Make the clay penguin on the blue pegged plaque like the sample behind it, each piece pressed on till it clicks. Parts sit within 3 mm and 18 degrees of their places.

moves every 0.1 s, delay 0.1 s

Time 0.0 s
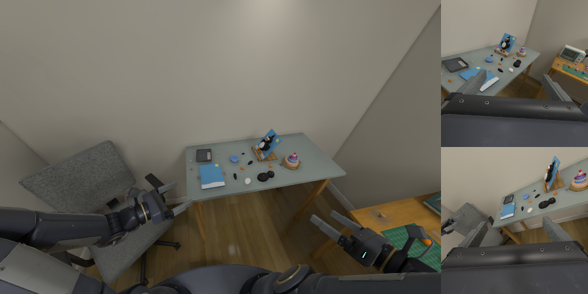C541 R582611298456531584586542530110e559532241 L468622327576519562565486425110e417539260

hold
R500500499 B504499501
B515497505
R500500501 L500500501 B530495511
B544493516
B553492519
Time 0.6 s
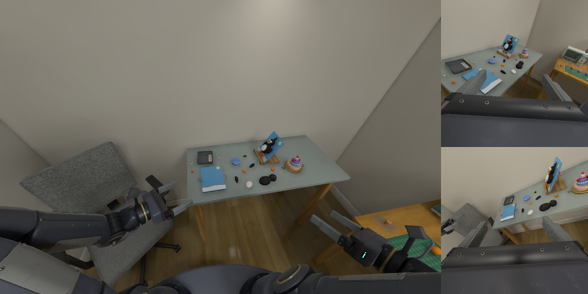C540 R582610299456530585586542530110e559532240 L468622327576519562565486425110e417539260

B559491521
B561490521
B557491520
B550492518
B538494514
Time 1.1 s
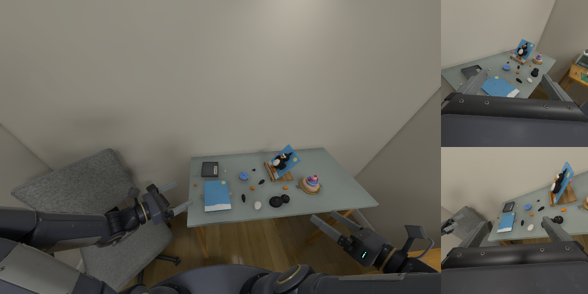C541 R581611298456531584586542529110e559531238 L468622327576519562565486425110e417539257

B523496508
hold
hold
hold
hold
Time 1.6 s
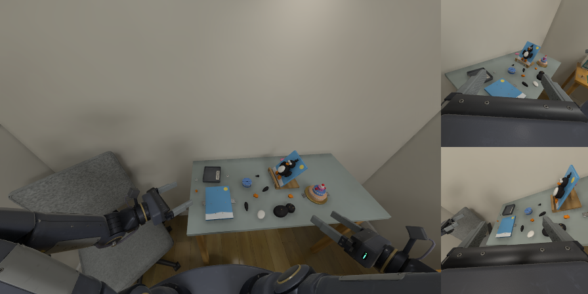C541 R582610298456531584586542530110e559531242 L468622326576519562565486425110e417539260

hold
hold
hold
hold
R500502499e500503500 L500502499e500503500
R500508499e500509500 L500508499e500509500
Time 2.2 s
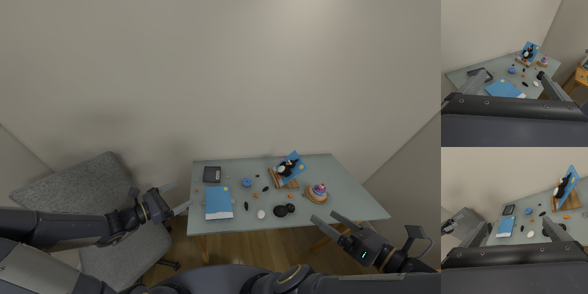C541 R581611298456531584586542530110e559531241 L468622327576519562565486425110e417539260

R500516500e500517500 L500516500e500516500
R500523500e502521501 L500523500e499522503
R500528500e507523504 L500528500e498525508
R500525499e504522502 L500525499e499523505
R500523499e502521501 L500522499e499522502
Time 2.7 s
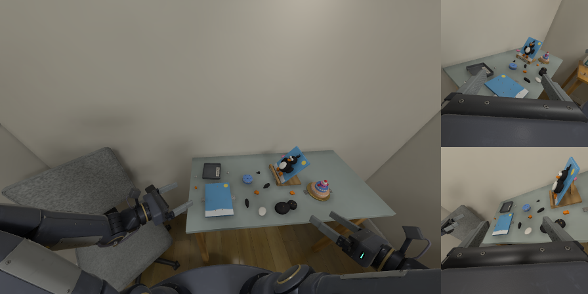C541 R582612298456531584586542529110e561532242 L468624327576519562565485425110e417540263

R500521499e500521500 L500521499e500522500
R500519500e498521499 L500520499e500521499
R500520500e498522499 L500520500e501521498
R500521499e499521500 L500520499e500521499
R500522499e500522500 L500521499e500522500
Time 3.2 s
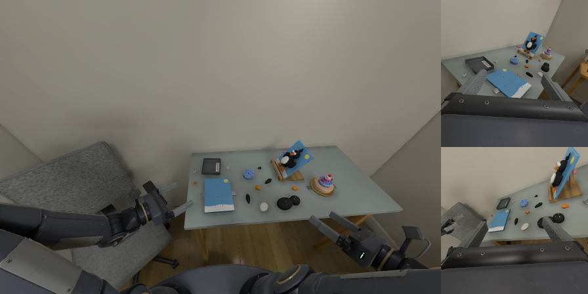C541 R582612298456531584586542530110e561532243 L468624327576519562565486425110e417540263

R500517499e495521497 L500517499e502520494
R500510499e491517495 L500510500e503514490
R500503499
hold
hold
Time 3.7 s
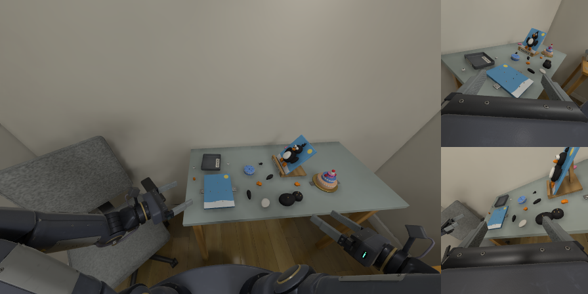C541 R582610298456531584586542530110e559531241 L468621327576519562565486425110e417539260

hold
hold
R499505501497497501460
R498511503493494501460
R497520507486488501460
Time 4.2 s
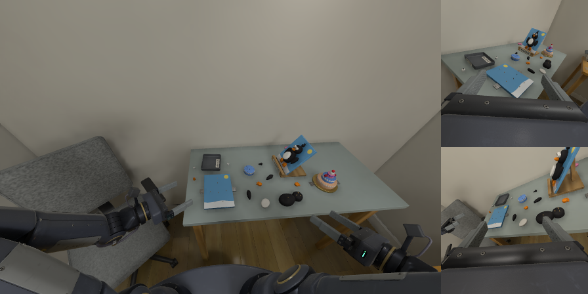C541 R581612299454533582585543531110e560532242 L468622327576519562565486425110e417539260

R495527511480483499500
R495532519474478495460
R496532526473476489460
R496529536475476482463
R495526545481477477500
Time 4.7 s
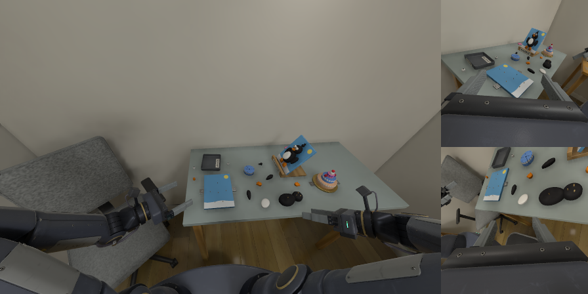C541 R579628311437568536577549541059e575534249 L468622327576519562565486425110e417539260

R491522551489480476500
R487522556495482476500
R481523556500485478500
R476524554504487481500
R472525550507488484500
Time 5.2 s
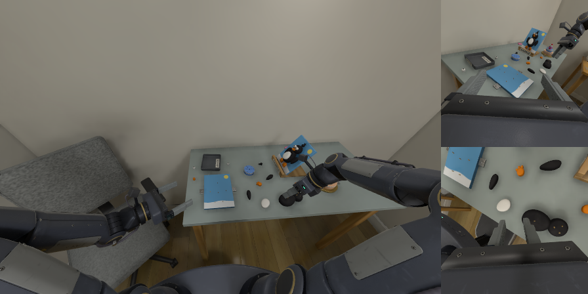C541 R571640339462591513576523561035e586540268 L468622327576519562565486425110e417539260

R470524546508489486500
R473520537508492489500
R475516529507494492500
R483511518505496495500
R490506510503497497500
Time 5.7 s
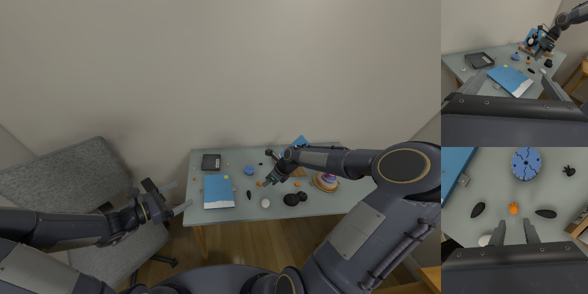C541 R558650358476595519568502573035e584546286 L468622327576519562565486425110e417539260

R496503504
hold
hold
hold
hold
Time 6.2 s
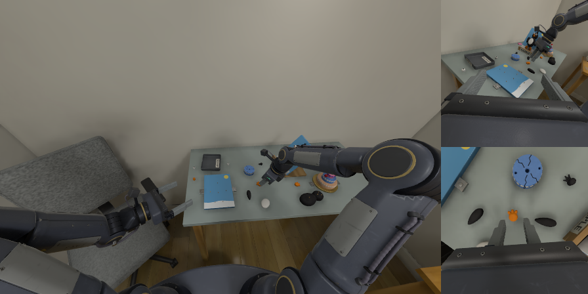C541 R557651359477595520567500574035e584546287 L468622327576519562565486425110e417539260

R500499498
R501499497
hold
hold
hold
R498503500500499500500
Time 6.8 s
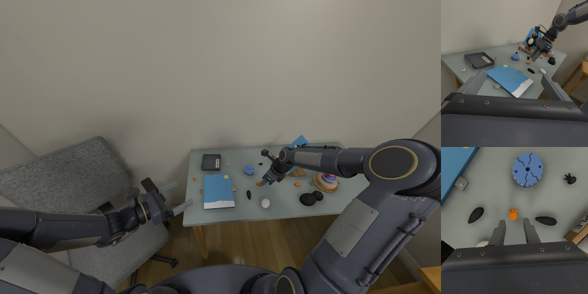C541 R557651358477595520567500574035e584546287 L468622327576519562565486425110e417539260

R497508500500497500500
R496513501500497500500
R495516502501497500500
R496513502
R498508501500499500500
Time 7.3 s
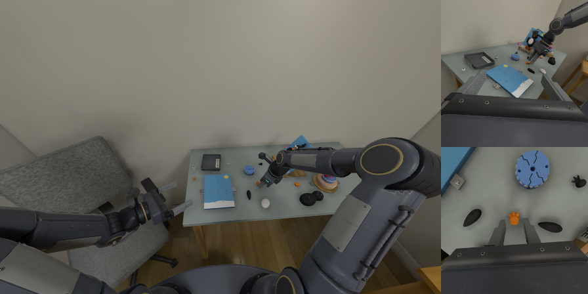C541 R555657359476595520564500577035e584548291 L468622327576519562565486425110e417539260

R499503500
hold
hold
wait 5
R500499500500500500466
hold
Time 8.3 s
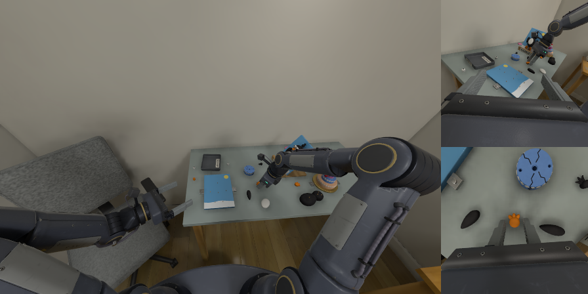C541 R555658360476595519563500577035e584549292 L468622327576519562565486425110e417539260

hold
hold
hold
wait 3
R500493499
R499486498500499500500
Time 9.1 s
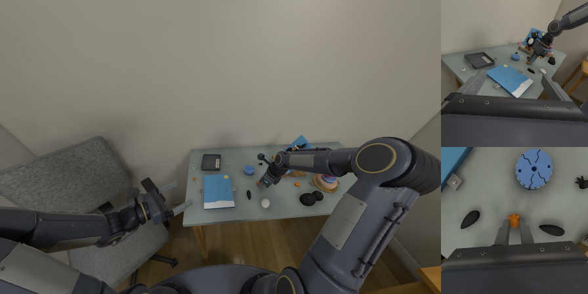C541 R555657360476595519563500577019e584549292 L468622327576519562565486425110e417539260

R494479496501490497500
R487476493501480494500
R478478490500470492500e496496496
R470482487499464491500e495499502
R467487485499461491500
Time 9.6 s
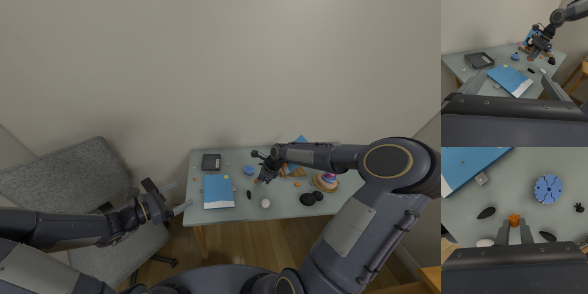C541 R547647356480597511529495595019e582546289 L468622327576519562565485425110e417539260

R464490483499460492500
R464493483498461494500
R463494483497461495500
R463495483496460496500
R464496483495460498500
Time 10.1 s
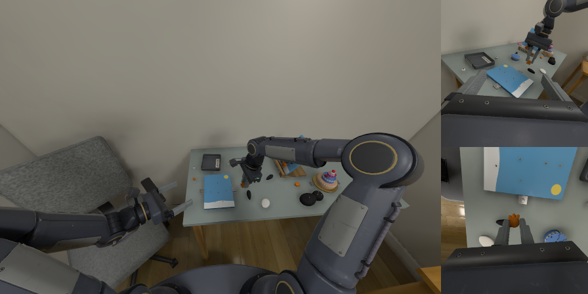C541 R528643348489599496459499591019e576547296 L468622327576519562565486425110e417539260

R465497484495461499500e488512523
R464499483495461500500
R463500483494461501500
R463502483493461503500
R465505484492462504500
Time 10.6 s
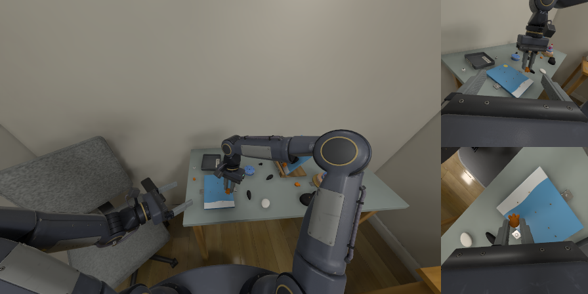C541 R511643341496598482413506548019e570553305 L468622327576519562565486425110e417539260

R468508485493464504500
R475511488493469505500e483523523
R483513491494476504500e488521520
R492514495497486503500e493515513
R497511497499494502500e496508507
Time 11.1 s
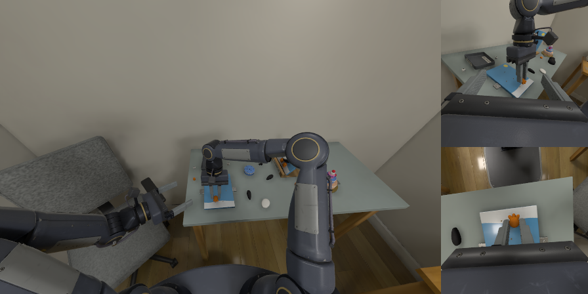C541 R497649335503595469400501493019e559564318 L468622326576519562565486425110e418539260

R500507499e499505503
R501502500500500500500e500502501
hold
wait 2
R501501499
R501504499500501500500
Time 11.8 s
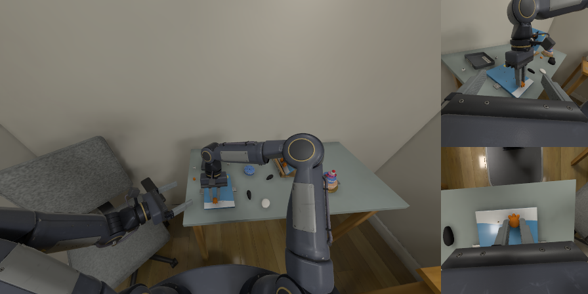C541 R497651335503595469400500492019e559565319 L468622327576519562565486425110e418539259

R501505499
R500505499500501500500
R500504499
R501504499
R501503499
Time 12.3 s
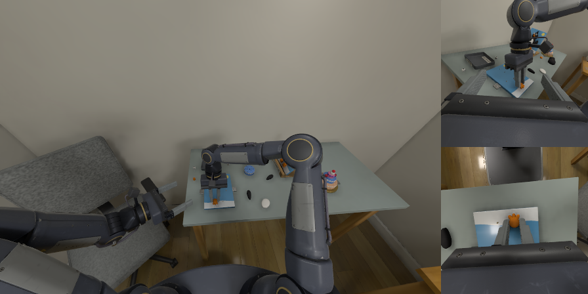C541 R497653335503595469400500493019e559566320 L468622327576519562565485425110e418539260

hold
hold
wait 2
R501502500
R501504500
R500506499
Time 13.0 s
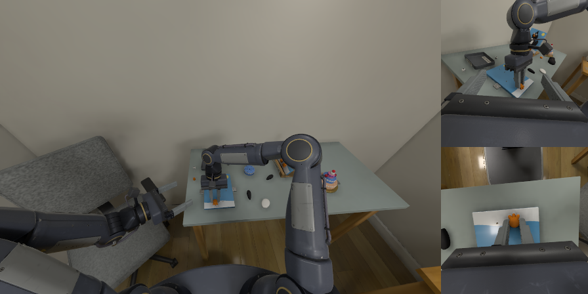C541 R497655335503595469400500493019e559567320 L468622327576519562565486425110e418539260

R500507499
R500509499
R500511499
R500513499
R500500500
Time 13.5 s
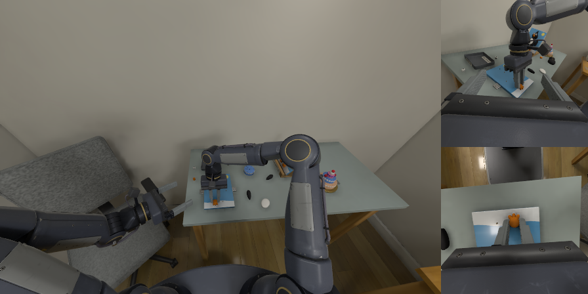C541 R497655335503595468400501493019e558567321 L468622327576519562565486425110e417539261

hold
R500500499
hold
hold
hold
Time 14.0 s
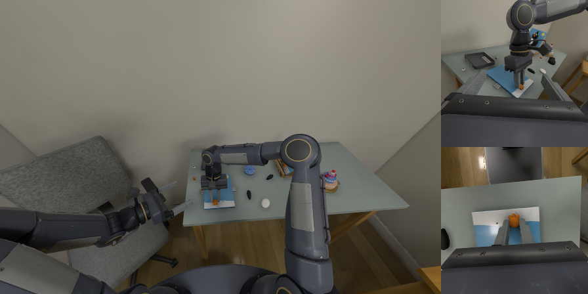C541 R497655335503595469400501493019e559567320 L468622327576519562565486425110e418539259

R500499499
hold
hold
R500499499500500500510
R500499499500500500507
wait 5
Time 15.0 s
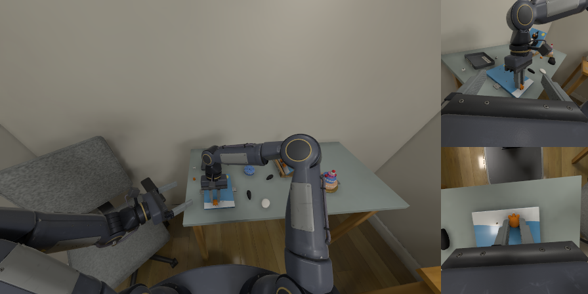C541 R497655335503595469400501493022e559566320 L468622326576519562565486425110e418539259

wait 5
R501499499
hold
hold
R501500499
hold
R501499500500500500509
R501492500
R503485500501498500500
R515478502502491501500
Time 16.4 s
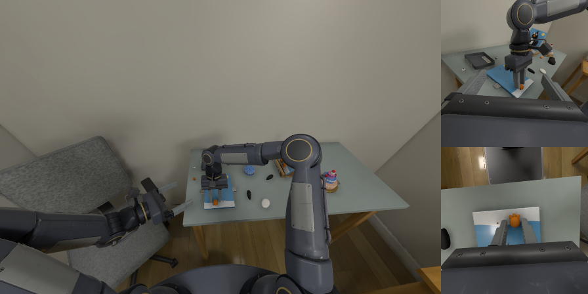C541 R497653335503595469400501493035e559565319 L468622326576519562565485425110e418539259

R531474506504482502500
R550477511505474502500
R562484514505469502500e539489481
R568491515504466501500e541493480
R570494516504465500500e538493477
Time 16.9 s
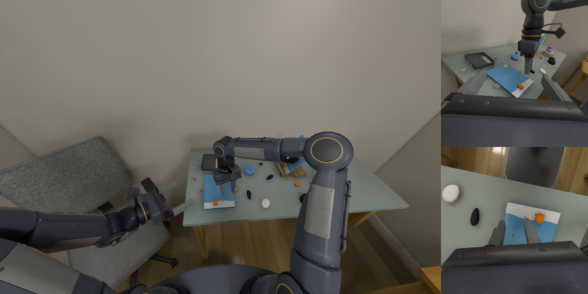C541 R519643340510597479411499455035e576559309 L468622327576519562565485425110e418539260

R569496515503466498500e533494476
R569497516502466497500
R569499516501465496500
R570500516501465496500
R570502516500465495500
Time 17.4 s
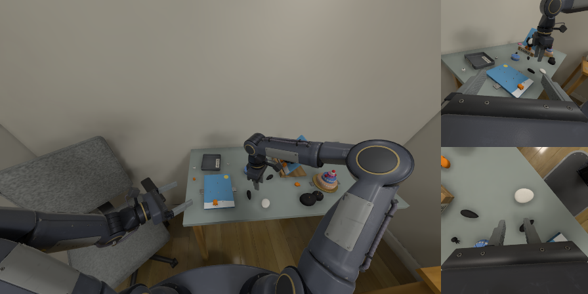C541 R555642348522597493454504411035e591555295 L468622327576519562565486425110e417539260

R568503515499466494500e522501480
R568506515498466492500e521504483
R565508515498467492500
R555510513498472492500
R543511510498478493500
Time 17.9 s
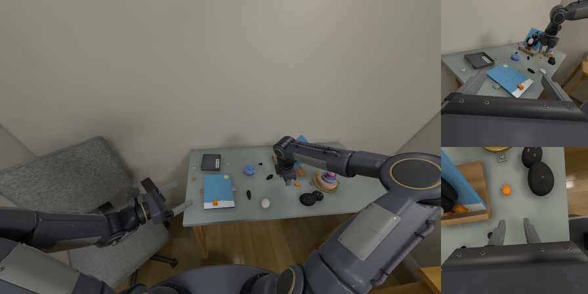C541 R589645356533594507511503401035e600557287 L468622327576519562565486425110e417539260

R526512506499485495500
R513510503499491497500
R504506500500495499500
hold
hold
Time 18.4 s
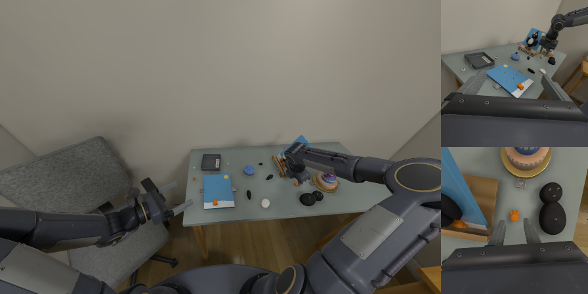C541 R600650358537592512531500405035e602558287 L468622327576519562565486425110e417539260

hold
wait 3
R499499500
hold
hold
hold
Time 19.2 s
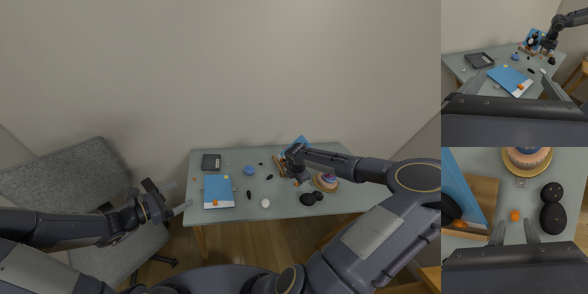C541 R599650359537592512531500405035e602558287 L468622327576519562565486425110e417539260

R501503499500501500500
R503508500
R505514500500502500500
R506516501
R505514500
R503509500
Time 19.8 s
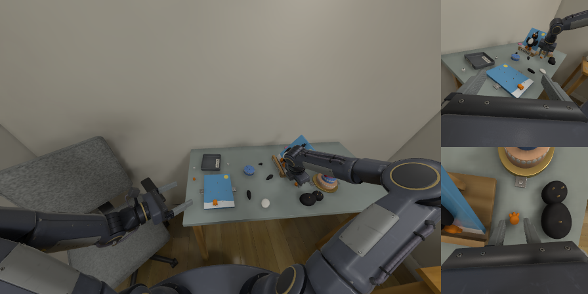C541 R601655359537592511529500404035e603561289 L468622327576519562565486425110e417539260

Re503505503
R500501500500501500500
hold
hold
R500498499500500499465
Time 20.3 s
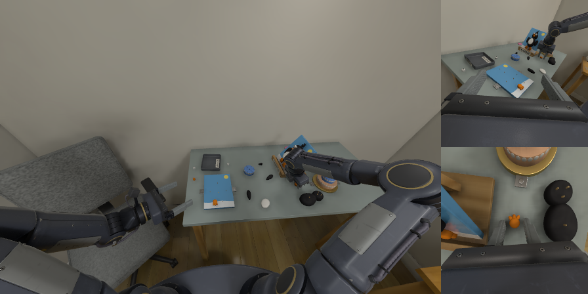C541 R602658359537592511528500404035e604563290 L468622327576519562565486425110e417539260

hold
hold
hold
hold
hold
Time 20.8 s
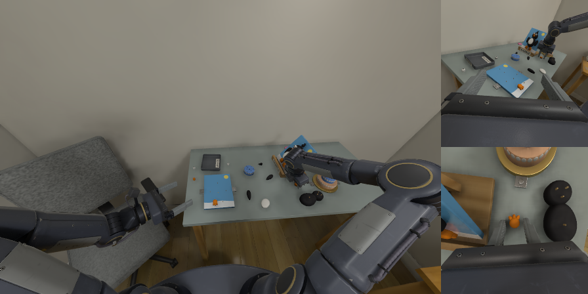C541 R602657359538592511528500404021e604563290 L468622327576519562565486425110e417539260

hold
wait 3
R500493499
R497485498500501501500
R485477495501509503500
R471474491502518505500
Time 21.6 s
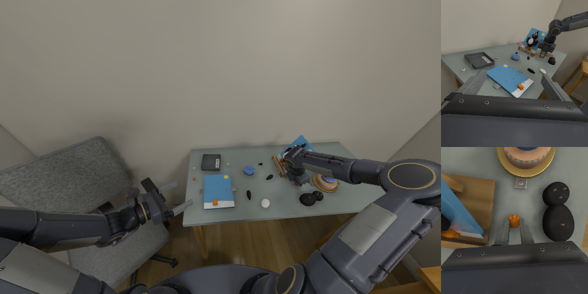C541 R602655359537592511528500404019e604561289 L468622327576519562565486425110e417539260

R454477488502526507500
R442483484501530507500e486496511
R436488482500533507500
R433491482499534506500
R433493482499534505500
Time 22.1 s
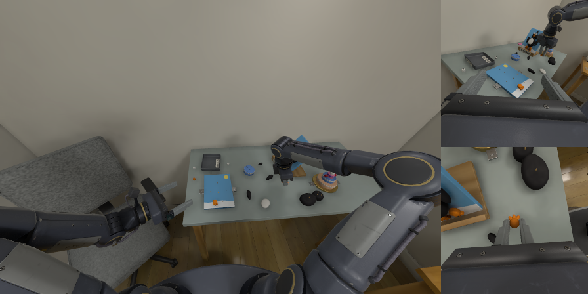C541 R578645353529596498482504402019e597557292 L468622327576519562565486425110e417539260

R434495482498534504500
R433496481497535502500e477505525
R433497482496535501500e475508526
R433499482496535500500e472508525
R434501482495535499500
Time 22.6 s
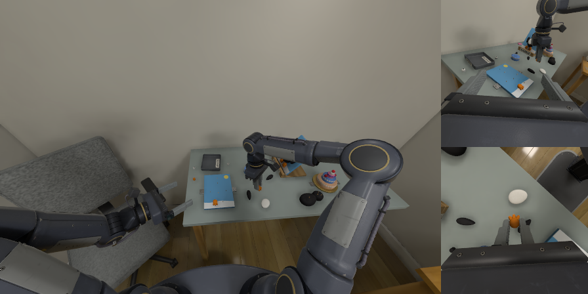C541 R543642344518596480429498430019e585558304 L468622327576519562565486425110e417539260

R435504482495534498500
R438507483494532497500
R448511486494527496500
R461514489495522497500
R479515493497514498500e489511512
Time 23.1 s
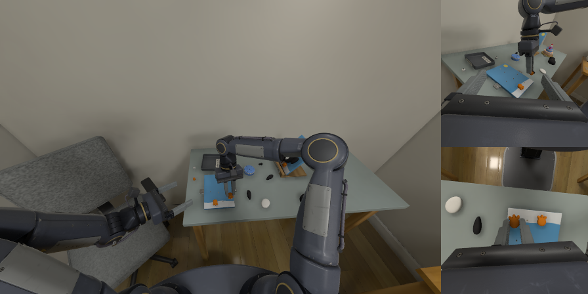C541 R509646336506592462401499483019e565564317 L468622327576519562565486425110e418539260

R493512497499506499500e498509507
R500507499
hold
hold
hold
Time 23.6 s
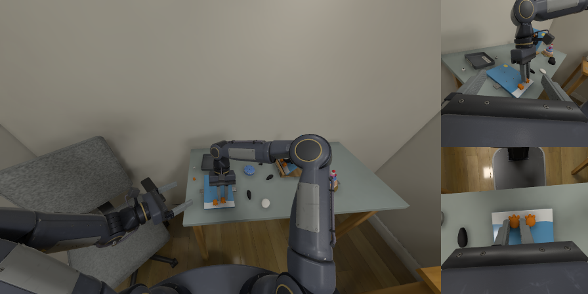C541 R506650335504592460400500492019e564566318 L468622327576519562565486425110e418539259

hold
hold
R501500500
hold
hold
R501499499
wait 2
R501501499
R500503499500501500500
R500505499
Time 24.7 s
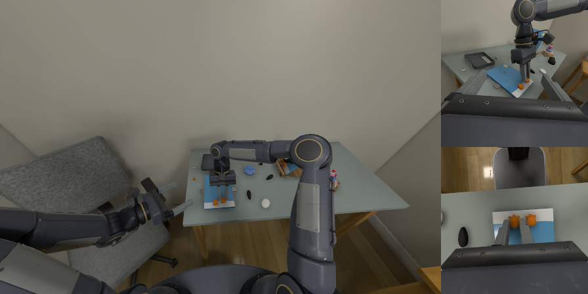C541 R506650335504592460400500492019e565566318 L468622327576519562565485425110e418539259

R500505499
R501505499
R501504499
R500504500
hold
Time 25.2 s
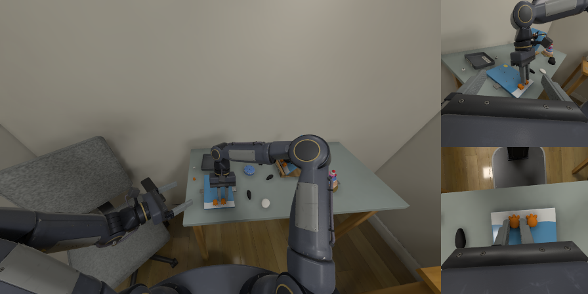C541 R506653335503592460400500492019e564567319 L468622327576519562565485425110e418539259

hold
hold
R501500499
R501502499
R501504499
R500505499
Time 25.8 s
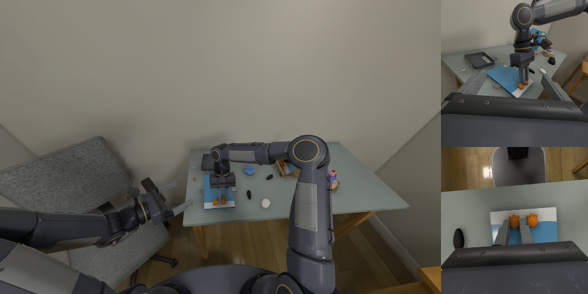C541 R506654335503592460400500492019e564567320 L468622327576519562565486425110e418539260

R500507499
R500510499
R501512499
R500500500500500500500
R501500499501500500500
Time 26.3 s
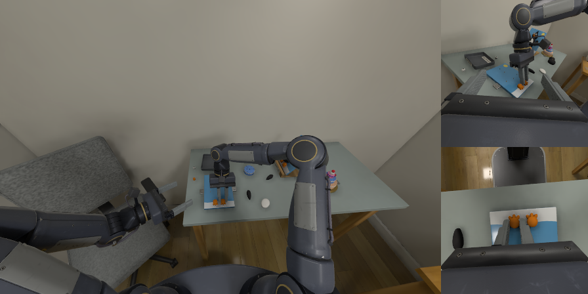C541 R506654335503591459400500492019e564568321 L468622327576519562565485425110e417539260

hold
hold
hold
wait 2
R501499499
R501499499501500500500
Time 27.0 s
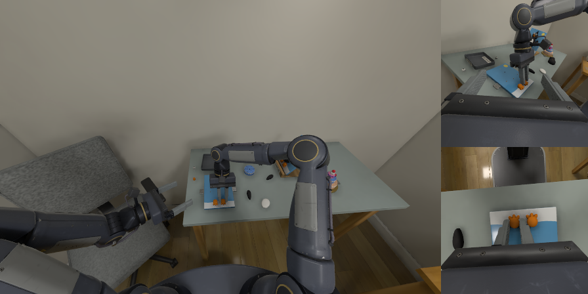C541 R506654335503592460400500492019e564567320 L468622327576519562565486425110e418539259

hold
R501499499500500500500
hold
hold
R501499499500500500510
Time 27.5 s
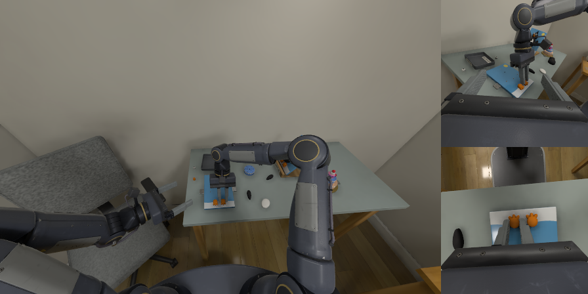C541 R506654335503592461400500493019e564567319 L468622326576519562565485425110e418539259

R501499498500500500507
hold
R500499499
hold
hold
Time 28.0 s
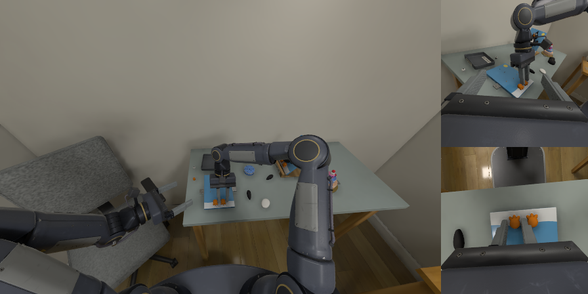C541 R506654335503592460400500493026e564567319 L468622327576519562565485425110e418539259

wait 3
R501493499
R502485501501498500500
R509476509502492502500
R518473519504484504500
R531478532505476505500
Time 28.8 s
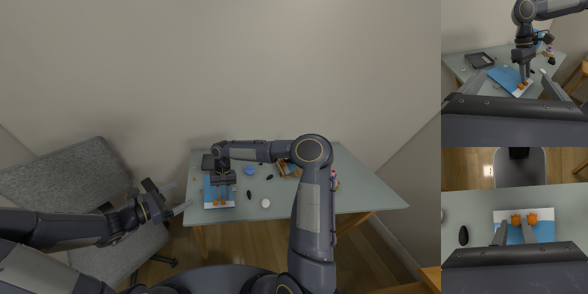C541 R507649336504592462401499488026e565565318 L468622327576519562565485425110e418539260

R541484542506471506500
R546491547506468505500e518509502
R547494549506467504500
R545497547505467503500
R545499547504467502500
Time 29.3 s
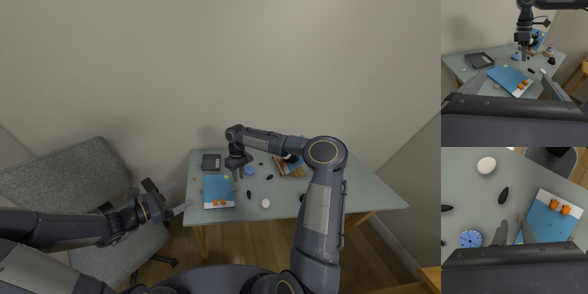C541 R530641360511596476422494437026e574567317 L468622327576519562565486425110e417539260

R547502549504466501500
R546504549504466500500
R544507547504467499500
R542509545503468498500
R535512538502473498500e503521511
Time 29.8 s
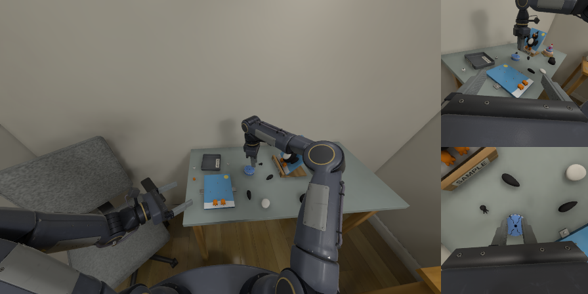C541 R551642382519598490466497406026e577574320 L468622326576519562565486425110e417539259

R528514530502478498500e503520510
R517513518502485498500
R507510509501491498500
R502506503501495499500
hold
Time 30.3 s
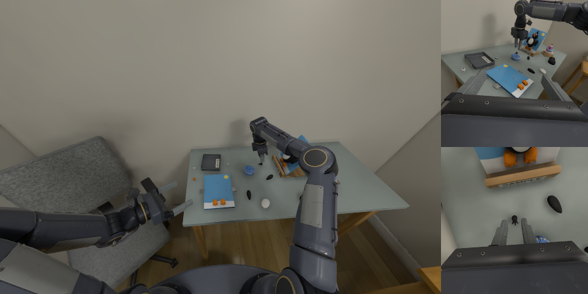C541 R564649396524597500500500400026e578582324 L468622326576519562565486425110e417539259

hold
hold
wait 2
R499499499
hold
hold
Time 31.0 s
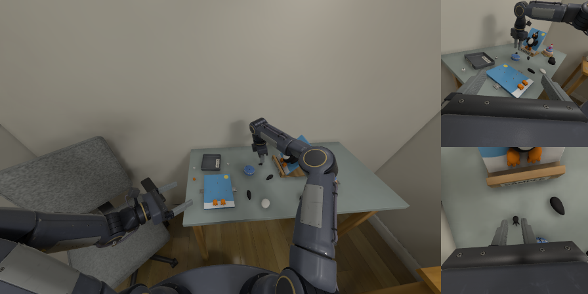C541 R564649396524597501501500400026e579582323 L468622326576519562565486425110e417539259

hold
R501504498
R502509498
R503515498500501500500
R504518498
R503515498
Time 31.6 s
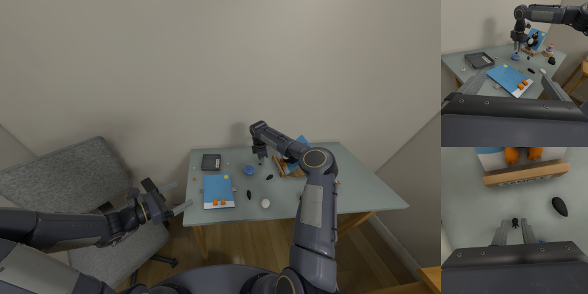C541 R564654395524597500500500400026e579583324 L468622326576519562565486425110e417539259

R502509499
hold
hold
R500499499
hold
R500499499500500500474
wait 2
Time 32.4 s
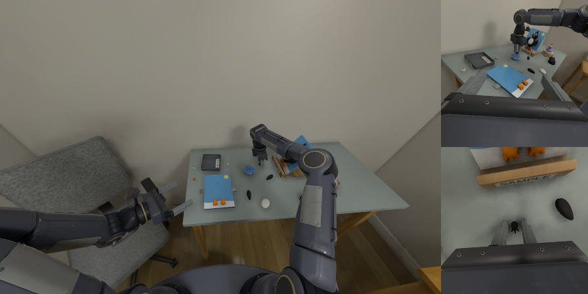C541 R565658395524597500500500400026e580584324 L468622326576519562565486425110e417539259

hold
hold
hold
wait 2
R500493499
R498485498500501500500
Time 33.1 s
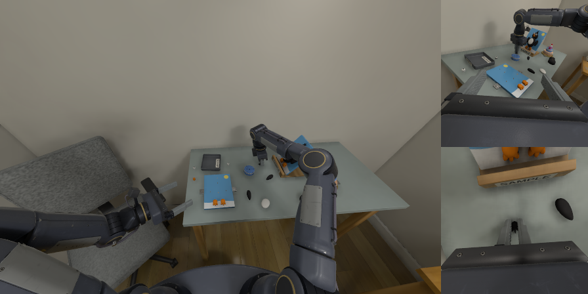C541 R565657395524597500500500400012e580584324 L468622326576519562565486425110e417539259

R487475494501510502500
R473471487501521503500
R455473480501531503500e483488500
R444480475501536503500e481491502
R438487472500538503500
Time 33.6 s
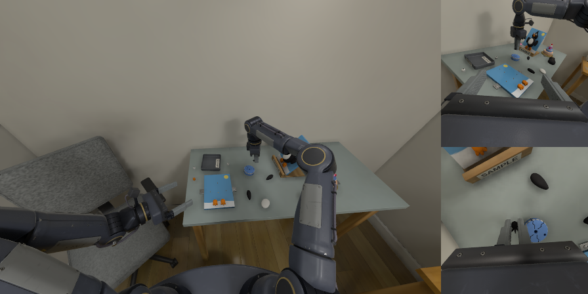C541 R552646390520598495468501405012e576579323 L468622326576519562565486425110e417539260

R437491471500539502500
R436494471499540501500
R437497472498539501500
R439502473498538500500e472503505
R442506474497537499500e473505505
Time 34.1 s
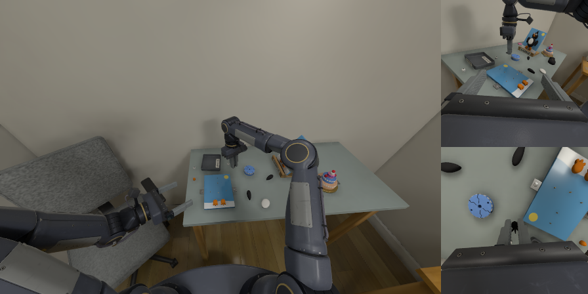C541 R518643376510598483415499448012e563575324 L468622326576519562565485425110e417539260

R452511478497531499500e477507505
R464515483497525499500e482508505
R481516490498515499500
R493513496499508500500
R500507499
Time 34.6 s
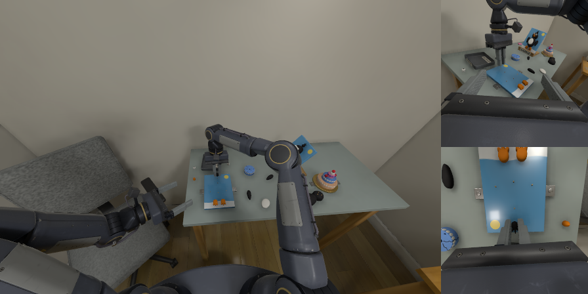C541 R499650367503597475401500490012e552578327 L468622326576519562565485425110e418539259

hold
hold
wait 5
R501501499
R501503499501501500500
R501505499500503500500
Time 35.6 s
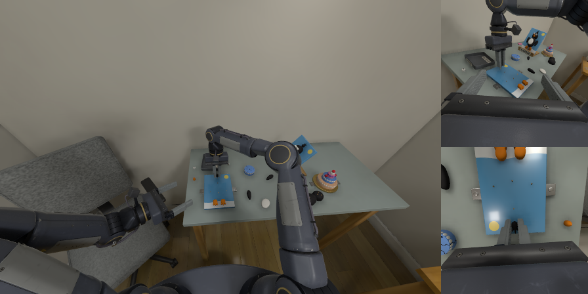C541 R499651367502597475400500491012e552579327 L468622326576519562565485425110e418539259

R501505499
R501504500500501500500
R501504500
R501504499
hold
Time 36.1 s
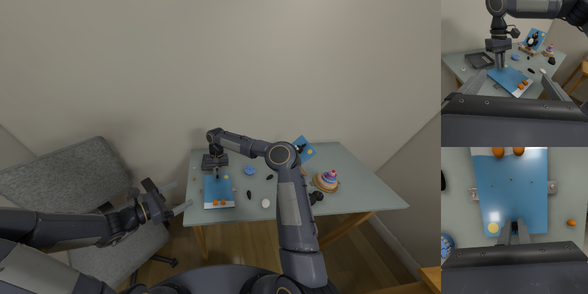C541 R500654368502597475400500493012e553579328 L468622326576519562565485425110e418539259

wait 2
R501500499
R501502499
R501504499
R501505499
R501507499
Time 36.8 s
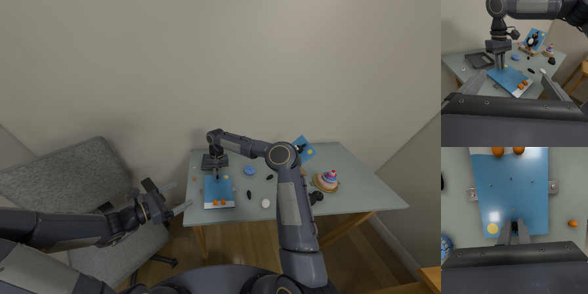C541 R500654368502597476400500493012e553580328 L468622326576519562565486425110e418539260

R501510499
R501512499
R501514499
R501516499
R501499500
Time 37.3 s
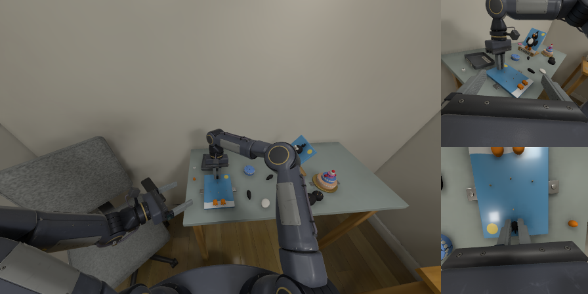C541 R499655368501597475400500493012e552580329 L468622327576519562565486425110e417539261

hold
hold
hold
hold
hold
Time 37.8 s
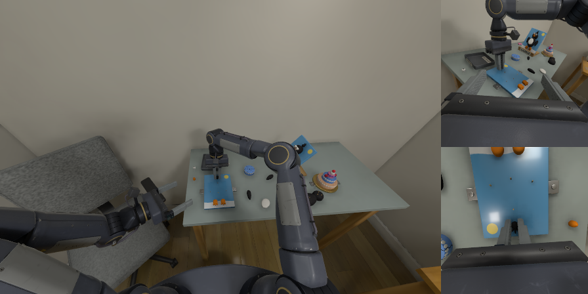C541 R499655368502597475400500493012e552580328 L468622327576519562565486425110e418539259

R501499499
R501498499
hold
hold
R501498499500500500510
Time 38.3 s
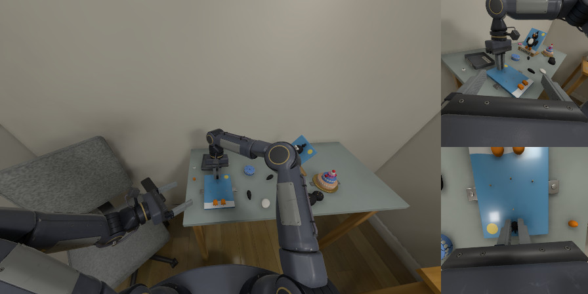C541 R500655367502597475400500493012e553580328 L468622326576519562565485425110e418539259

R501498499500500500507
hold
hold
hold
hold
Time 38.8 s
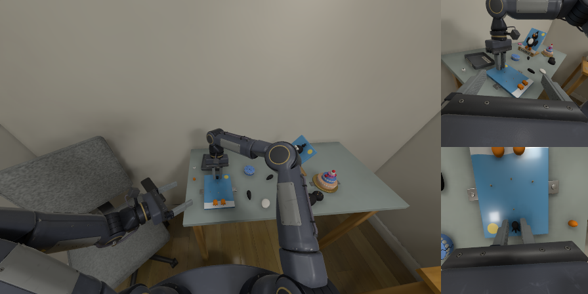C541 R500654367502597475400500493021e553580328 L468622326576519562565486425110e418539259

hold
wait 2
R501493499500500500540
R503486499501499500540
R513477496502492500540
R526474492502485501540
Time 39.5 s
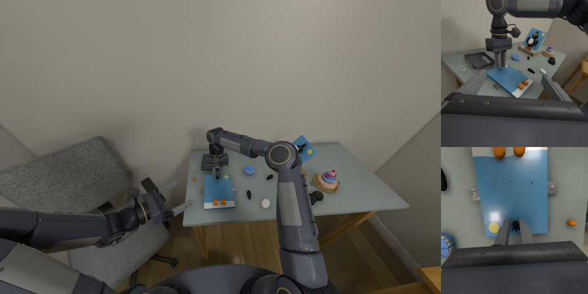C541 R500651367502597476400500491026e554576326 L468622326576519562565485425110e418539259

R543477487503478502539
R556483484503473502500e547476478
R563488482503470501500e550478474
R562492482503470500500e546481471
R564493481503469499500e544481467
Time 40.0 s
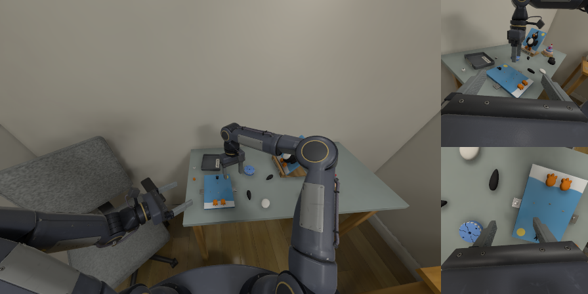C541 R522642361508598483411499455072e571566317 L468622326576519562565486425110e417539260

R563494481502470499500e539483464
R563496481501470498500e535484462
R562497481501470498500
R563498481500469497500
R563499481500469496500
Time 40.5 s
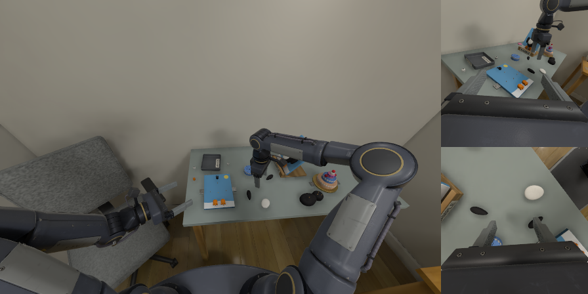C541 R558640350517598495452504412072e594555292 L468622327576519562565486425110e417539260

R563501482499469495500
R562502482499470495500e512487458
R561504482498471495500e508489461
R558506482498472494500e503490465
R550508484498475494500
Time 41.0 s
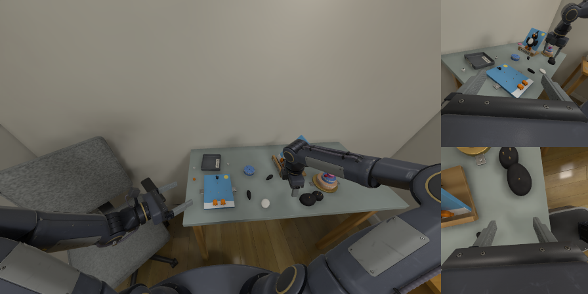C541 R590641341525597504504504400072e598548271 L468622327576519562565486425110e417539260

R539510488498480495500
R524510493499487497500
R512509496499492498500
R504505498500496499500
hold
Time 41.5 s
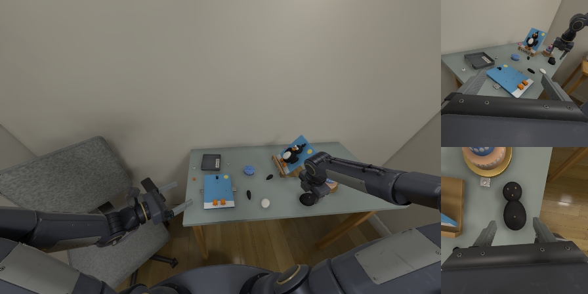C541 R604646337529595509531500405072e599548267 L468622327576519562565486425110e417539260

R500499499
hold
R500500499
R500503499
R501507500
R502513500
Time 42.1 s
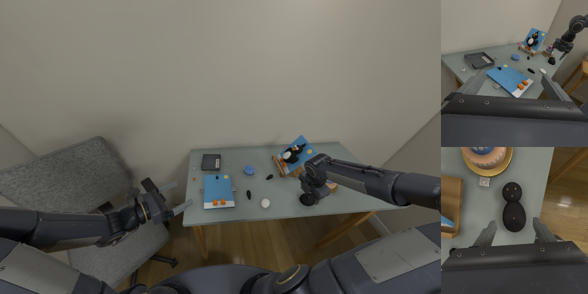C541 R605647337529595510531500405072e599548267 L468622327576519562565486425110e417539260

R503517501
R504517501
R504516501
R503511500
R502506500
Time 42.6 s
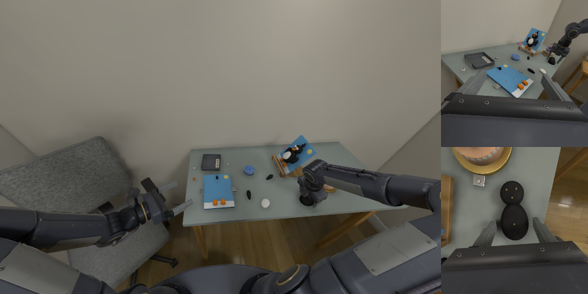C541 R607656338529595510531500405072e604553271 L468622327576519562565486425110e417539260

R501502500
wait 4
R499499499
hold
hold
hold
R499499499500500500460
R499499499500500500460
R500500499500500500460
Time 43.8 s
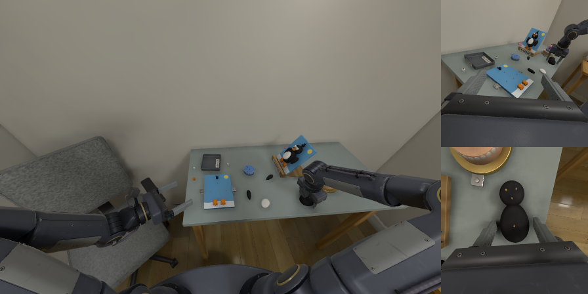C541 R607657338529595510531500405066e604553272 L468622327576519562565486425110e417539260

R500500499500500500460
R500500499500500500490
R500500499500500500490
R500500499500500500490
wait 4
R500492499
R497485499500499500500
R483476501500493501500
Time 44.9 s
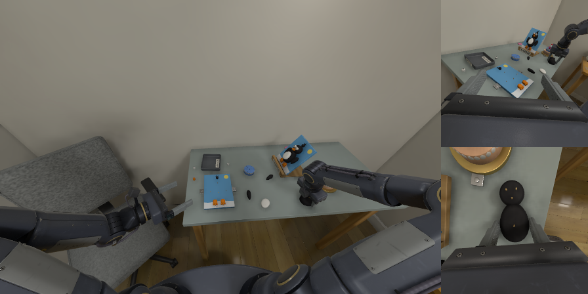C541 R607656338529595509531500405056e604553272 L468622327576519562565486425110e417539260

R466474501498486501500e489489492
R448476503498480502500e491492497
R436483504498477503500
R428487505498475503500
R426490504498475502500
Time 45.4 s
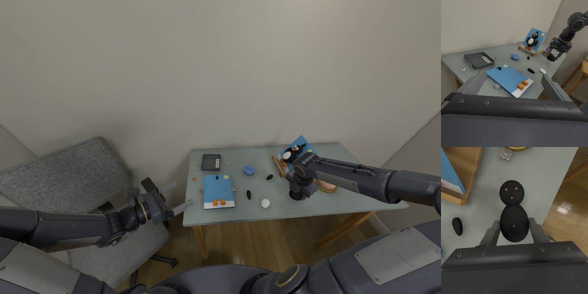C541 R584645340522596515558499419056e598548271 L468622327576519562565486425110e417539260

R426493505499475502500
R427495505500475502500e498513534
R427496504501475502500e495516539
R427497504501475501500e490517544
R428499505502475501500
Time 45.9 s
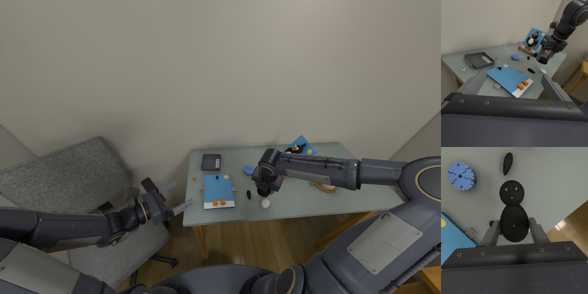C541 R549642343513597521586500449056e597553285 L468622327576519562565486425110e417539260

R427501505502474501500
R430503504503475500500
R431506504503476500500e463519543
R443510503503480500500e466519536
R459514503503485500500e473517526
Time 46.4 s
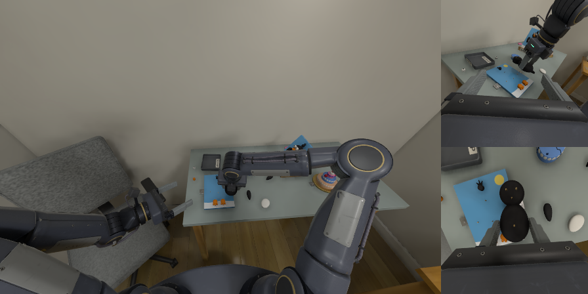C541 R509644346501596528600500495056e579564312 L468622327576519562565486425110e418539260

R477515501503490500500e484513516
R491513500
R500507500
hold
hold
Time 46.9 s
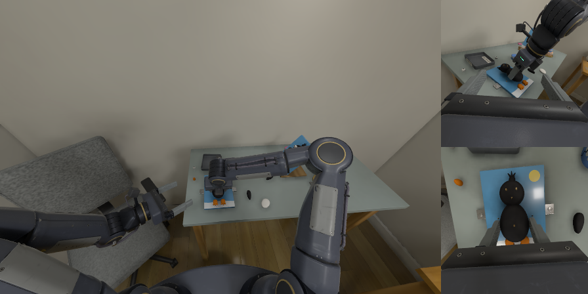C541 R500650346498595531600500507056e574567317 L468622327576519562565486425110e418539260

R500499499
hold
R501501499
R502504499
R501505499
R501505499
R500504499
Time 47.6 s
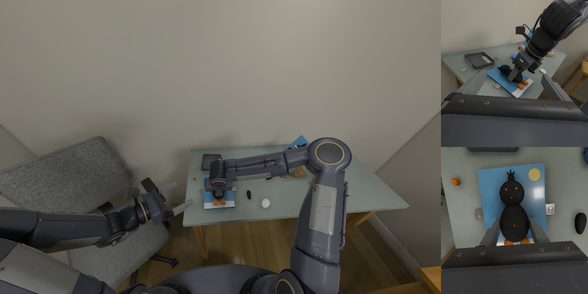C541 R501652346498595531600500507056e574568317 L468622327576519562565485425110e418539260

R501504499
R501503499
hold
R500500499
hold
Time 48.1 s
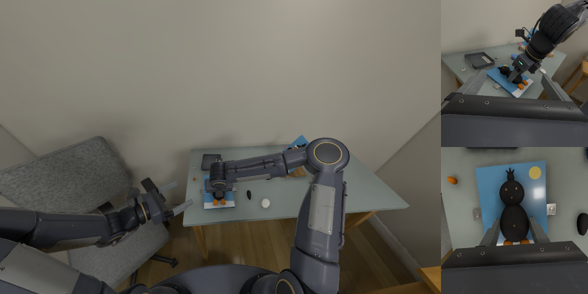C541 R501653346498595531600500507056e574568318 L468622327576519562565485425110e418539260

hold
R500500499
R500502499
R500504499
R500505499
R500507499
R500509499
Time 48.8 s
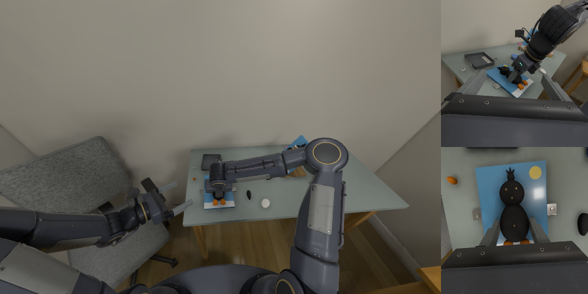C541 R501654347498595531600500506056e574569318 L468622327576519562565486425110e417539260

R500511499499499500500
R500513499
R500499500500500500500
R500498499499500500500
hold
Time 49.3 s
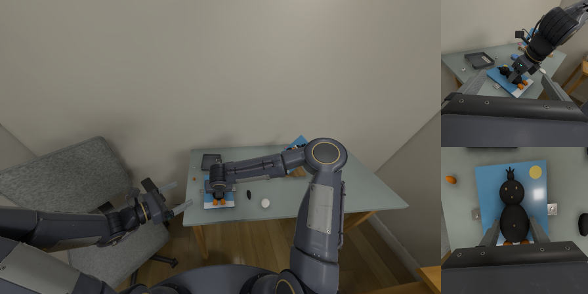C541 R501654347498595532600500507057e573569318 L468622327576519562565485425110e417539260

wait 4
R500497499
hold
R500496499
R500496499500500500500
hold
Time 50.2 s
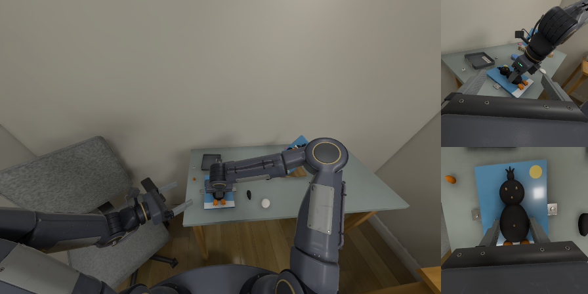C541 R501654346498595531600500507057e574569318 L468622326576519562565485425110e418539259

hold
R500499499500500500500
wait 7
R500499499500500500510
R500499499500500500507
hold
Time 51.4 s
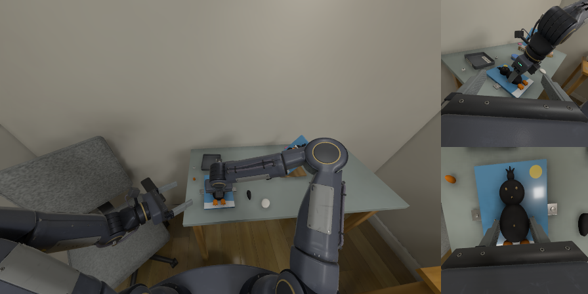C541 R501654346498595530600500507057e574569318 L468622327576519562565486425110e417539260

hold
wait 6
R501500499
hold
hold
R501498500
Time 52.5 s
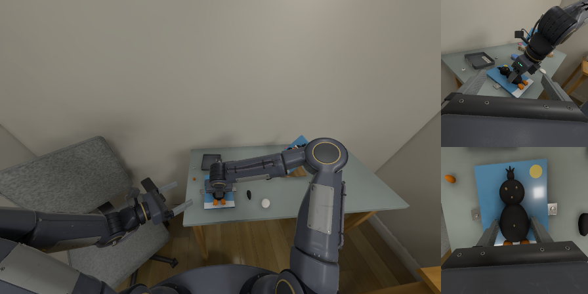C541 R501654346498595530600500507064e574569318 L468622327576519562565485425110e418539260

R501491500
R502483499500501501500
R506477498498510505500
R514475498495521510500
R525479499492531514500
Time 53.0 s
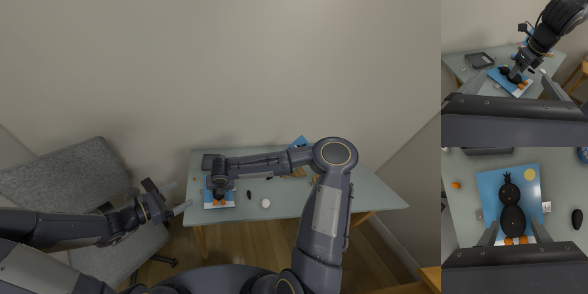C541 R504646346495596528599507492064e579564313 L468622327576519562565485425110e418539260

R534487498490536516500e537493474
R539492498488539516500
R539495498487539515500
R539498498486540513500
R539501498484540512500
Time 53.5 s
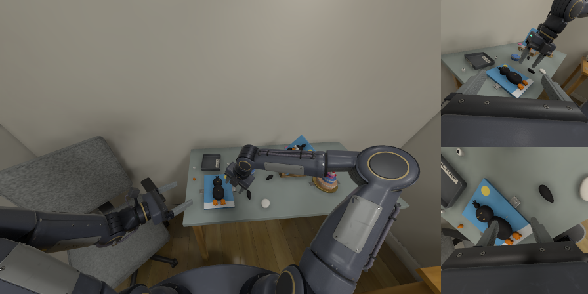C541 R520642346484597516573522435064e593561301 L468622327576519562565486425110e417539260

R539505498484539511500e522502478
R536507498484536509500
R530510498485532507500
R522512498488525505500
R512511498492517503500
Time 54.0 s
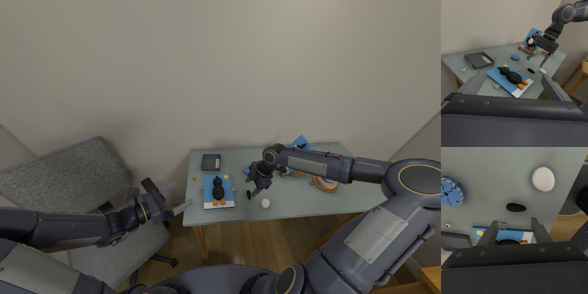C541 R538645345473596503514507401064e603561290 L468622327576519562565486425110e417539260

R505508498495511502500
R501504499497505501500
hold
hold
hold
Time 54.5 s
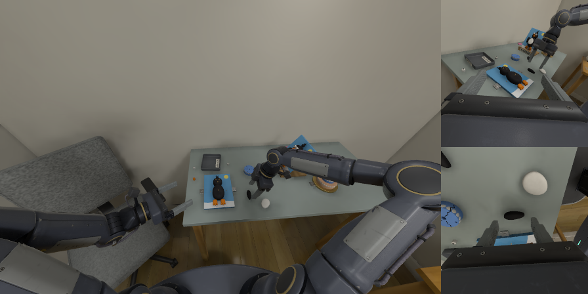C541 R540649345471596500500500400064e604562290 L468622327576519562565486425110e417539260

hold
hold
R499499499
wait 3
R498504499
R497510499
R495516500
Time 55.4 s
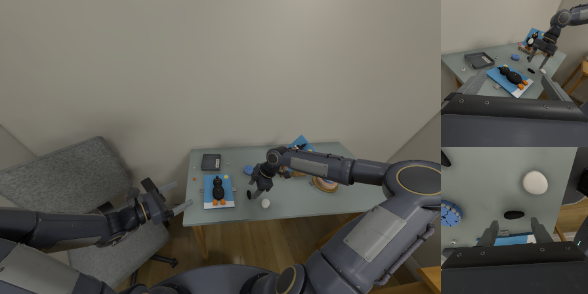C541 R540649345471596500501500400064e604562290 L468622327576519562565486425110e417539260

R494519500500499500500
R494517499
R497511499
R499504499
hold
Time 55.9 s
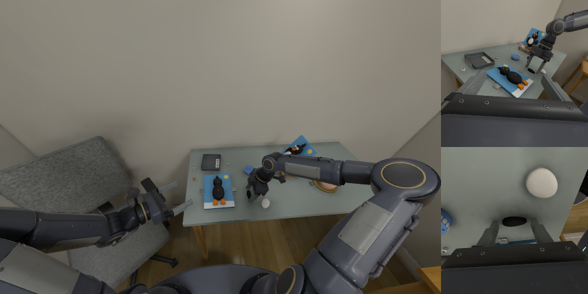C541 R537657345471596499502499400064e604566295 L468622327576519562565486425110e417539260

hold
R500499499501500500460
R500499499501500500460
R500499499500500500460
R500499499500500500460
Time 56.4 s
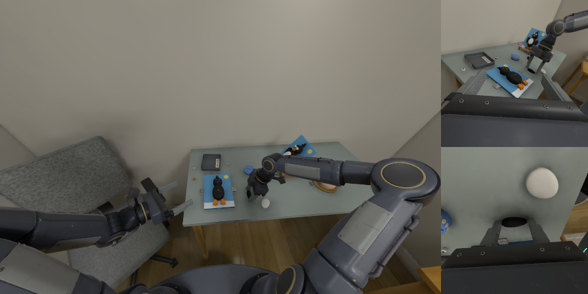C541 R537658345471596500502500400049e604566295 L468622327576519562565486425110e417539260

R500499499500500500490
R500499499500500500490
R500500500500500500490
hold
hold
R500499499
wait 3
R500493499
R498485500
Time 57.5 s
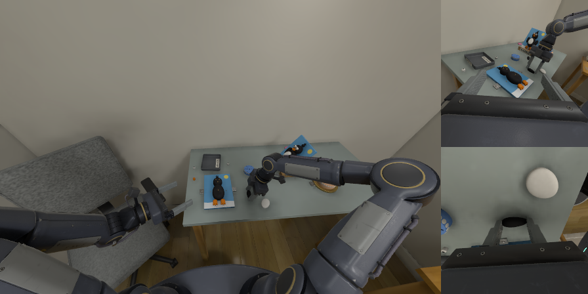C541 R537657345471596499502500400048e604566295 L468622327576519562565486425110e417539260

R487475502e494494500
R472471503500498500500
R456476506500497500500
R446485508500497500500
R448498507500497500500
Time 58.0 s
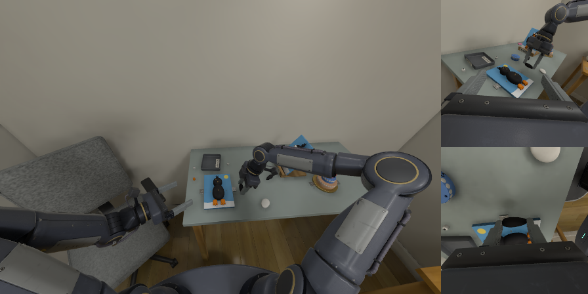C541 R521646348471596498505500400048e596564301 L468622327576519562565486425110e417539260

R459506505
R478512503
R493512500
R500508499
R501502499500499500500
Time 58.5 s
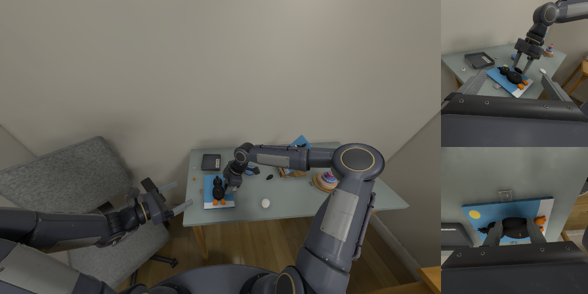C541 R510650349471596498506500400048e588567309 L468622327576519562565486425110e417539260

hold
hold
R500500499
R500502499500499500500
R499504500500498500500
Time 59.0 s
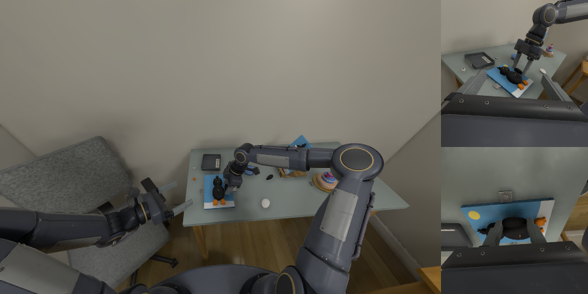C541 R510650349471596498507500400048e589567310 L468622327576519562565486425110e417539260

R499505500500497500500
R500504500
R500504500
R500504500
R500503499e502504502
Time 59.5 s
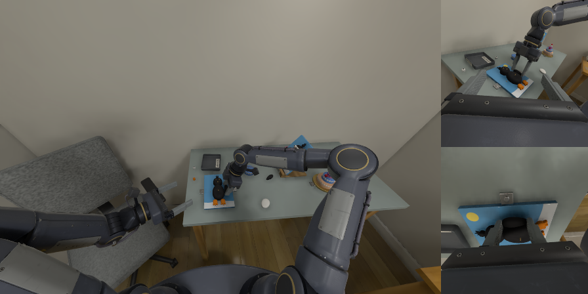C541 R510653350471596497510500401048e588569312 L468622327576519562565486425110e417539260

Re503504501
R500501499
hold
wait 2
R501501499
R501503499
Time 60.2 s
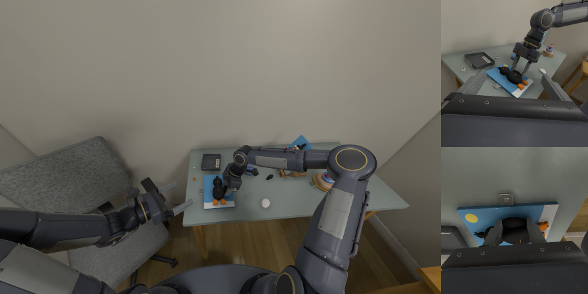C541 R510654349471596497510500401048e589570312 L468622327576519562565486425110e417539259

R500505499
R500507499
R500508499
R501510500500500500500
R501512500
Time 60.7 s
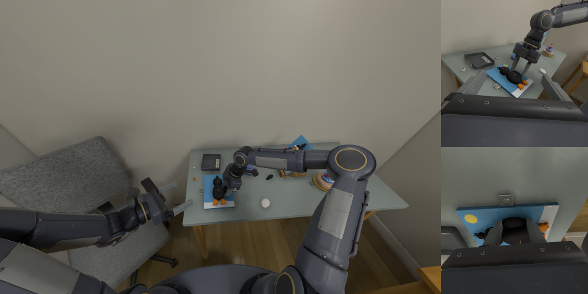C541 R510655350471596497510500401048e589571313 L468622327576519562565486425110e417539260

R500500500
hold
hold
hold
hold
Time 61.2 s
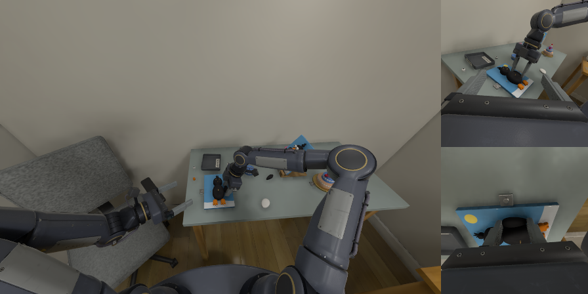C541 R510654349471596497510500401048e589570312 L468622327576519562565485425110e417539260

hold
R501499500
hold
hold
R500499499500500500500
hold
hold
hold
R500499499500500500510
R500499499500500500508
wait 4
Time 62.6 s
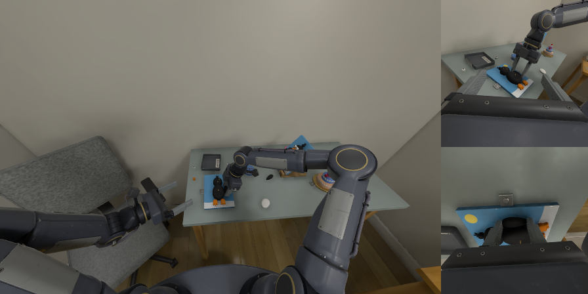C541 R510654349471596497510500401048e589570312 L468622327576519562565486425110e417539259

hold
hold
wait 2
R501493500500500500508
R503486500500501500500
R511476503500507499500
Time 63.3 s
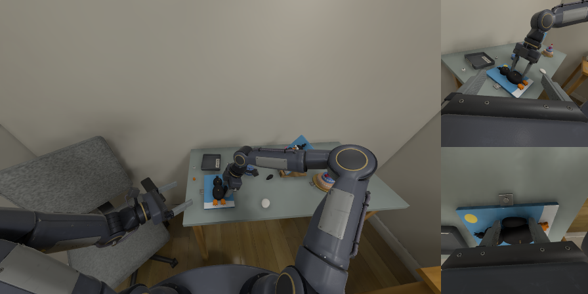C541 R510654349471596497510500401056e589570311 L468622327576519562565486425110e417539259

R522471507499514498500
R538474513499521497500
R550483516498525496500
R557490518499528497500
R559494519499529497500e514491477
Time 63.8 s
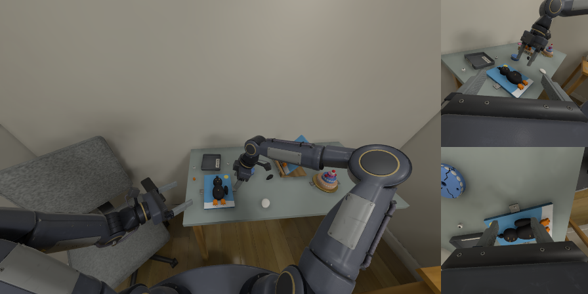C541 R527642355475597504478498402064e594559298 L468622327576519562565486425110e417539260

R561498520500529498500
R559502519500527499500
R559505519501528499500
R554508518501527499500
R546511515501523499500
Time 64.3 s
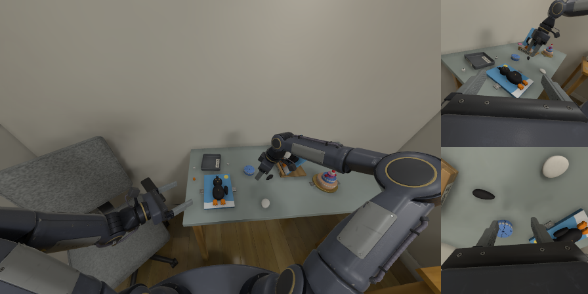C541 R555642364482597514437499423064e598557290 L468622327576519562565486425110e417539260

R536514511501519500500
R522513506501513500500
R510511503501508500500
hold
hold
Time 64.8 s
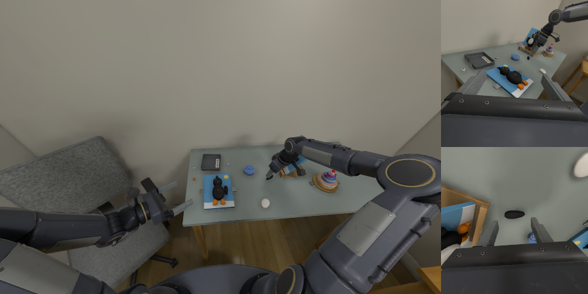C541 R571649370487597520416500446064e600559290 L468622327576519562565486425110e417539260

R500499499
hold
R500500499
R498505500
R497510501
R497516502
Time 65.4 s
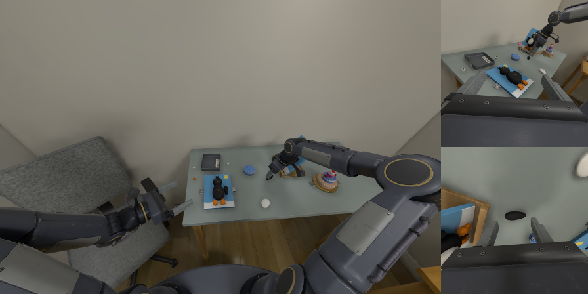C541 R571650370487597520416500446064e600560291 L468622327576519562565486425110e417539260

R497518502e504511510
R497515502
R498510501
R499504501
hold
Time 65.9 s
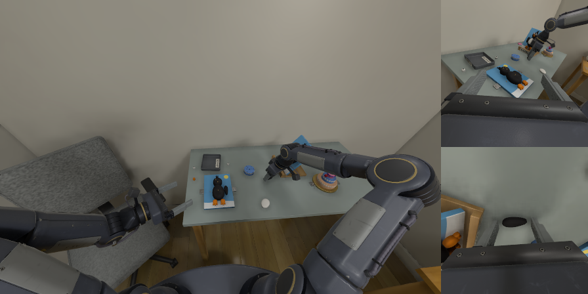C541 R570658371487597520416500445064e601563295 L468622327576519562565486425110e417539260

R500499499
hold
R500499499501500500460
R500499499501500500460
R500499499500500500460
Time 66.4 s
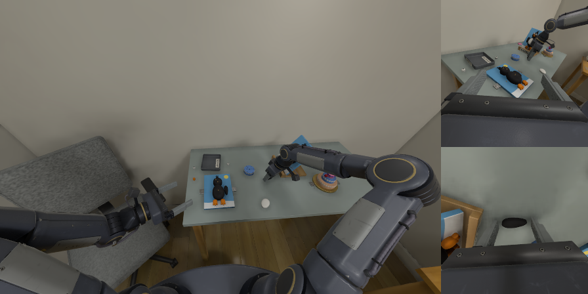C541 R570658371487597521416500445064e601563295 L468622327576519562565486425110e417539260

hold
R500499500500500500460
R500499499500500500490
R500499499500500500490
R500499499500500500490
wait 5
R500493499
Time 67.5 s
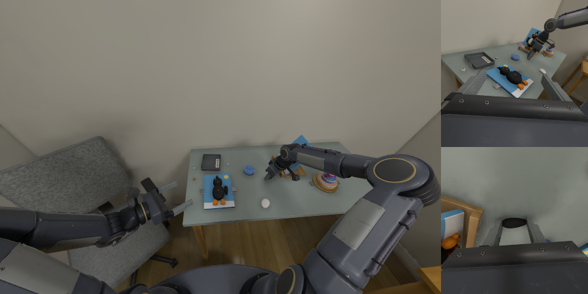C541 R570658371487597520416500445048e601563295 L468622327576519562565486425110e417539260

R498485499500499500500
R486476495500494499500
R471472491499487499500
R455475486499481498500
R444482482499478499500
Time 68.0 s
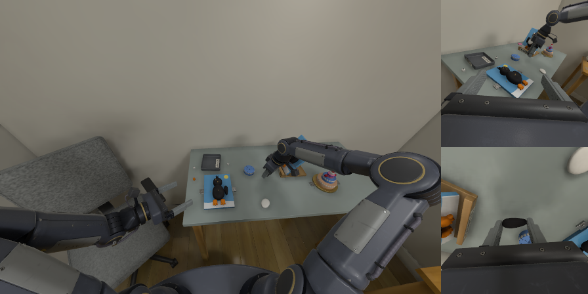C541 R559647368485597517426501433048e598559293 L468622327576519562565486425110e417539260

R437487480499477499500e486499511
R436490480499477500500e486503516
R434493479499476500500e483505520
R436495480499476500500e480506523
R435498479499476501500e478508526
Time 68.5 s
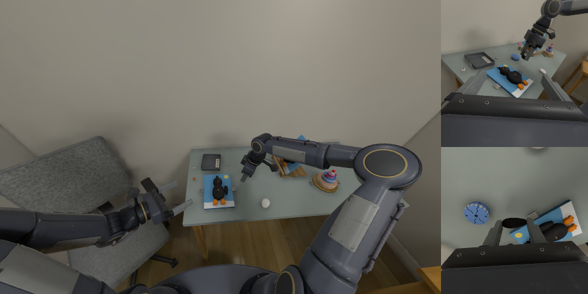C541 R530642360482598509456500410048e592558299 L468621327576519562565486425110e417538259

R436499480500477501500e475510527
R437503480500477502500
R439506481500478502500
R451511485501481502500
R464515488501485502500
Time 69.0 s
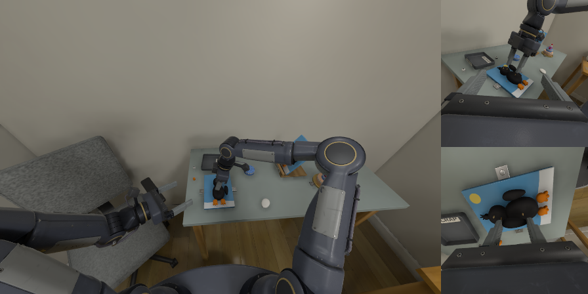C541 R495645350478597500499500400048e575565315 L468622327576519562565485425110e418539259

R480516493500491502500
R493513497
R500507499
hold
hold
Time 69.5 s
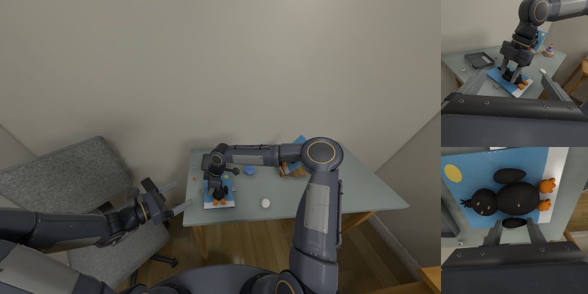C541 R490651348476597498507500400048e572569319 L468621327576519562565486425110e418539259

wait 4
R501500499
hold
hold
hold
R501500499
R501502499
R502504499
R502505499
R501504500
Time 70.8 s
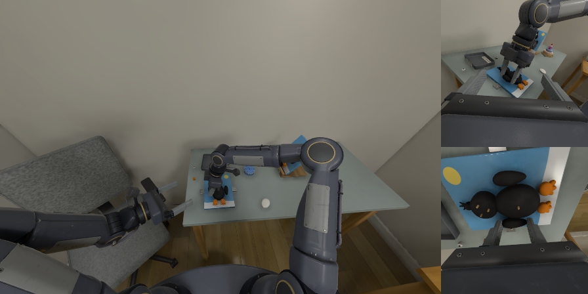C541 R491652348476597498507500400048e572569319 L468622327576519562565485425110e418539259

R500504500
R500503499
hold
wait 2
R501501499
R501503499
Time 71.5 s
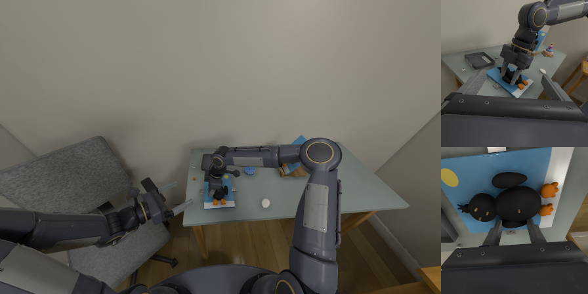C541 R491654348476597498507500400048e572570319 L468622327576519562565485425110e418539259

R501505499
R501505499e501506504
R501507499
R501509499
R501511499
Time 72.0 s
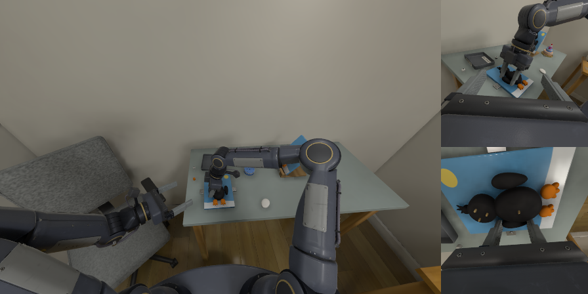C541 R490655348476597499507500400048e572571320 L468622327576519562565486425110e417539260

R501513499
R500500500500500500500
hold
hold
hold
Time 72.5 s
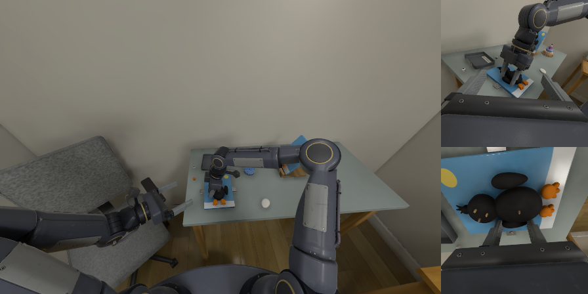C541 R490655348476597498507500400048e572571320 L468622327576519562565485425110e418539260

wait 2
R501499499
R501499499500499499500
hold
R501499499500500500500
hold
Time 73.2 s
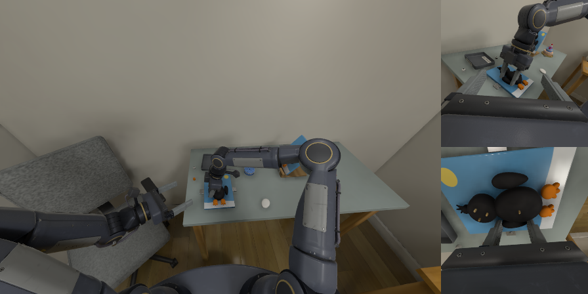C541 R491655348476597498507500400048e572571320 L468622327576519562565485425110e418539259

hold
R501499499500500499510
R501499499500500500508
hold
hold
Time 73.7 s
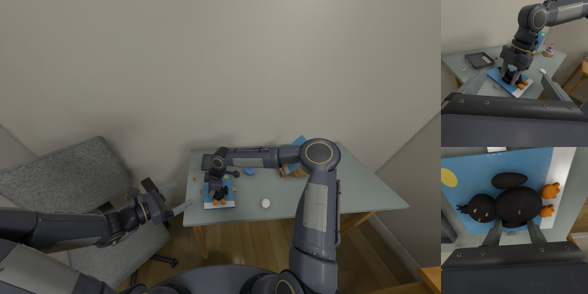C541 R491655348476597499507500400056e572571320 L468622326576519562565485425110e418539259

hold
hold
hold
hold
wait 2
R500492499
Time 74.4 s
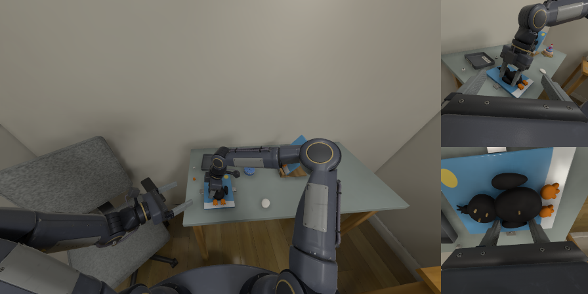C541 R491655348476597498507500400056e572571320 L468622327576519562565485425110e418539260

R501484499501499499500
R507471498503494497500
R517463496506488495500
R536464492509483492500
R553473487510480490500e530476467
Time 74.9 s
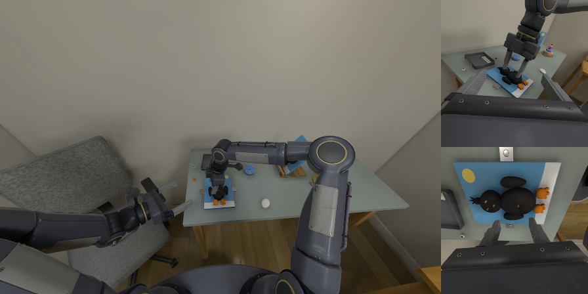C541 R496642347481598502519506402056e574565315 L468622326576519562565485425110e418539259

R563485484509478488500e534480463
R567494484509477487500e533481459
R567502483508477487500
R566507484507478487500
R564513484506478486500
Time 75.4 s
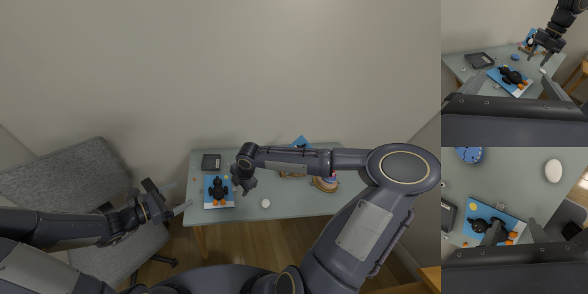C541 R531639338501599515560512421056e592552289 L468622327576519562565486425110e417539260

R559516485505479486500
R550519487503482487500
R537519490502486490500e506498485
R523517494502490492500e505502496
R511512496502494495500e503504503
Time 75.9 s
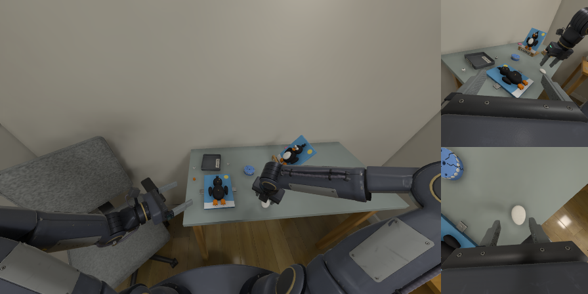C541 R553647333514596523581502442056e595548277 L468622327576519562565485425110e417539260

R503506498501497498500
hold
hold
R500504501500501500493
R501509502500502500500
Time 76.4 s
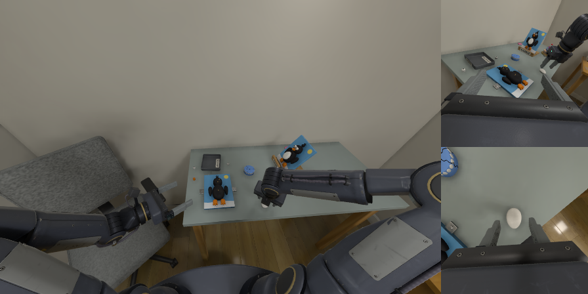C541 R555650333516596525583500445056e596549279 L468622327576519562565486425110e417539260

R502515504
R502517504500502500500
R502515503
R502509501
R501504500
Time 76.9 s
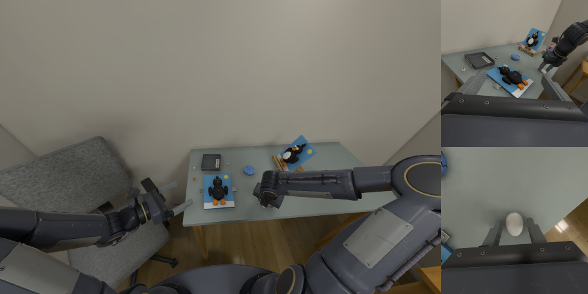C541 R556657334516596524582500443049e598554286 L468622327576519562565486425110e417539260

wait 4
R500499499500500500460
R500499499500500500460
R500499499500500500460
hold
R500500500500500500460
R500500500500500500490
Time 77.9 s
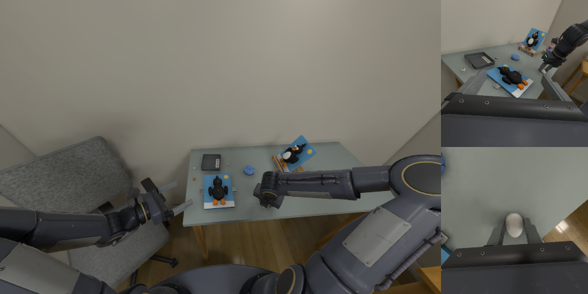C541 R556658334516596524582500443035e598554286 L468622327576519562565486425110e417539260

R500500499500500500490
R500500499500500500490
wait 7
R500493499
R499485499500502500500
R495479500500511503500
R489476501499521506500
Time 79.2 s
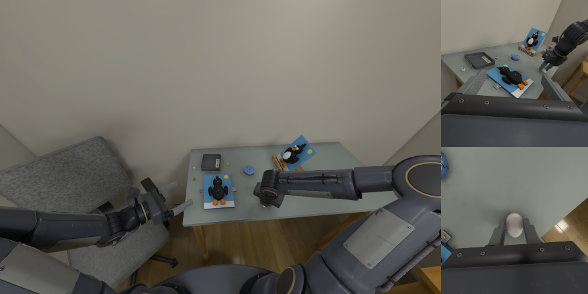C541 R556654334517596523580500440034e597552283 L468622327576519562565486425110e417539260

R481478503498531508500
R474481504497537508500e491502516
R468484505497541508500e489506524
R467486505497541507500e487506526
R466488505497541506500e483506526
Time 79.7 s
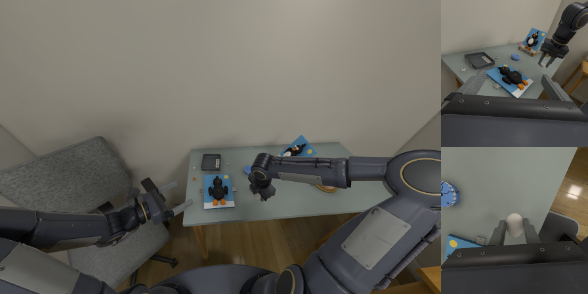C541 R543644337513599510531506405034e591552290 L468622327576519562565486425110e417539260

R465490506496542505500e480506526
R465491506496542503500e478507526
R466492506495541501500
R465494505495542500500
R465495506495541499500
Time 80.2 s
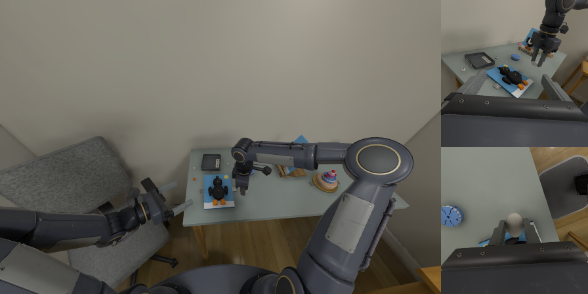C541 R527640340510599495465499406034e582555301 L468622327576519562565486425110e417539260

R464496506495542498500
R464498506494542497500
R465501506494540496500e471512521
R467504505494538494500e471514520
R475509504495533494500
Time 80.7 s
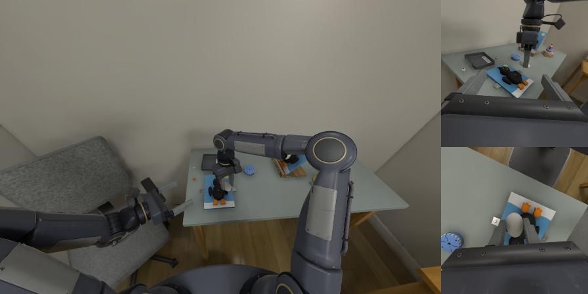C541 R507639344504597478408495461034e564560314 L468622327576519562565486425110e418539260

R484512502496526495500
R492513501497517497500
R497511500499508499500
R500506499
hold
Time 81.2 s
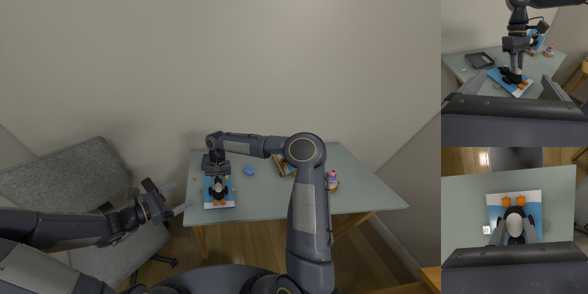C541 R501644345502596471400500493034e559564317 L468622326576519562565485425110e418539260

hold
hold
R501501499
R501503499500499500500
R501505499
R500505499
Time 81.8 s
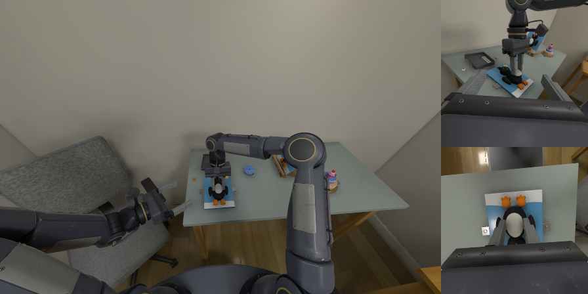C541 R501646345502596471400500492034e559564318 L468622327576519562565485425110e418539260

R500504499
R501503500
R501503500
hold
hold
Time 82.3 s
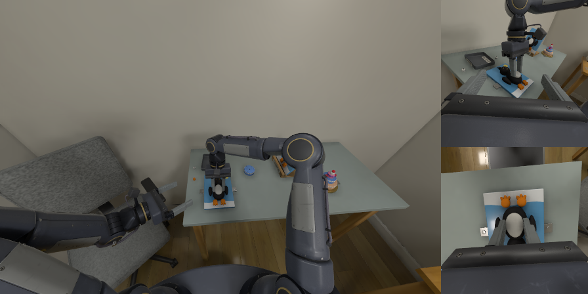C541 R501648345502596471400500492034e559565319 L468622327576519562565485425110e418539260

hold
R500501499
R500503499
R501504499
R501506499
R501508499
R501510499
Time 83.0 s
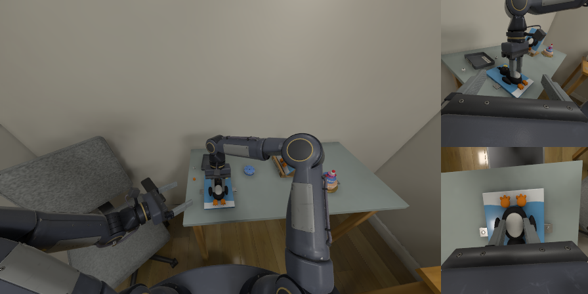C541 R501649345502596471400500492034e559565319 L468622327576519562565486425110e417539260

R501511499
R501514499
R501500500
hold
hold
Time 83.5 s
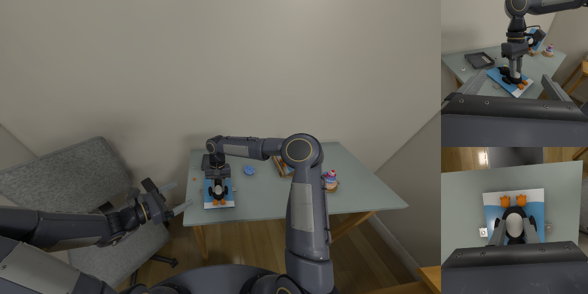C541 R501649345502596471400500492034e559565319 L468622327576519562565485425110e418539260

hold
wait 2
R501499499
hold
hold
R501499500500499499510
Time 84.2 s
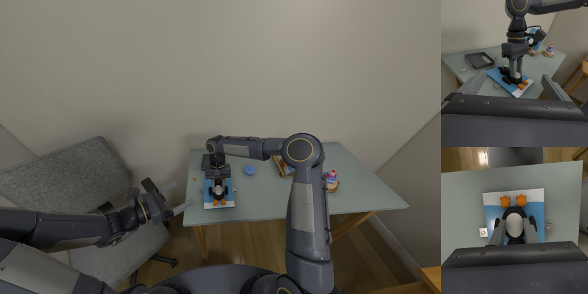C541 R501649345502596471400500492034e559565319 L468622327576519562565485425110e418539260

R501499500500499499508
hold
hold
hold
R500499499500500500500
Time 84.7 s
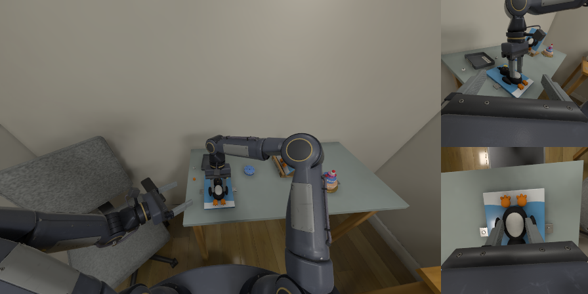C541 R501649345503596471400500492042e559565319 L468622327576519562565485425110e418539260

hold
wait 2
R500492499
R501484502502500500500
R505477516508498502500
R511476533514497503500
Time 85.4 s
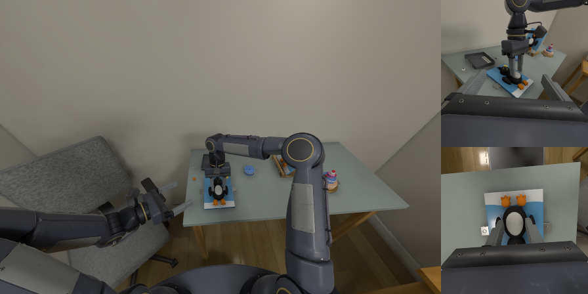C541 R501644346503596473400500491042e559562316 L468622326576519562565485425110e418539260

R517485554521496504500
R521496569525495505500e514500498
R523507572526495505500e515507503
R522513571526495504500e514510505
R518517558523496503500
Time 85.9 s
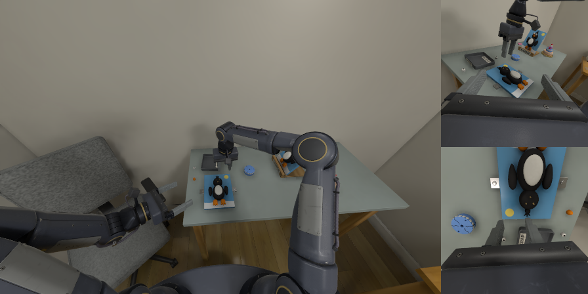C541 R509640373497600507401498484042e564561315 L468622327576519562565485425110e417539260

R513518544519497503500
R508517527513498502500
R504514512508498501500
R501508503504499500500
R501503500502500500500
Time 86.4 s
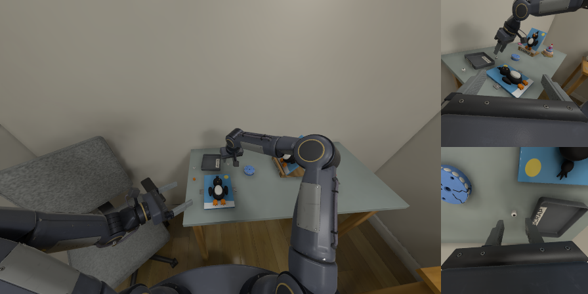C541 R516649394492593535402500478042e567565317 L468622326576519562565486425110e417539260

hold
hold
R500504501500500500484
R499509502
R498515504
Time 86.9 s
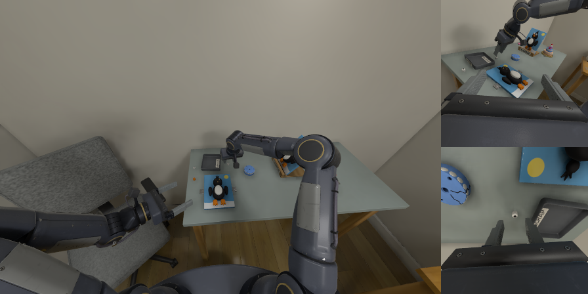C541 R516651394492593536402500478042e567566318 L468622326576519562565486425110e417539260

R498517505
R499515505
R499509503
hold
R500500499
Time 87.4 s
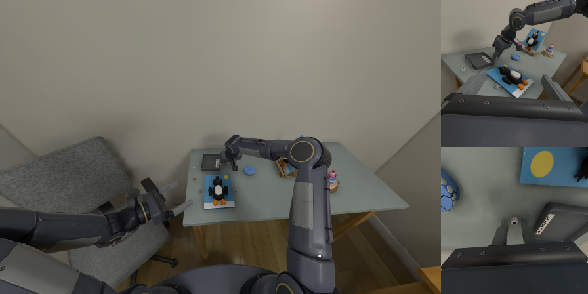C541 R515658397492593536402500478026e565570321 L468622326576519562565485425110e417539260

hold
hold
R501500499500500500474
hold
hold
R500499499
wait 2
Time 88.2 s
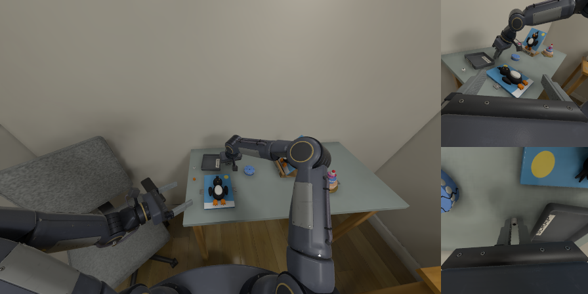C541 R515658397492593536402500478012e565570321 L468622326576519562565486425110e417539260

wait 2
R500493499
R499485498500499500500
R495474489500494500500
R489467478500488500500
R482468463499483500500e513482483
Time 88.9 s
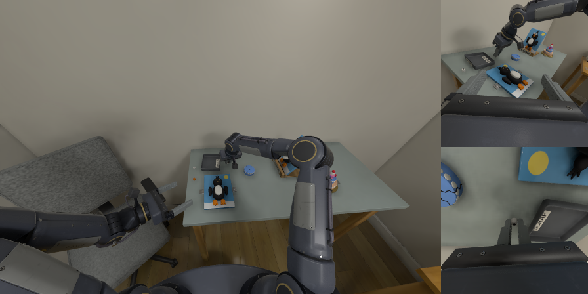C541 R513651394490593536404500473012e567565317 L468622326576519562565485425110e418539260

R476473452499480500500e513482482
R473481446499479500500e510483482
R472487445500479500500e507485484
R477498454500481500500
R482507465500485500500
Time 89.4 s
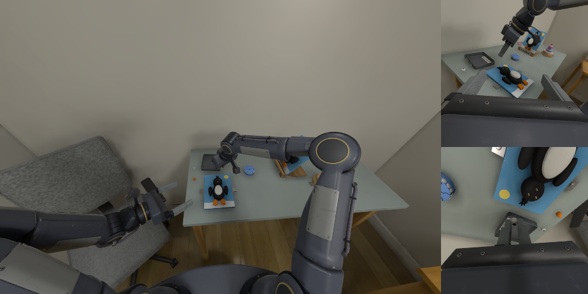C541 R500640370479593530419501441012e572557308 L468622327576519562565485425110e417539260

R491512480500491501500
R496511492500496501500
R500507498
hold
hold
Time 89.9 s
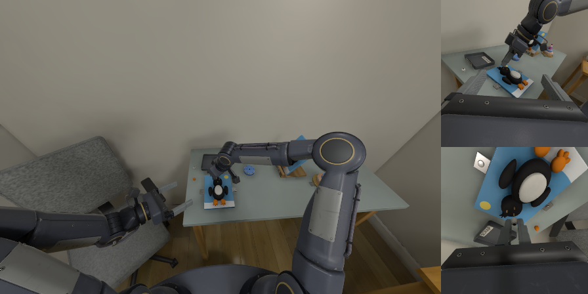C541 R497645363475593527426500432012e572557309 L468622327576519562565485425110e417539260

hold
R501501499
R501503499
R501505499
R501505499
R500505499
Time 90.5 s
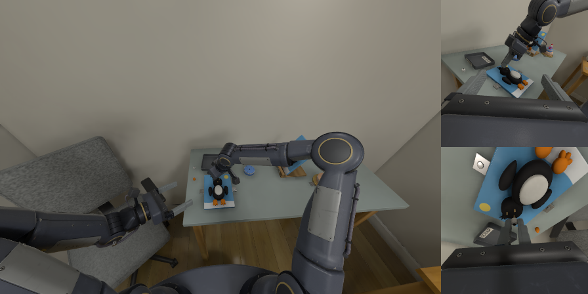C541 R497647363475593527426500432012e572558310 L468622327576519562565485425110e417539260

R500504499
R500503499
R501502499
hold
hold
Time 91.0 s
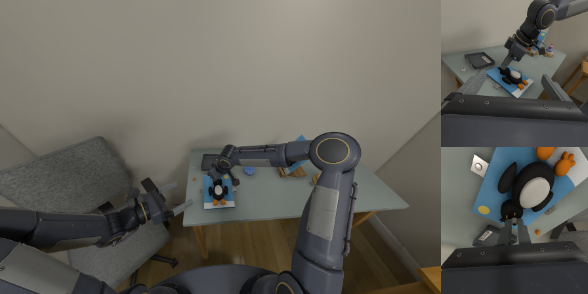C541 R497648363475593527426500432012e571558310 L468622327576519562565485425110e417539260

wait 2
R500502499
R500504499
R500505499
R501508499
R501510499
R501511499
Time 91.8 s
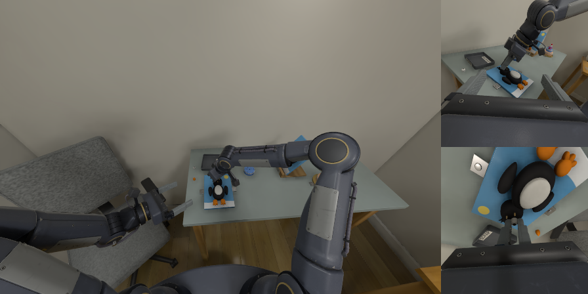C541 R497649363475593528426501432012e571558311 L468622327576519562565486425110e417539260

R501513499
R501515499
R500500500500500500500
R501499499499500499500
hold
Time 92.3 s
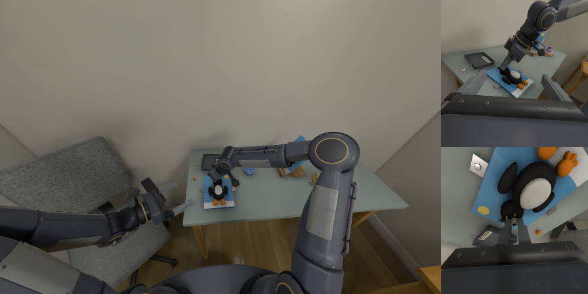C541 R497649363475592529426501432012e571558310 L468622327576519562565485425110e417539260

hold
hold
hold
R500499499499500500500
hold
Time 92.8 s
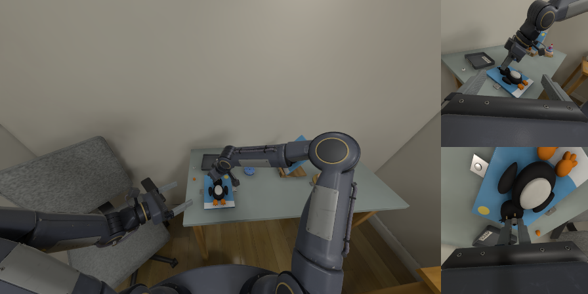C541 R497649363475593528426501432012e571558310 L468622327576519562565486425110e418539260

hold
R501498499500500500510
R501498499500500500507
hold
hold
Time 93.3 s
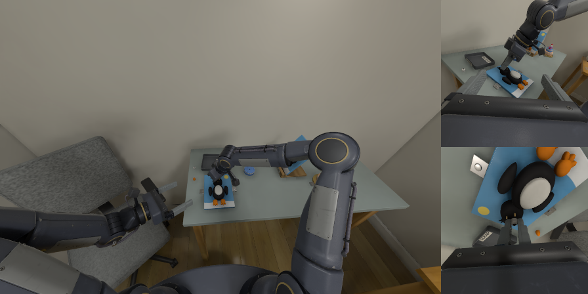C541 R497649363475593527426500432022e571558310 L468622327576519562565485425110e418539260

R500500499
R500500499
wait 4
R500493499
R499486500
R491479506
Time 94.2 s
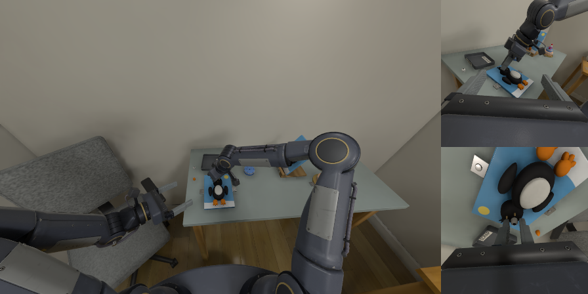C541 R497647363475593527426500432019e571557309 L468622327576519562565485425110e417539260

R481477514501500500500
R468484525
R459495533501500501500
R454506536
R458512534
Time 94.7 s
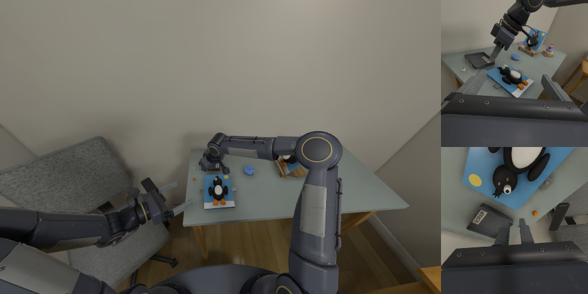C541 R483640374475593528426500432019e558564318 L468622327576519562565485425110e418539260

R464517528501500501500
R474518521
R485516513e484520511
R493511506e493513507
R499505501
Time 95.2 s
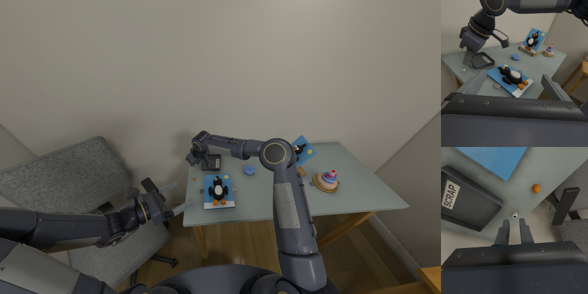C541 R468649386474592528426500432019e546576326 L468622326576519562565485425110e418539260

hold
R501500499
hold
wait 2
R500503500500500500507
R498508502
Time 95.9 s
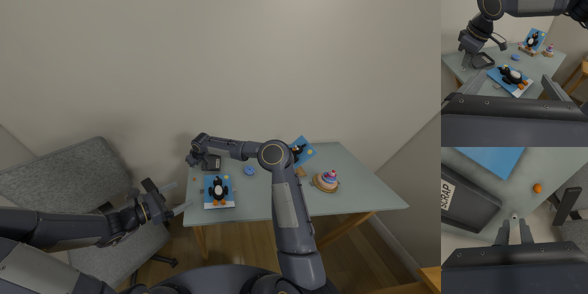C541 R468650386474592528426500432019e545576326 L468622326576519562565485425110e418539260

R497514504
R496517504
R497514503
R498508502
R499503501
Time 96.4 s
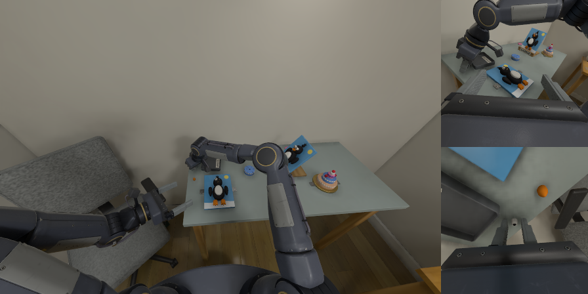C541 R466657388474592528426500432026e543581328 L468622326576519562565485425110e418539260

hold
hold
hold
R501499499501500500474
hold
hold
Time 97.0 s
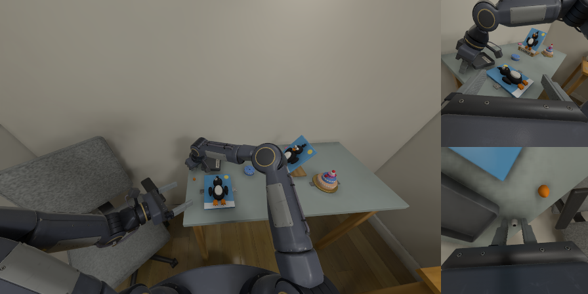C541 R466658388474592529426500432025e542581328 L468622326576519562565485425110e418539260

hold
hold
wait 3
R501492499
R503483498500498500500
R512472491499488499500
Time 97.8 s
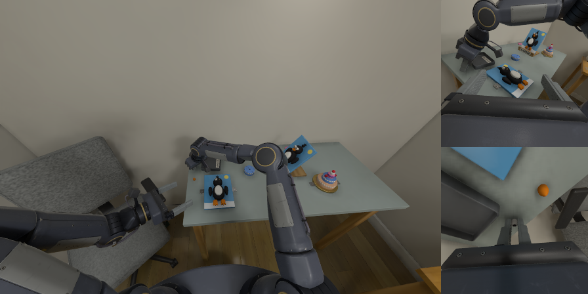C541 R466656388474592529426501432012e542580327 L468622326576519562565485425110e418539260

R524467481498476497500
R540467471498465497500e551490495
R552472462498459497500e562493492
R558481459498457499500
R557488459498457502500
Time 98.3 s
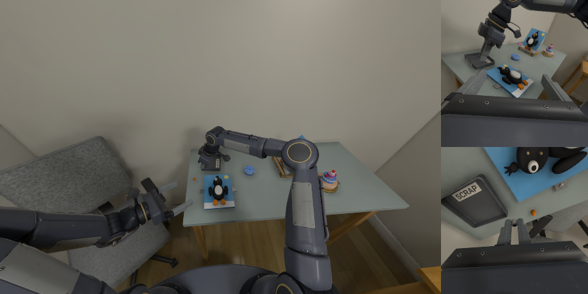C541 R486640374467594509477501403012e568574323 L468622326576519562565486425110e417539260

R549499464499463503500
R537507472500471504500
R521513483500481502500
R508513493499491501500
R501509498
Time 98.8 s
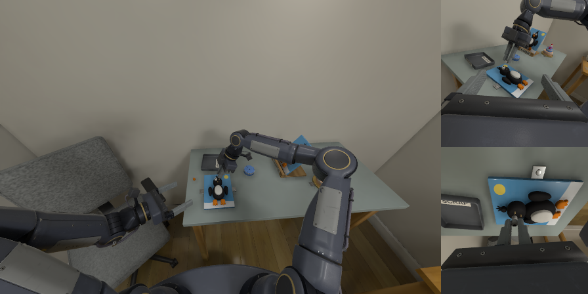C541 R502644362462592492521501402012e585578319 L468622327576519562565486425110e417539260

hold
hold
hold
R500500499
R500503499
R500505499
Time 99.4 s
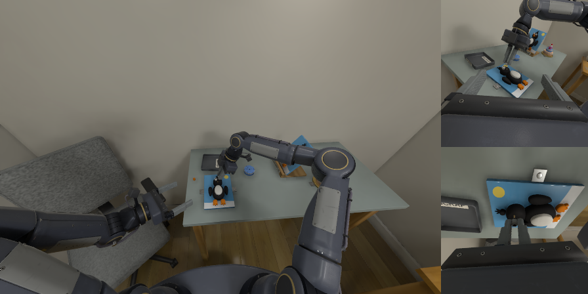C541 R502645362462592492522500402012e585579319 L468622326576519562565486425110e417539260

R500505499
R500504499
R500504499
R500503499
R500502499
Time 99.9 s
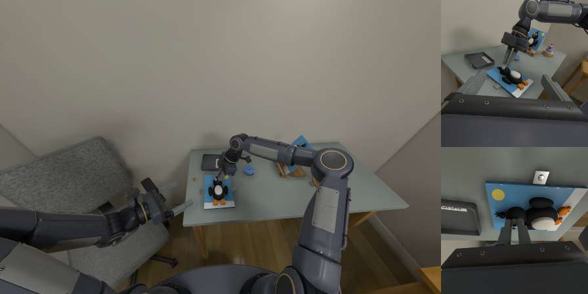C541 R502648362462592492522500402012e585580320 L468622326576519562565486425110e417539260

hold
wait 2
R500500499
R500502499
R500504499
R500505499
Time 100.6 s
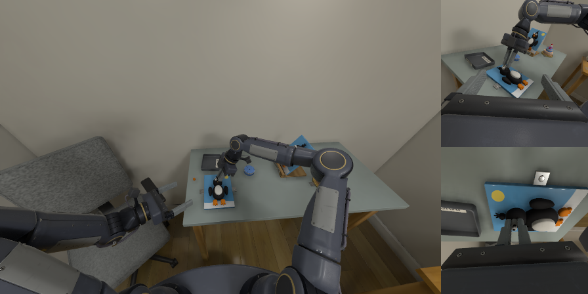C541 R502649362462592492522500402012e585580320 L468622327576519562565486425110e417539260

R500507499
R501510499
R501512499
R500513499e501509504
R500515499
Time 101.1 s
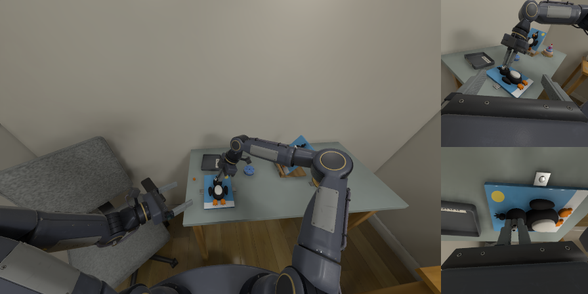C541 R502649363461592492522501402012e586581321 L468622327576519562565486425110e417539261

R500500499500500499500
hold
R500499499
hold
hold
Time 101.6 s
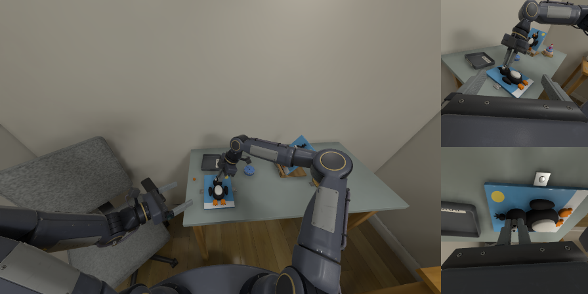C541 R502649362462592492522501402012e586581320 L468622327576519562565486425110e417539260

hold
Re498496499
R500498499
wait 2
R500498499500500500510
R500498499500500500506
hold
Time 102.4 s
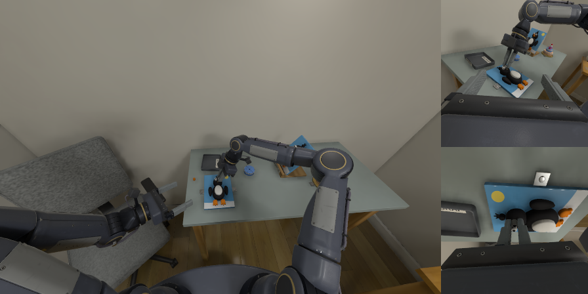C541 R502649362462592492522500402012e585580320 L468622326576519562565486425110e417539260

hold
hold
hold
hold
hold
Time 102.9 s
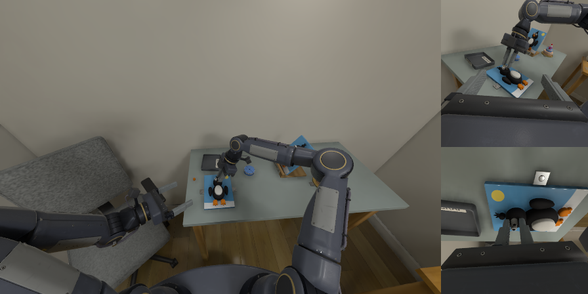C541 R502649362462592492522501402018e585580320 L468622326576519562565486425110e417539260

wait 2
R501492499
R498484500500502499500
R485478502500512497500
R469479504499523495500
R452488506499534494500
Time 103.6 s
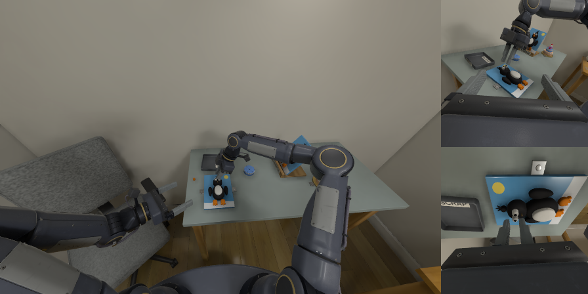C541 R495641363464593497505499400018e579574319 L468622326576519562565486425110e417539260

R443500507500539495500e444484507
R446510506500537497500
R458515505501531499500
R476516504501521499500
R489512501501513500500
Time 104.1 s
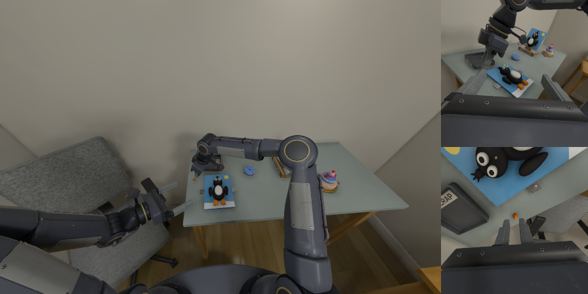C541 R473646366473595515451500413018e555569322 L468622327576519562565485425110e418539260

R498507500
R500502499
R501500499500500500500
hold
R500500499500500500509
R499505500
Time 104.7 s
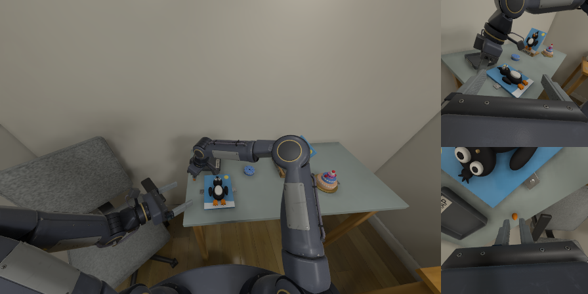C541 R472648367474595516446500416018e553569322 L468622326576519562565485425110e417539260

R498511501
R497518502
R495521503
R496518502
R498511501
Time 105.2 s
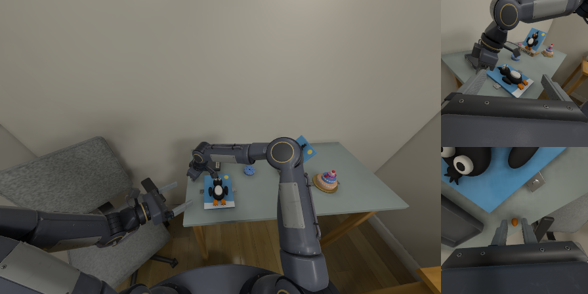C541 R470657368474595516446500416027e550573324 L468622326576519562565485425110e417539260

R499505500
hold
hold
R501499499
R501499499500500500473
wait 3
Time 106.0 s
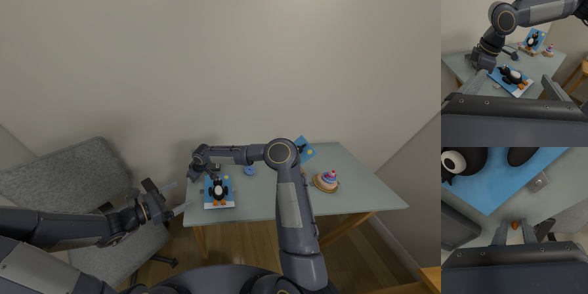C541 R469658368474595516446500416027e549574325 L468622326576519562565485425110e417539260

hold
hold
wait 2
R501492499
R502484499500502500500
R510475496499512499500
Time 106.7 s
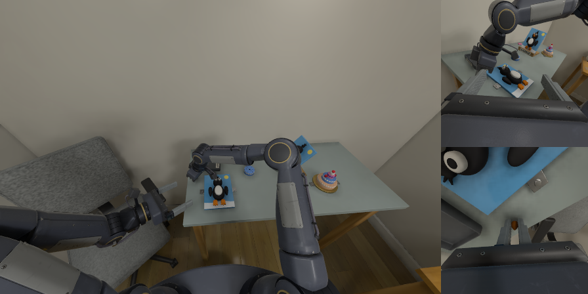C541 R470655368474595517446500416013e550572324 L468622326576519562565485425110e417539260

R520471493498524498500e506474483
R532471488498535498500e510467476
R543474484498541498500
R548480482500543499500
R548487483501541499500
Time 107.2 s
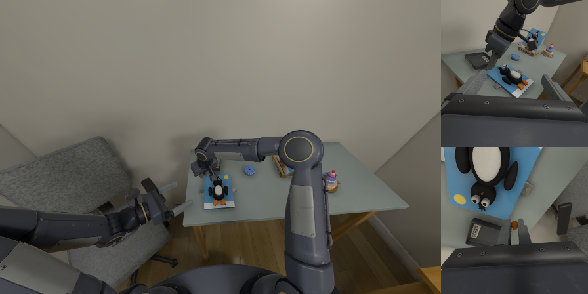C541 R487642362490596525408500462013e555555310 L468622326576519562565486425110e417539260

R541496486502535500500
R532504489502529500500
R518510493502518500500
R508511497501509500500
R501507499
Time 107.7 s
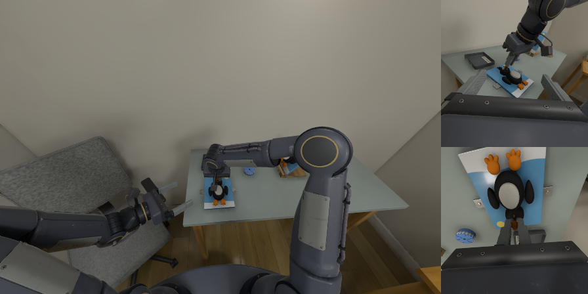C541 R500644357501595530400500503013e556548303 L468622327576519562565485425110e417539260

hold
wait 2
R501501499
R501503499
R500505499
R500505500
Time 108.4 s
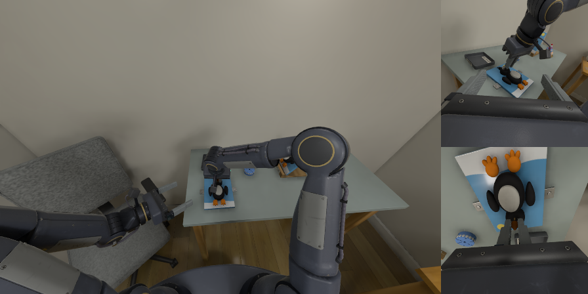C541 R500646357502595530400500504013e555549304 L468622327576519562565485425110e417539260

R500504499
R501504499
R501503499
R500502499
R501499499
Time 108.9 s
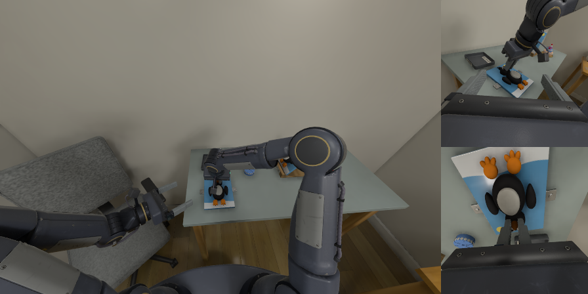C541 R500648357502595530400500504013e554549304 L468622327576519562565486425110e417539260

hold
hold
R500499500
hold
hold
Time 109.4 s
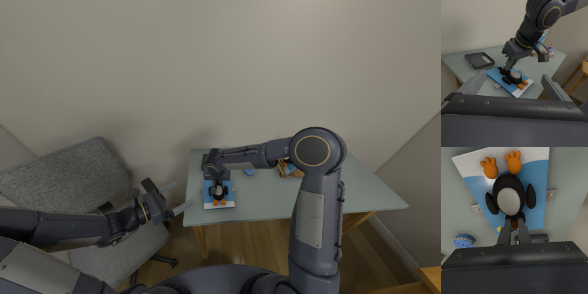C541 R500648357502595530400500504013e555549304 L468622327576519562565485425110e417539260

R501499499
R501498499
R501496499
R500495499
R500495499
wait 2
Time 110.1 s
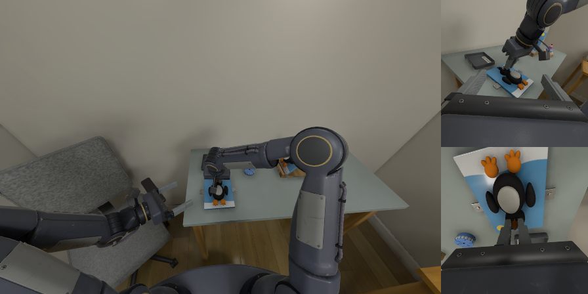C541 R500646357502595530400500504013e555549304 L468622327576519562565485425110e417539260

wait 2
R501500500
R501502500
R500503500
R500504499
R500504499
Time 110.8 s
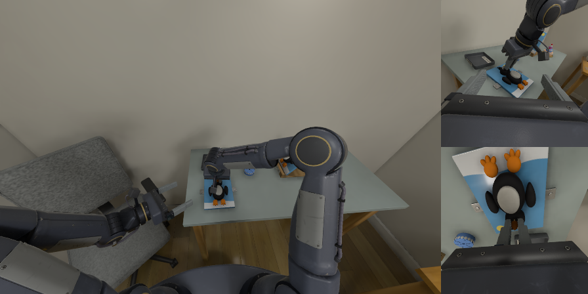C541 R500648358502595530400500504013e554549304 L468622327576519562565485425110e417539260

R501503498
R501499499
hold
hold
hold
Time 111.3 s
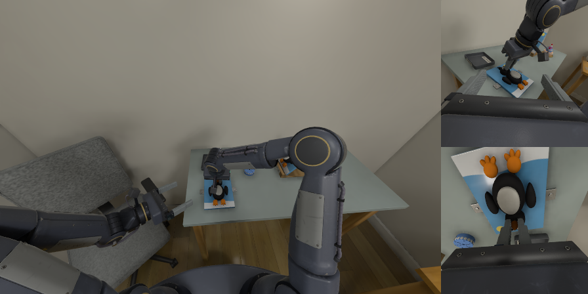C541 R500648358502595530400500504013e554549304 L468622327576519562565485425110e417539260

hold
hold
R500498499
R500496499
R500495499
R501496499
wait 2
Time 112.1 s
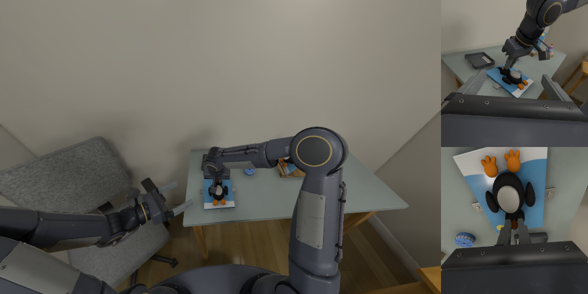C541 R500646358502595530400500504013e555549304 L468622327576519562565485425110e417539260

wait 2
R500501498
R500502498
R501503498
R501503499
R501504499
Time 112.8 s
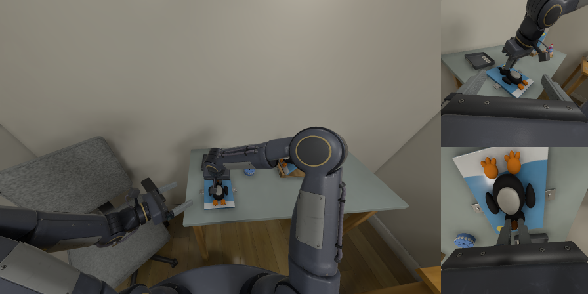C541 R500648357502595530400500504013e554549304 L468622327576519562565485425110e417539260

hold
R500501499
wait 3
R501500499
R501502499
R501504499
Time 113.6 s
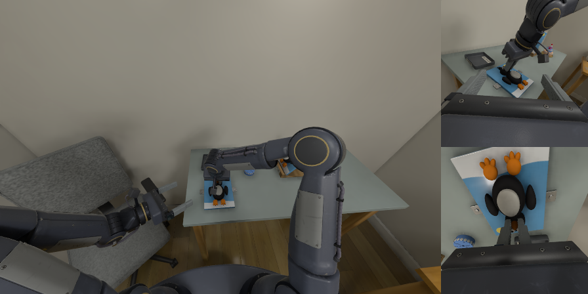C541 R500649357502595530400500504013e554549304 L468622327576519562565485425110e417539260

R500506499
R501508499
R501510499
R501511499
R501513499
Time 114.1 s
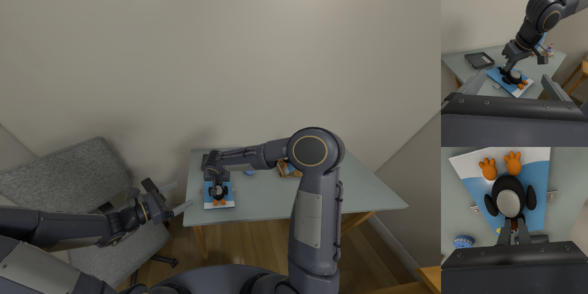C541 R500649358502595532400500504013e553549305 L468622327576519562565486425110e417539261

R501515499
R500500499499500500500
hold
hold
hold
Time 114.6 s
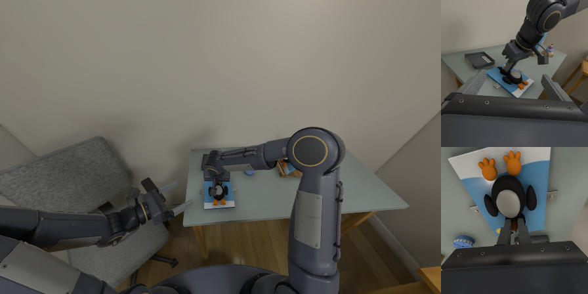C541 R500649357502595531400500505013e553549304 L468622327576519562565485425110e417539260

hold
hold
R500498499
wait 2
R500498499499500500510
R500498499499500500507
hold
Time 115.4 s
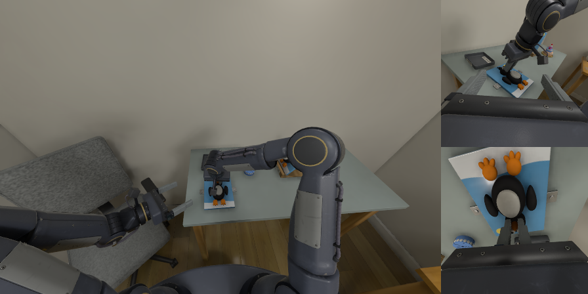C541 R500650357502595530400501505013e553550304 L468622326576519562565485425110e417539260

hold
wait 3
R501499499
hold
hold
hold
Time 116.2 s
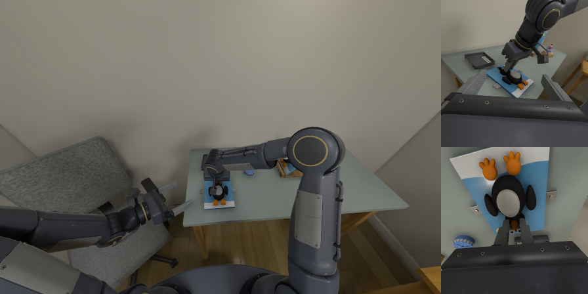C541 R500649357502595530400501505020e554549304 L468622327576519562565485425110e417539260

R501494499500500500540
R501487498500500500540
R503475495501500500540
R505466490501500500540
R511462477500500500539
R517465466
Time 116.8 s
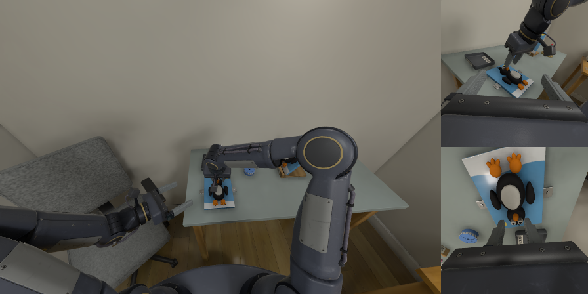C541 R501640355502595531400500505045e557546299 L468622327576519562565485425110e417539260

R521468459
R521473459
R518476465
R514479472
R508484484
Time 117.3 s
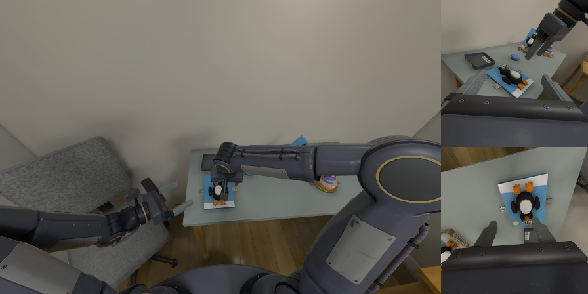C541 R511623336502595531400500505070e570536276 L468622327576519562565486425110e417539261

R504488492
R502493497
hold
hold
R500499499
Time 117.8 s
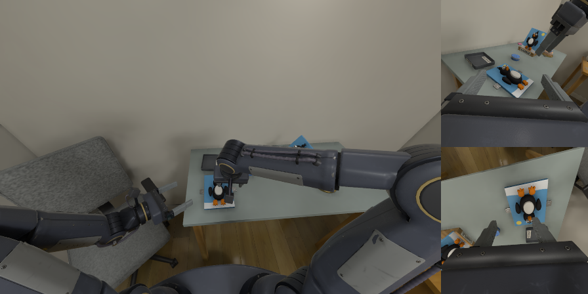C541 R512619333502595530400501505070e571536273 L468622327576519562565485425110e417539261

hold
hold
hold
hold
hold
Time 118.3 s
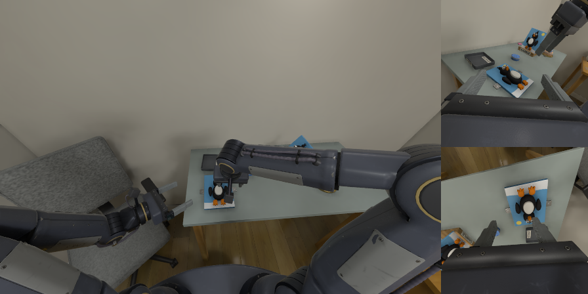C541 R512619333502595530400501505070e571536273 L468622327576519562565486425110e417539260

hold
hold
hold
hold
hold
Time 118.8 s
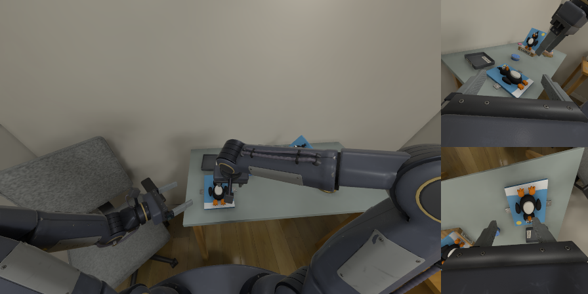C541 R512619333502595530400501505070e571536273 L468622327576519562565485425110e417539260

done
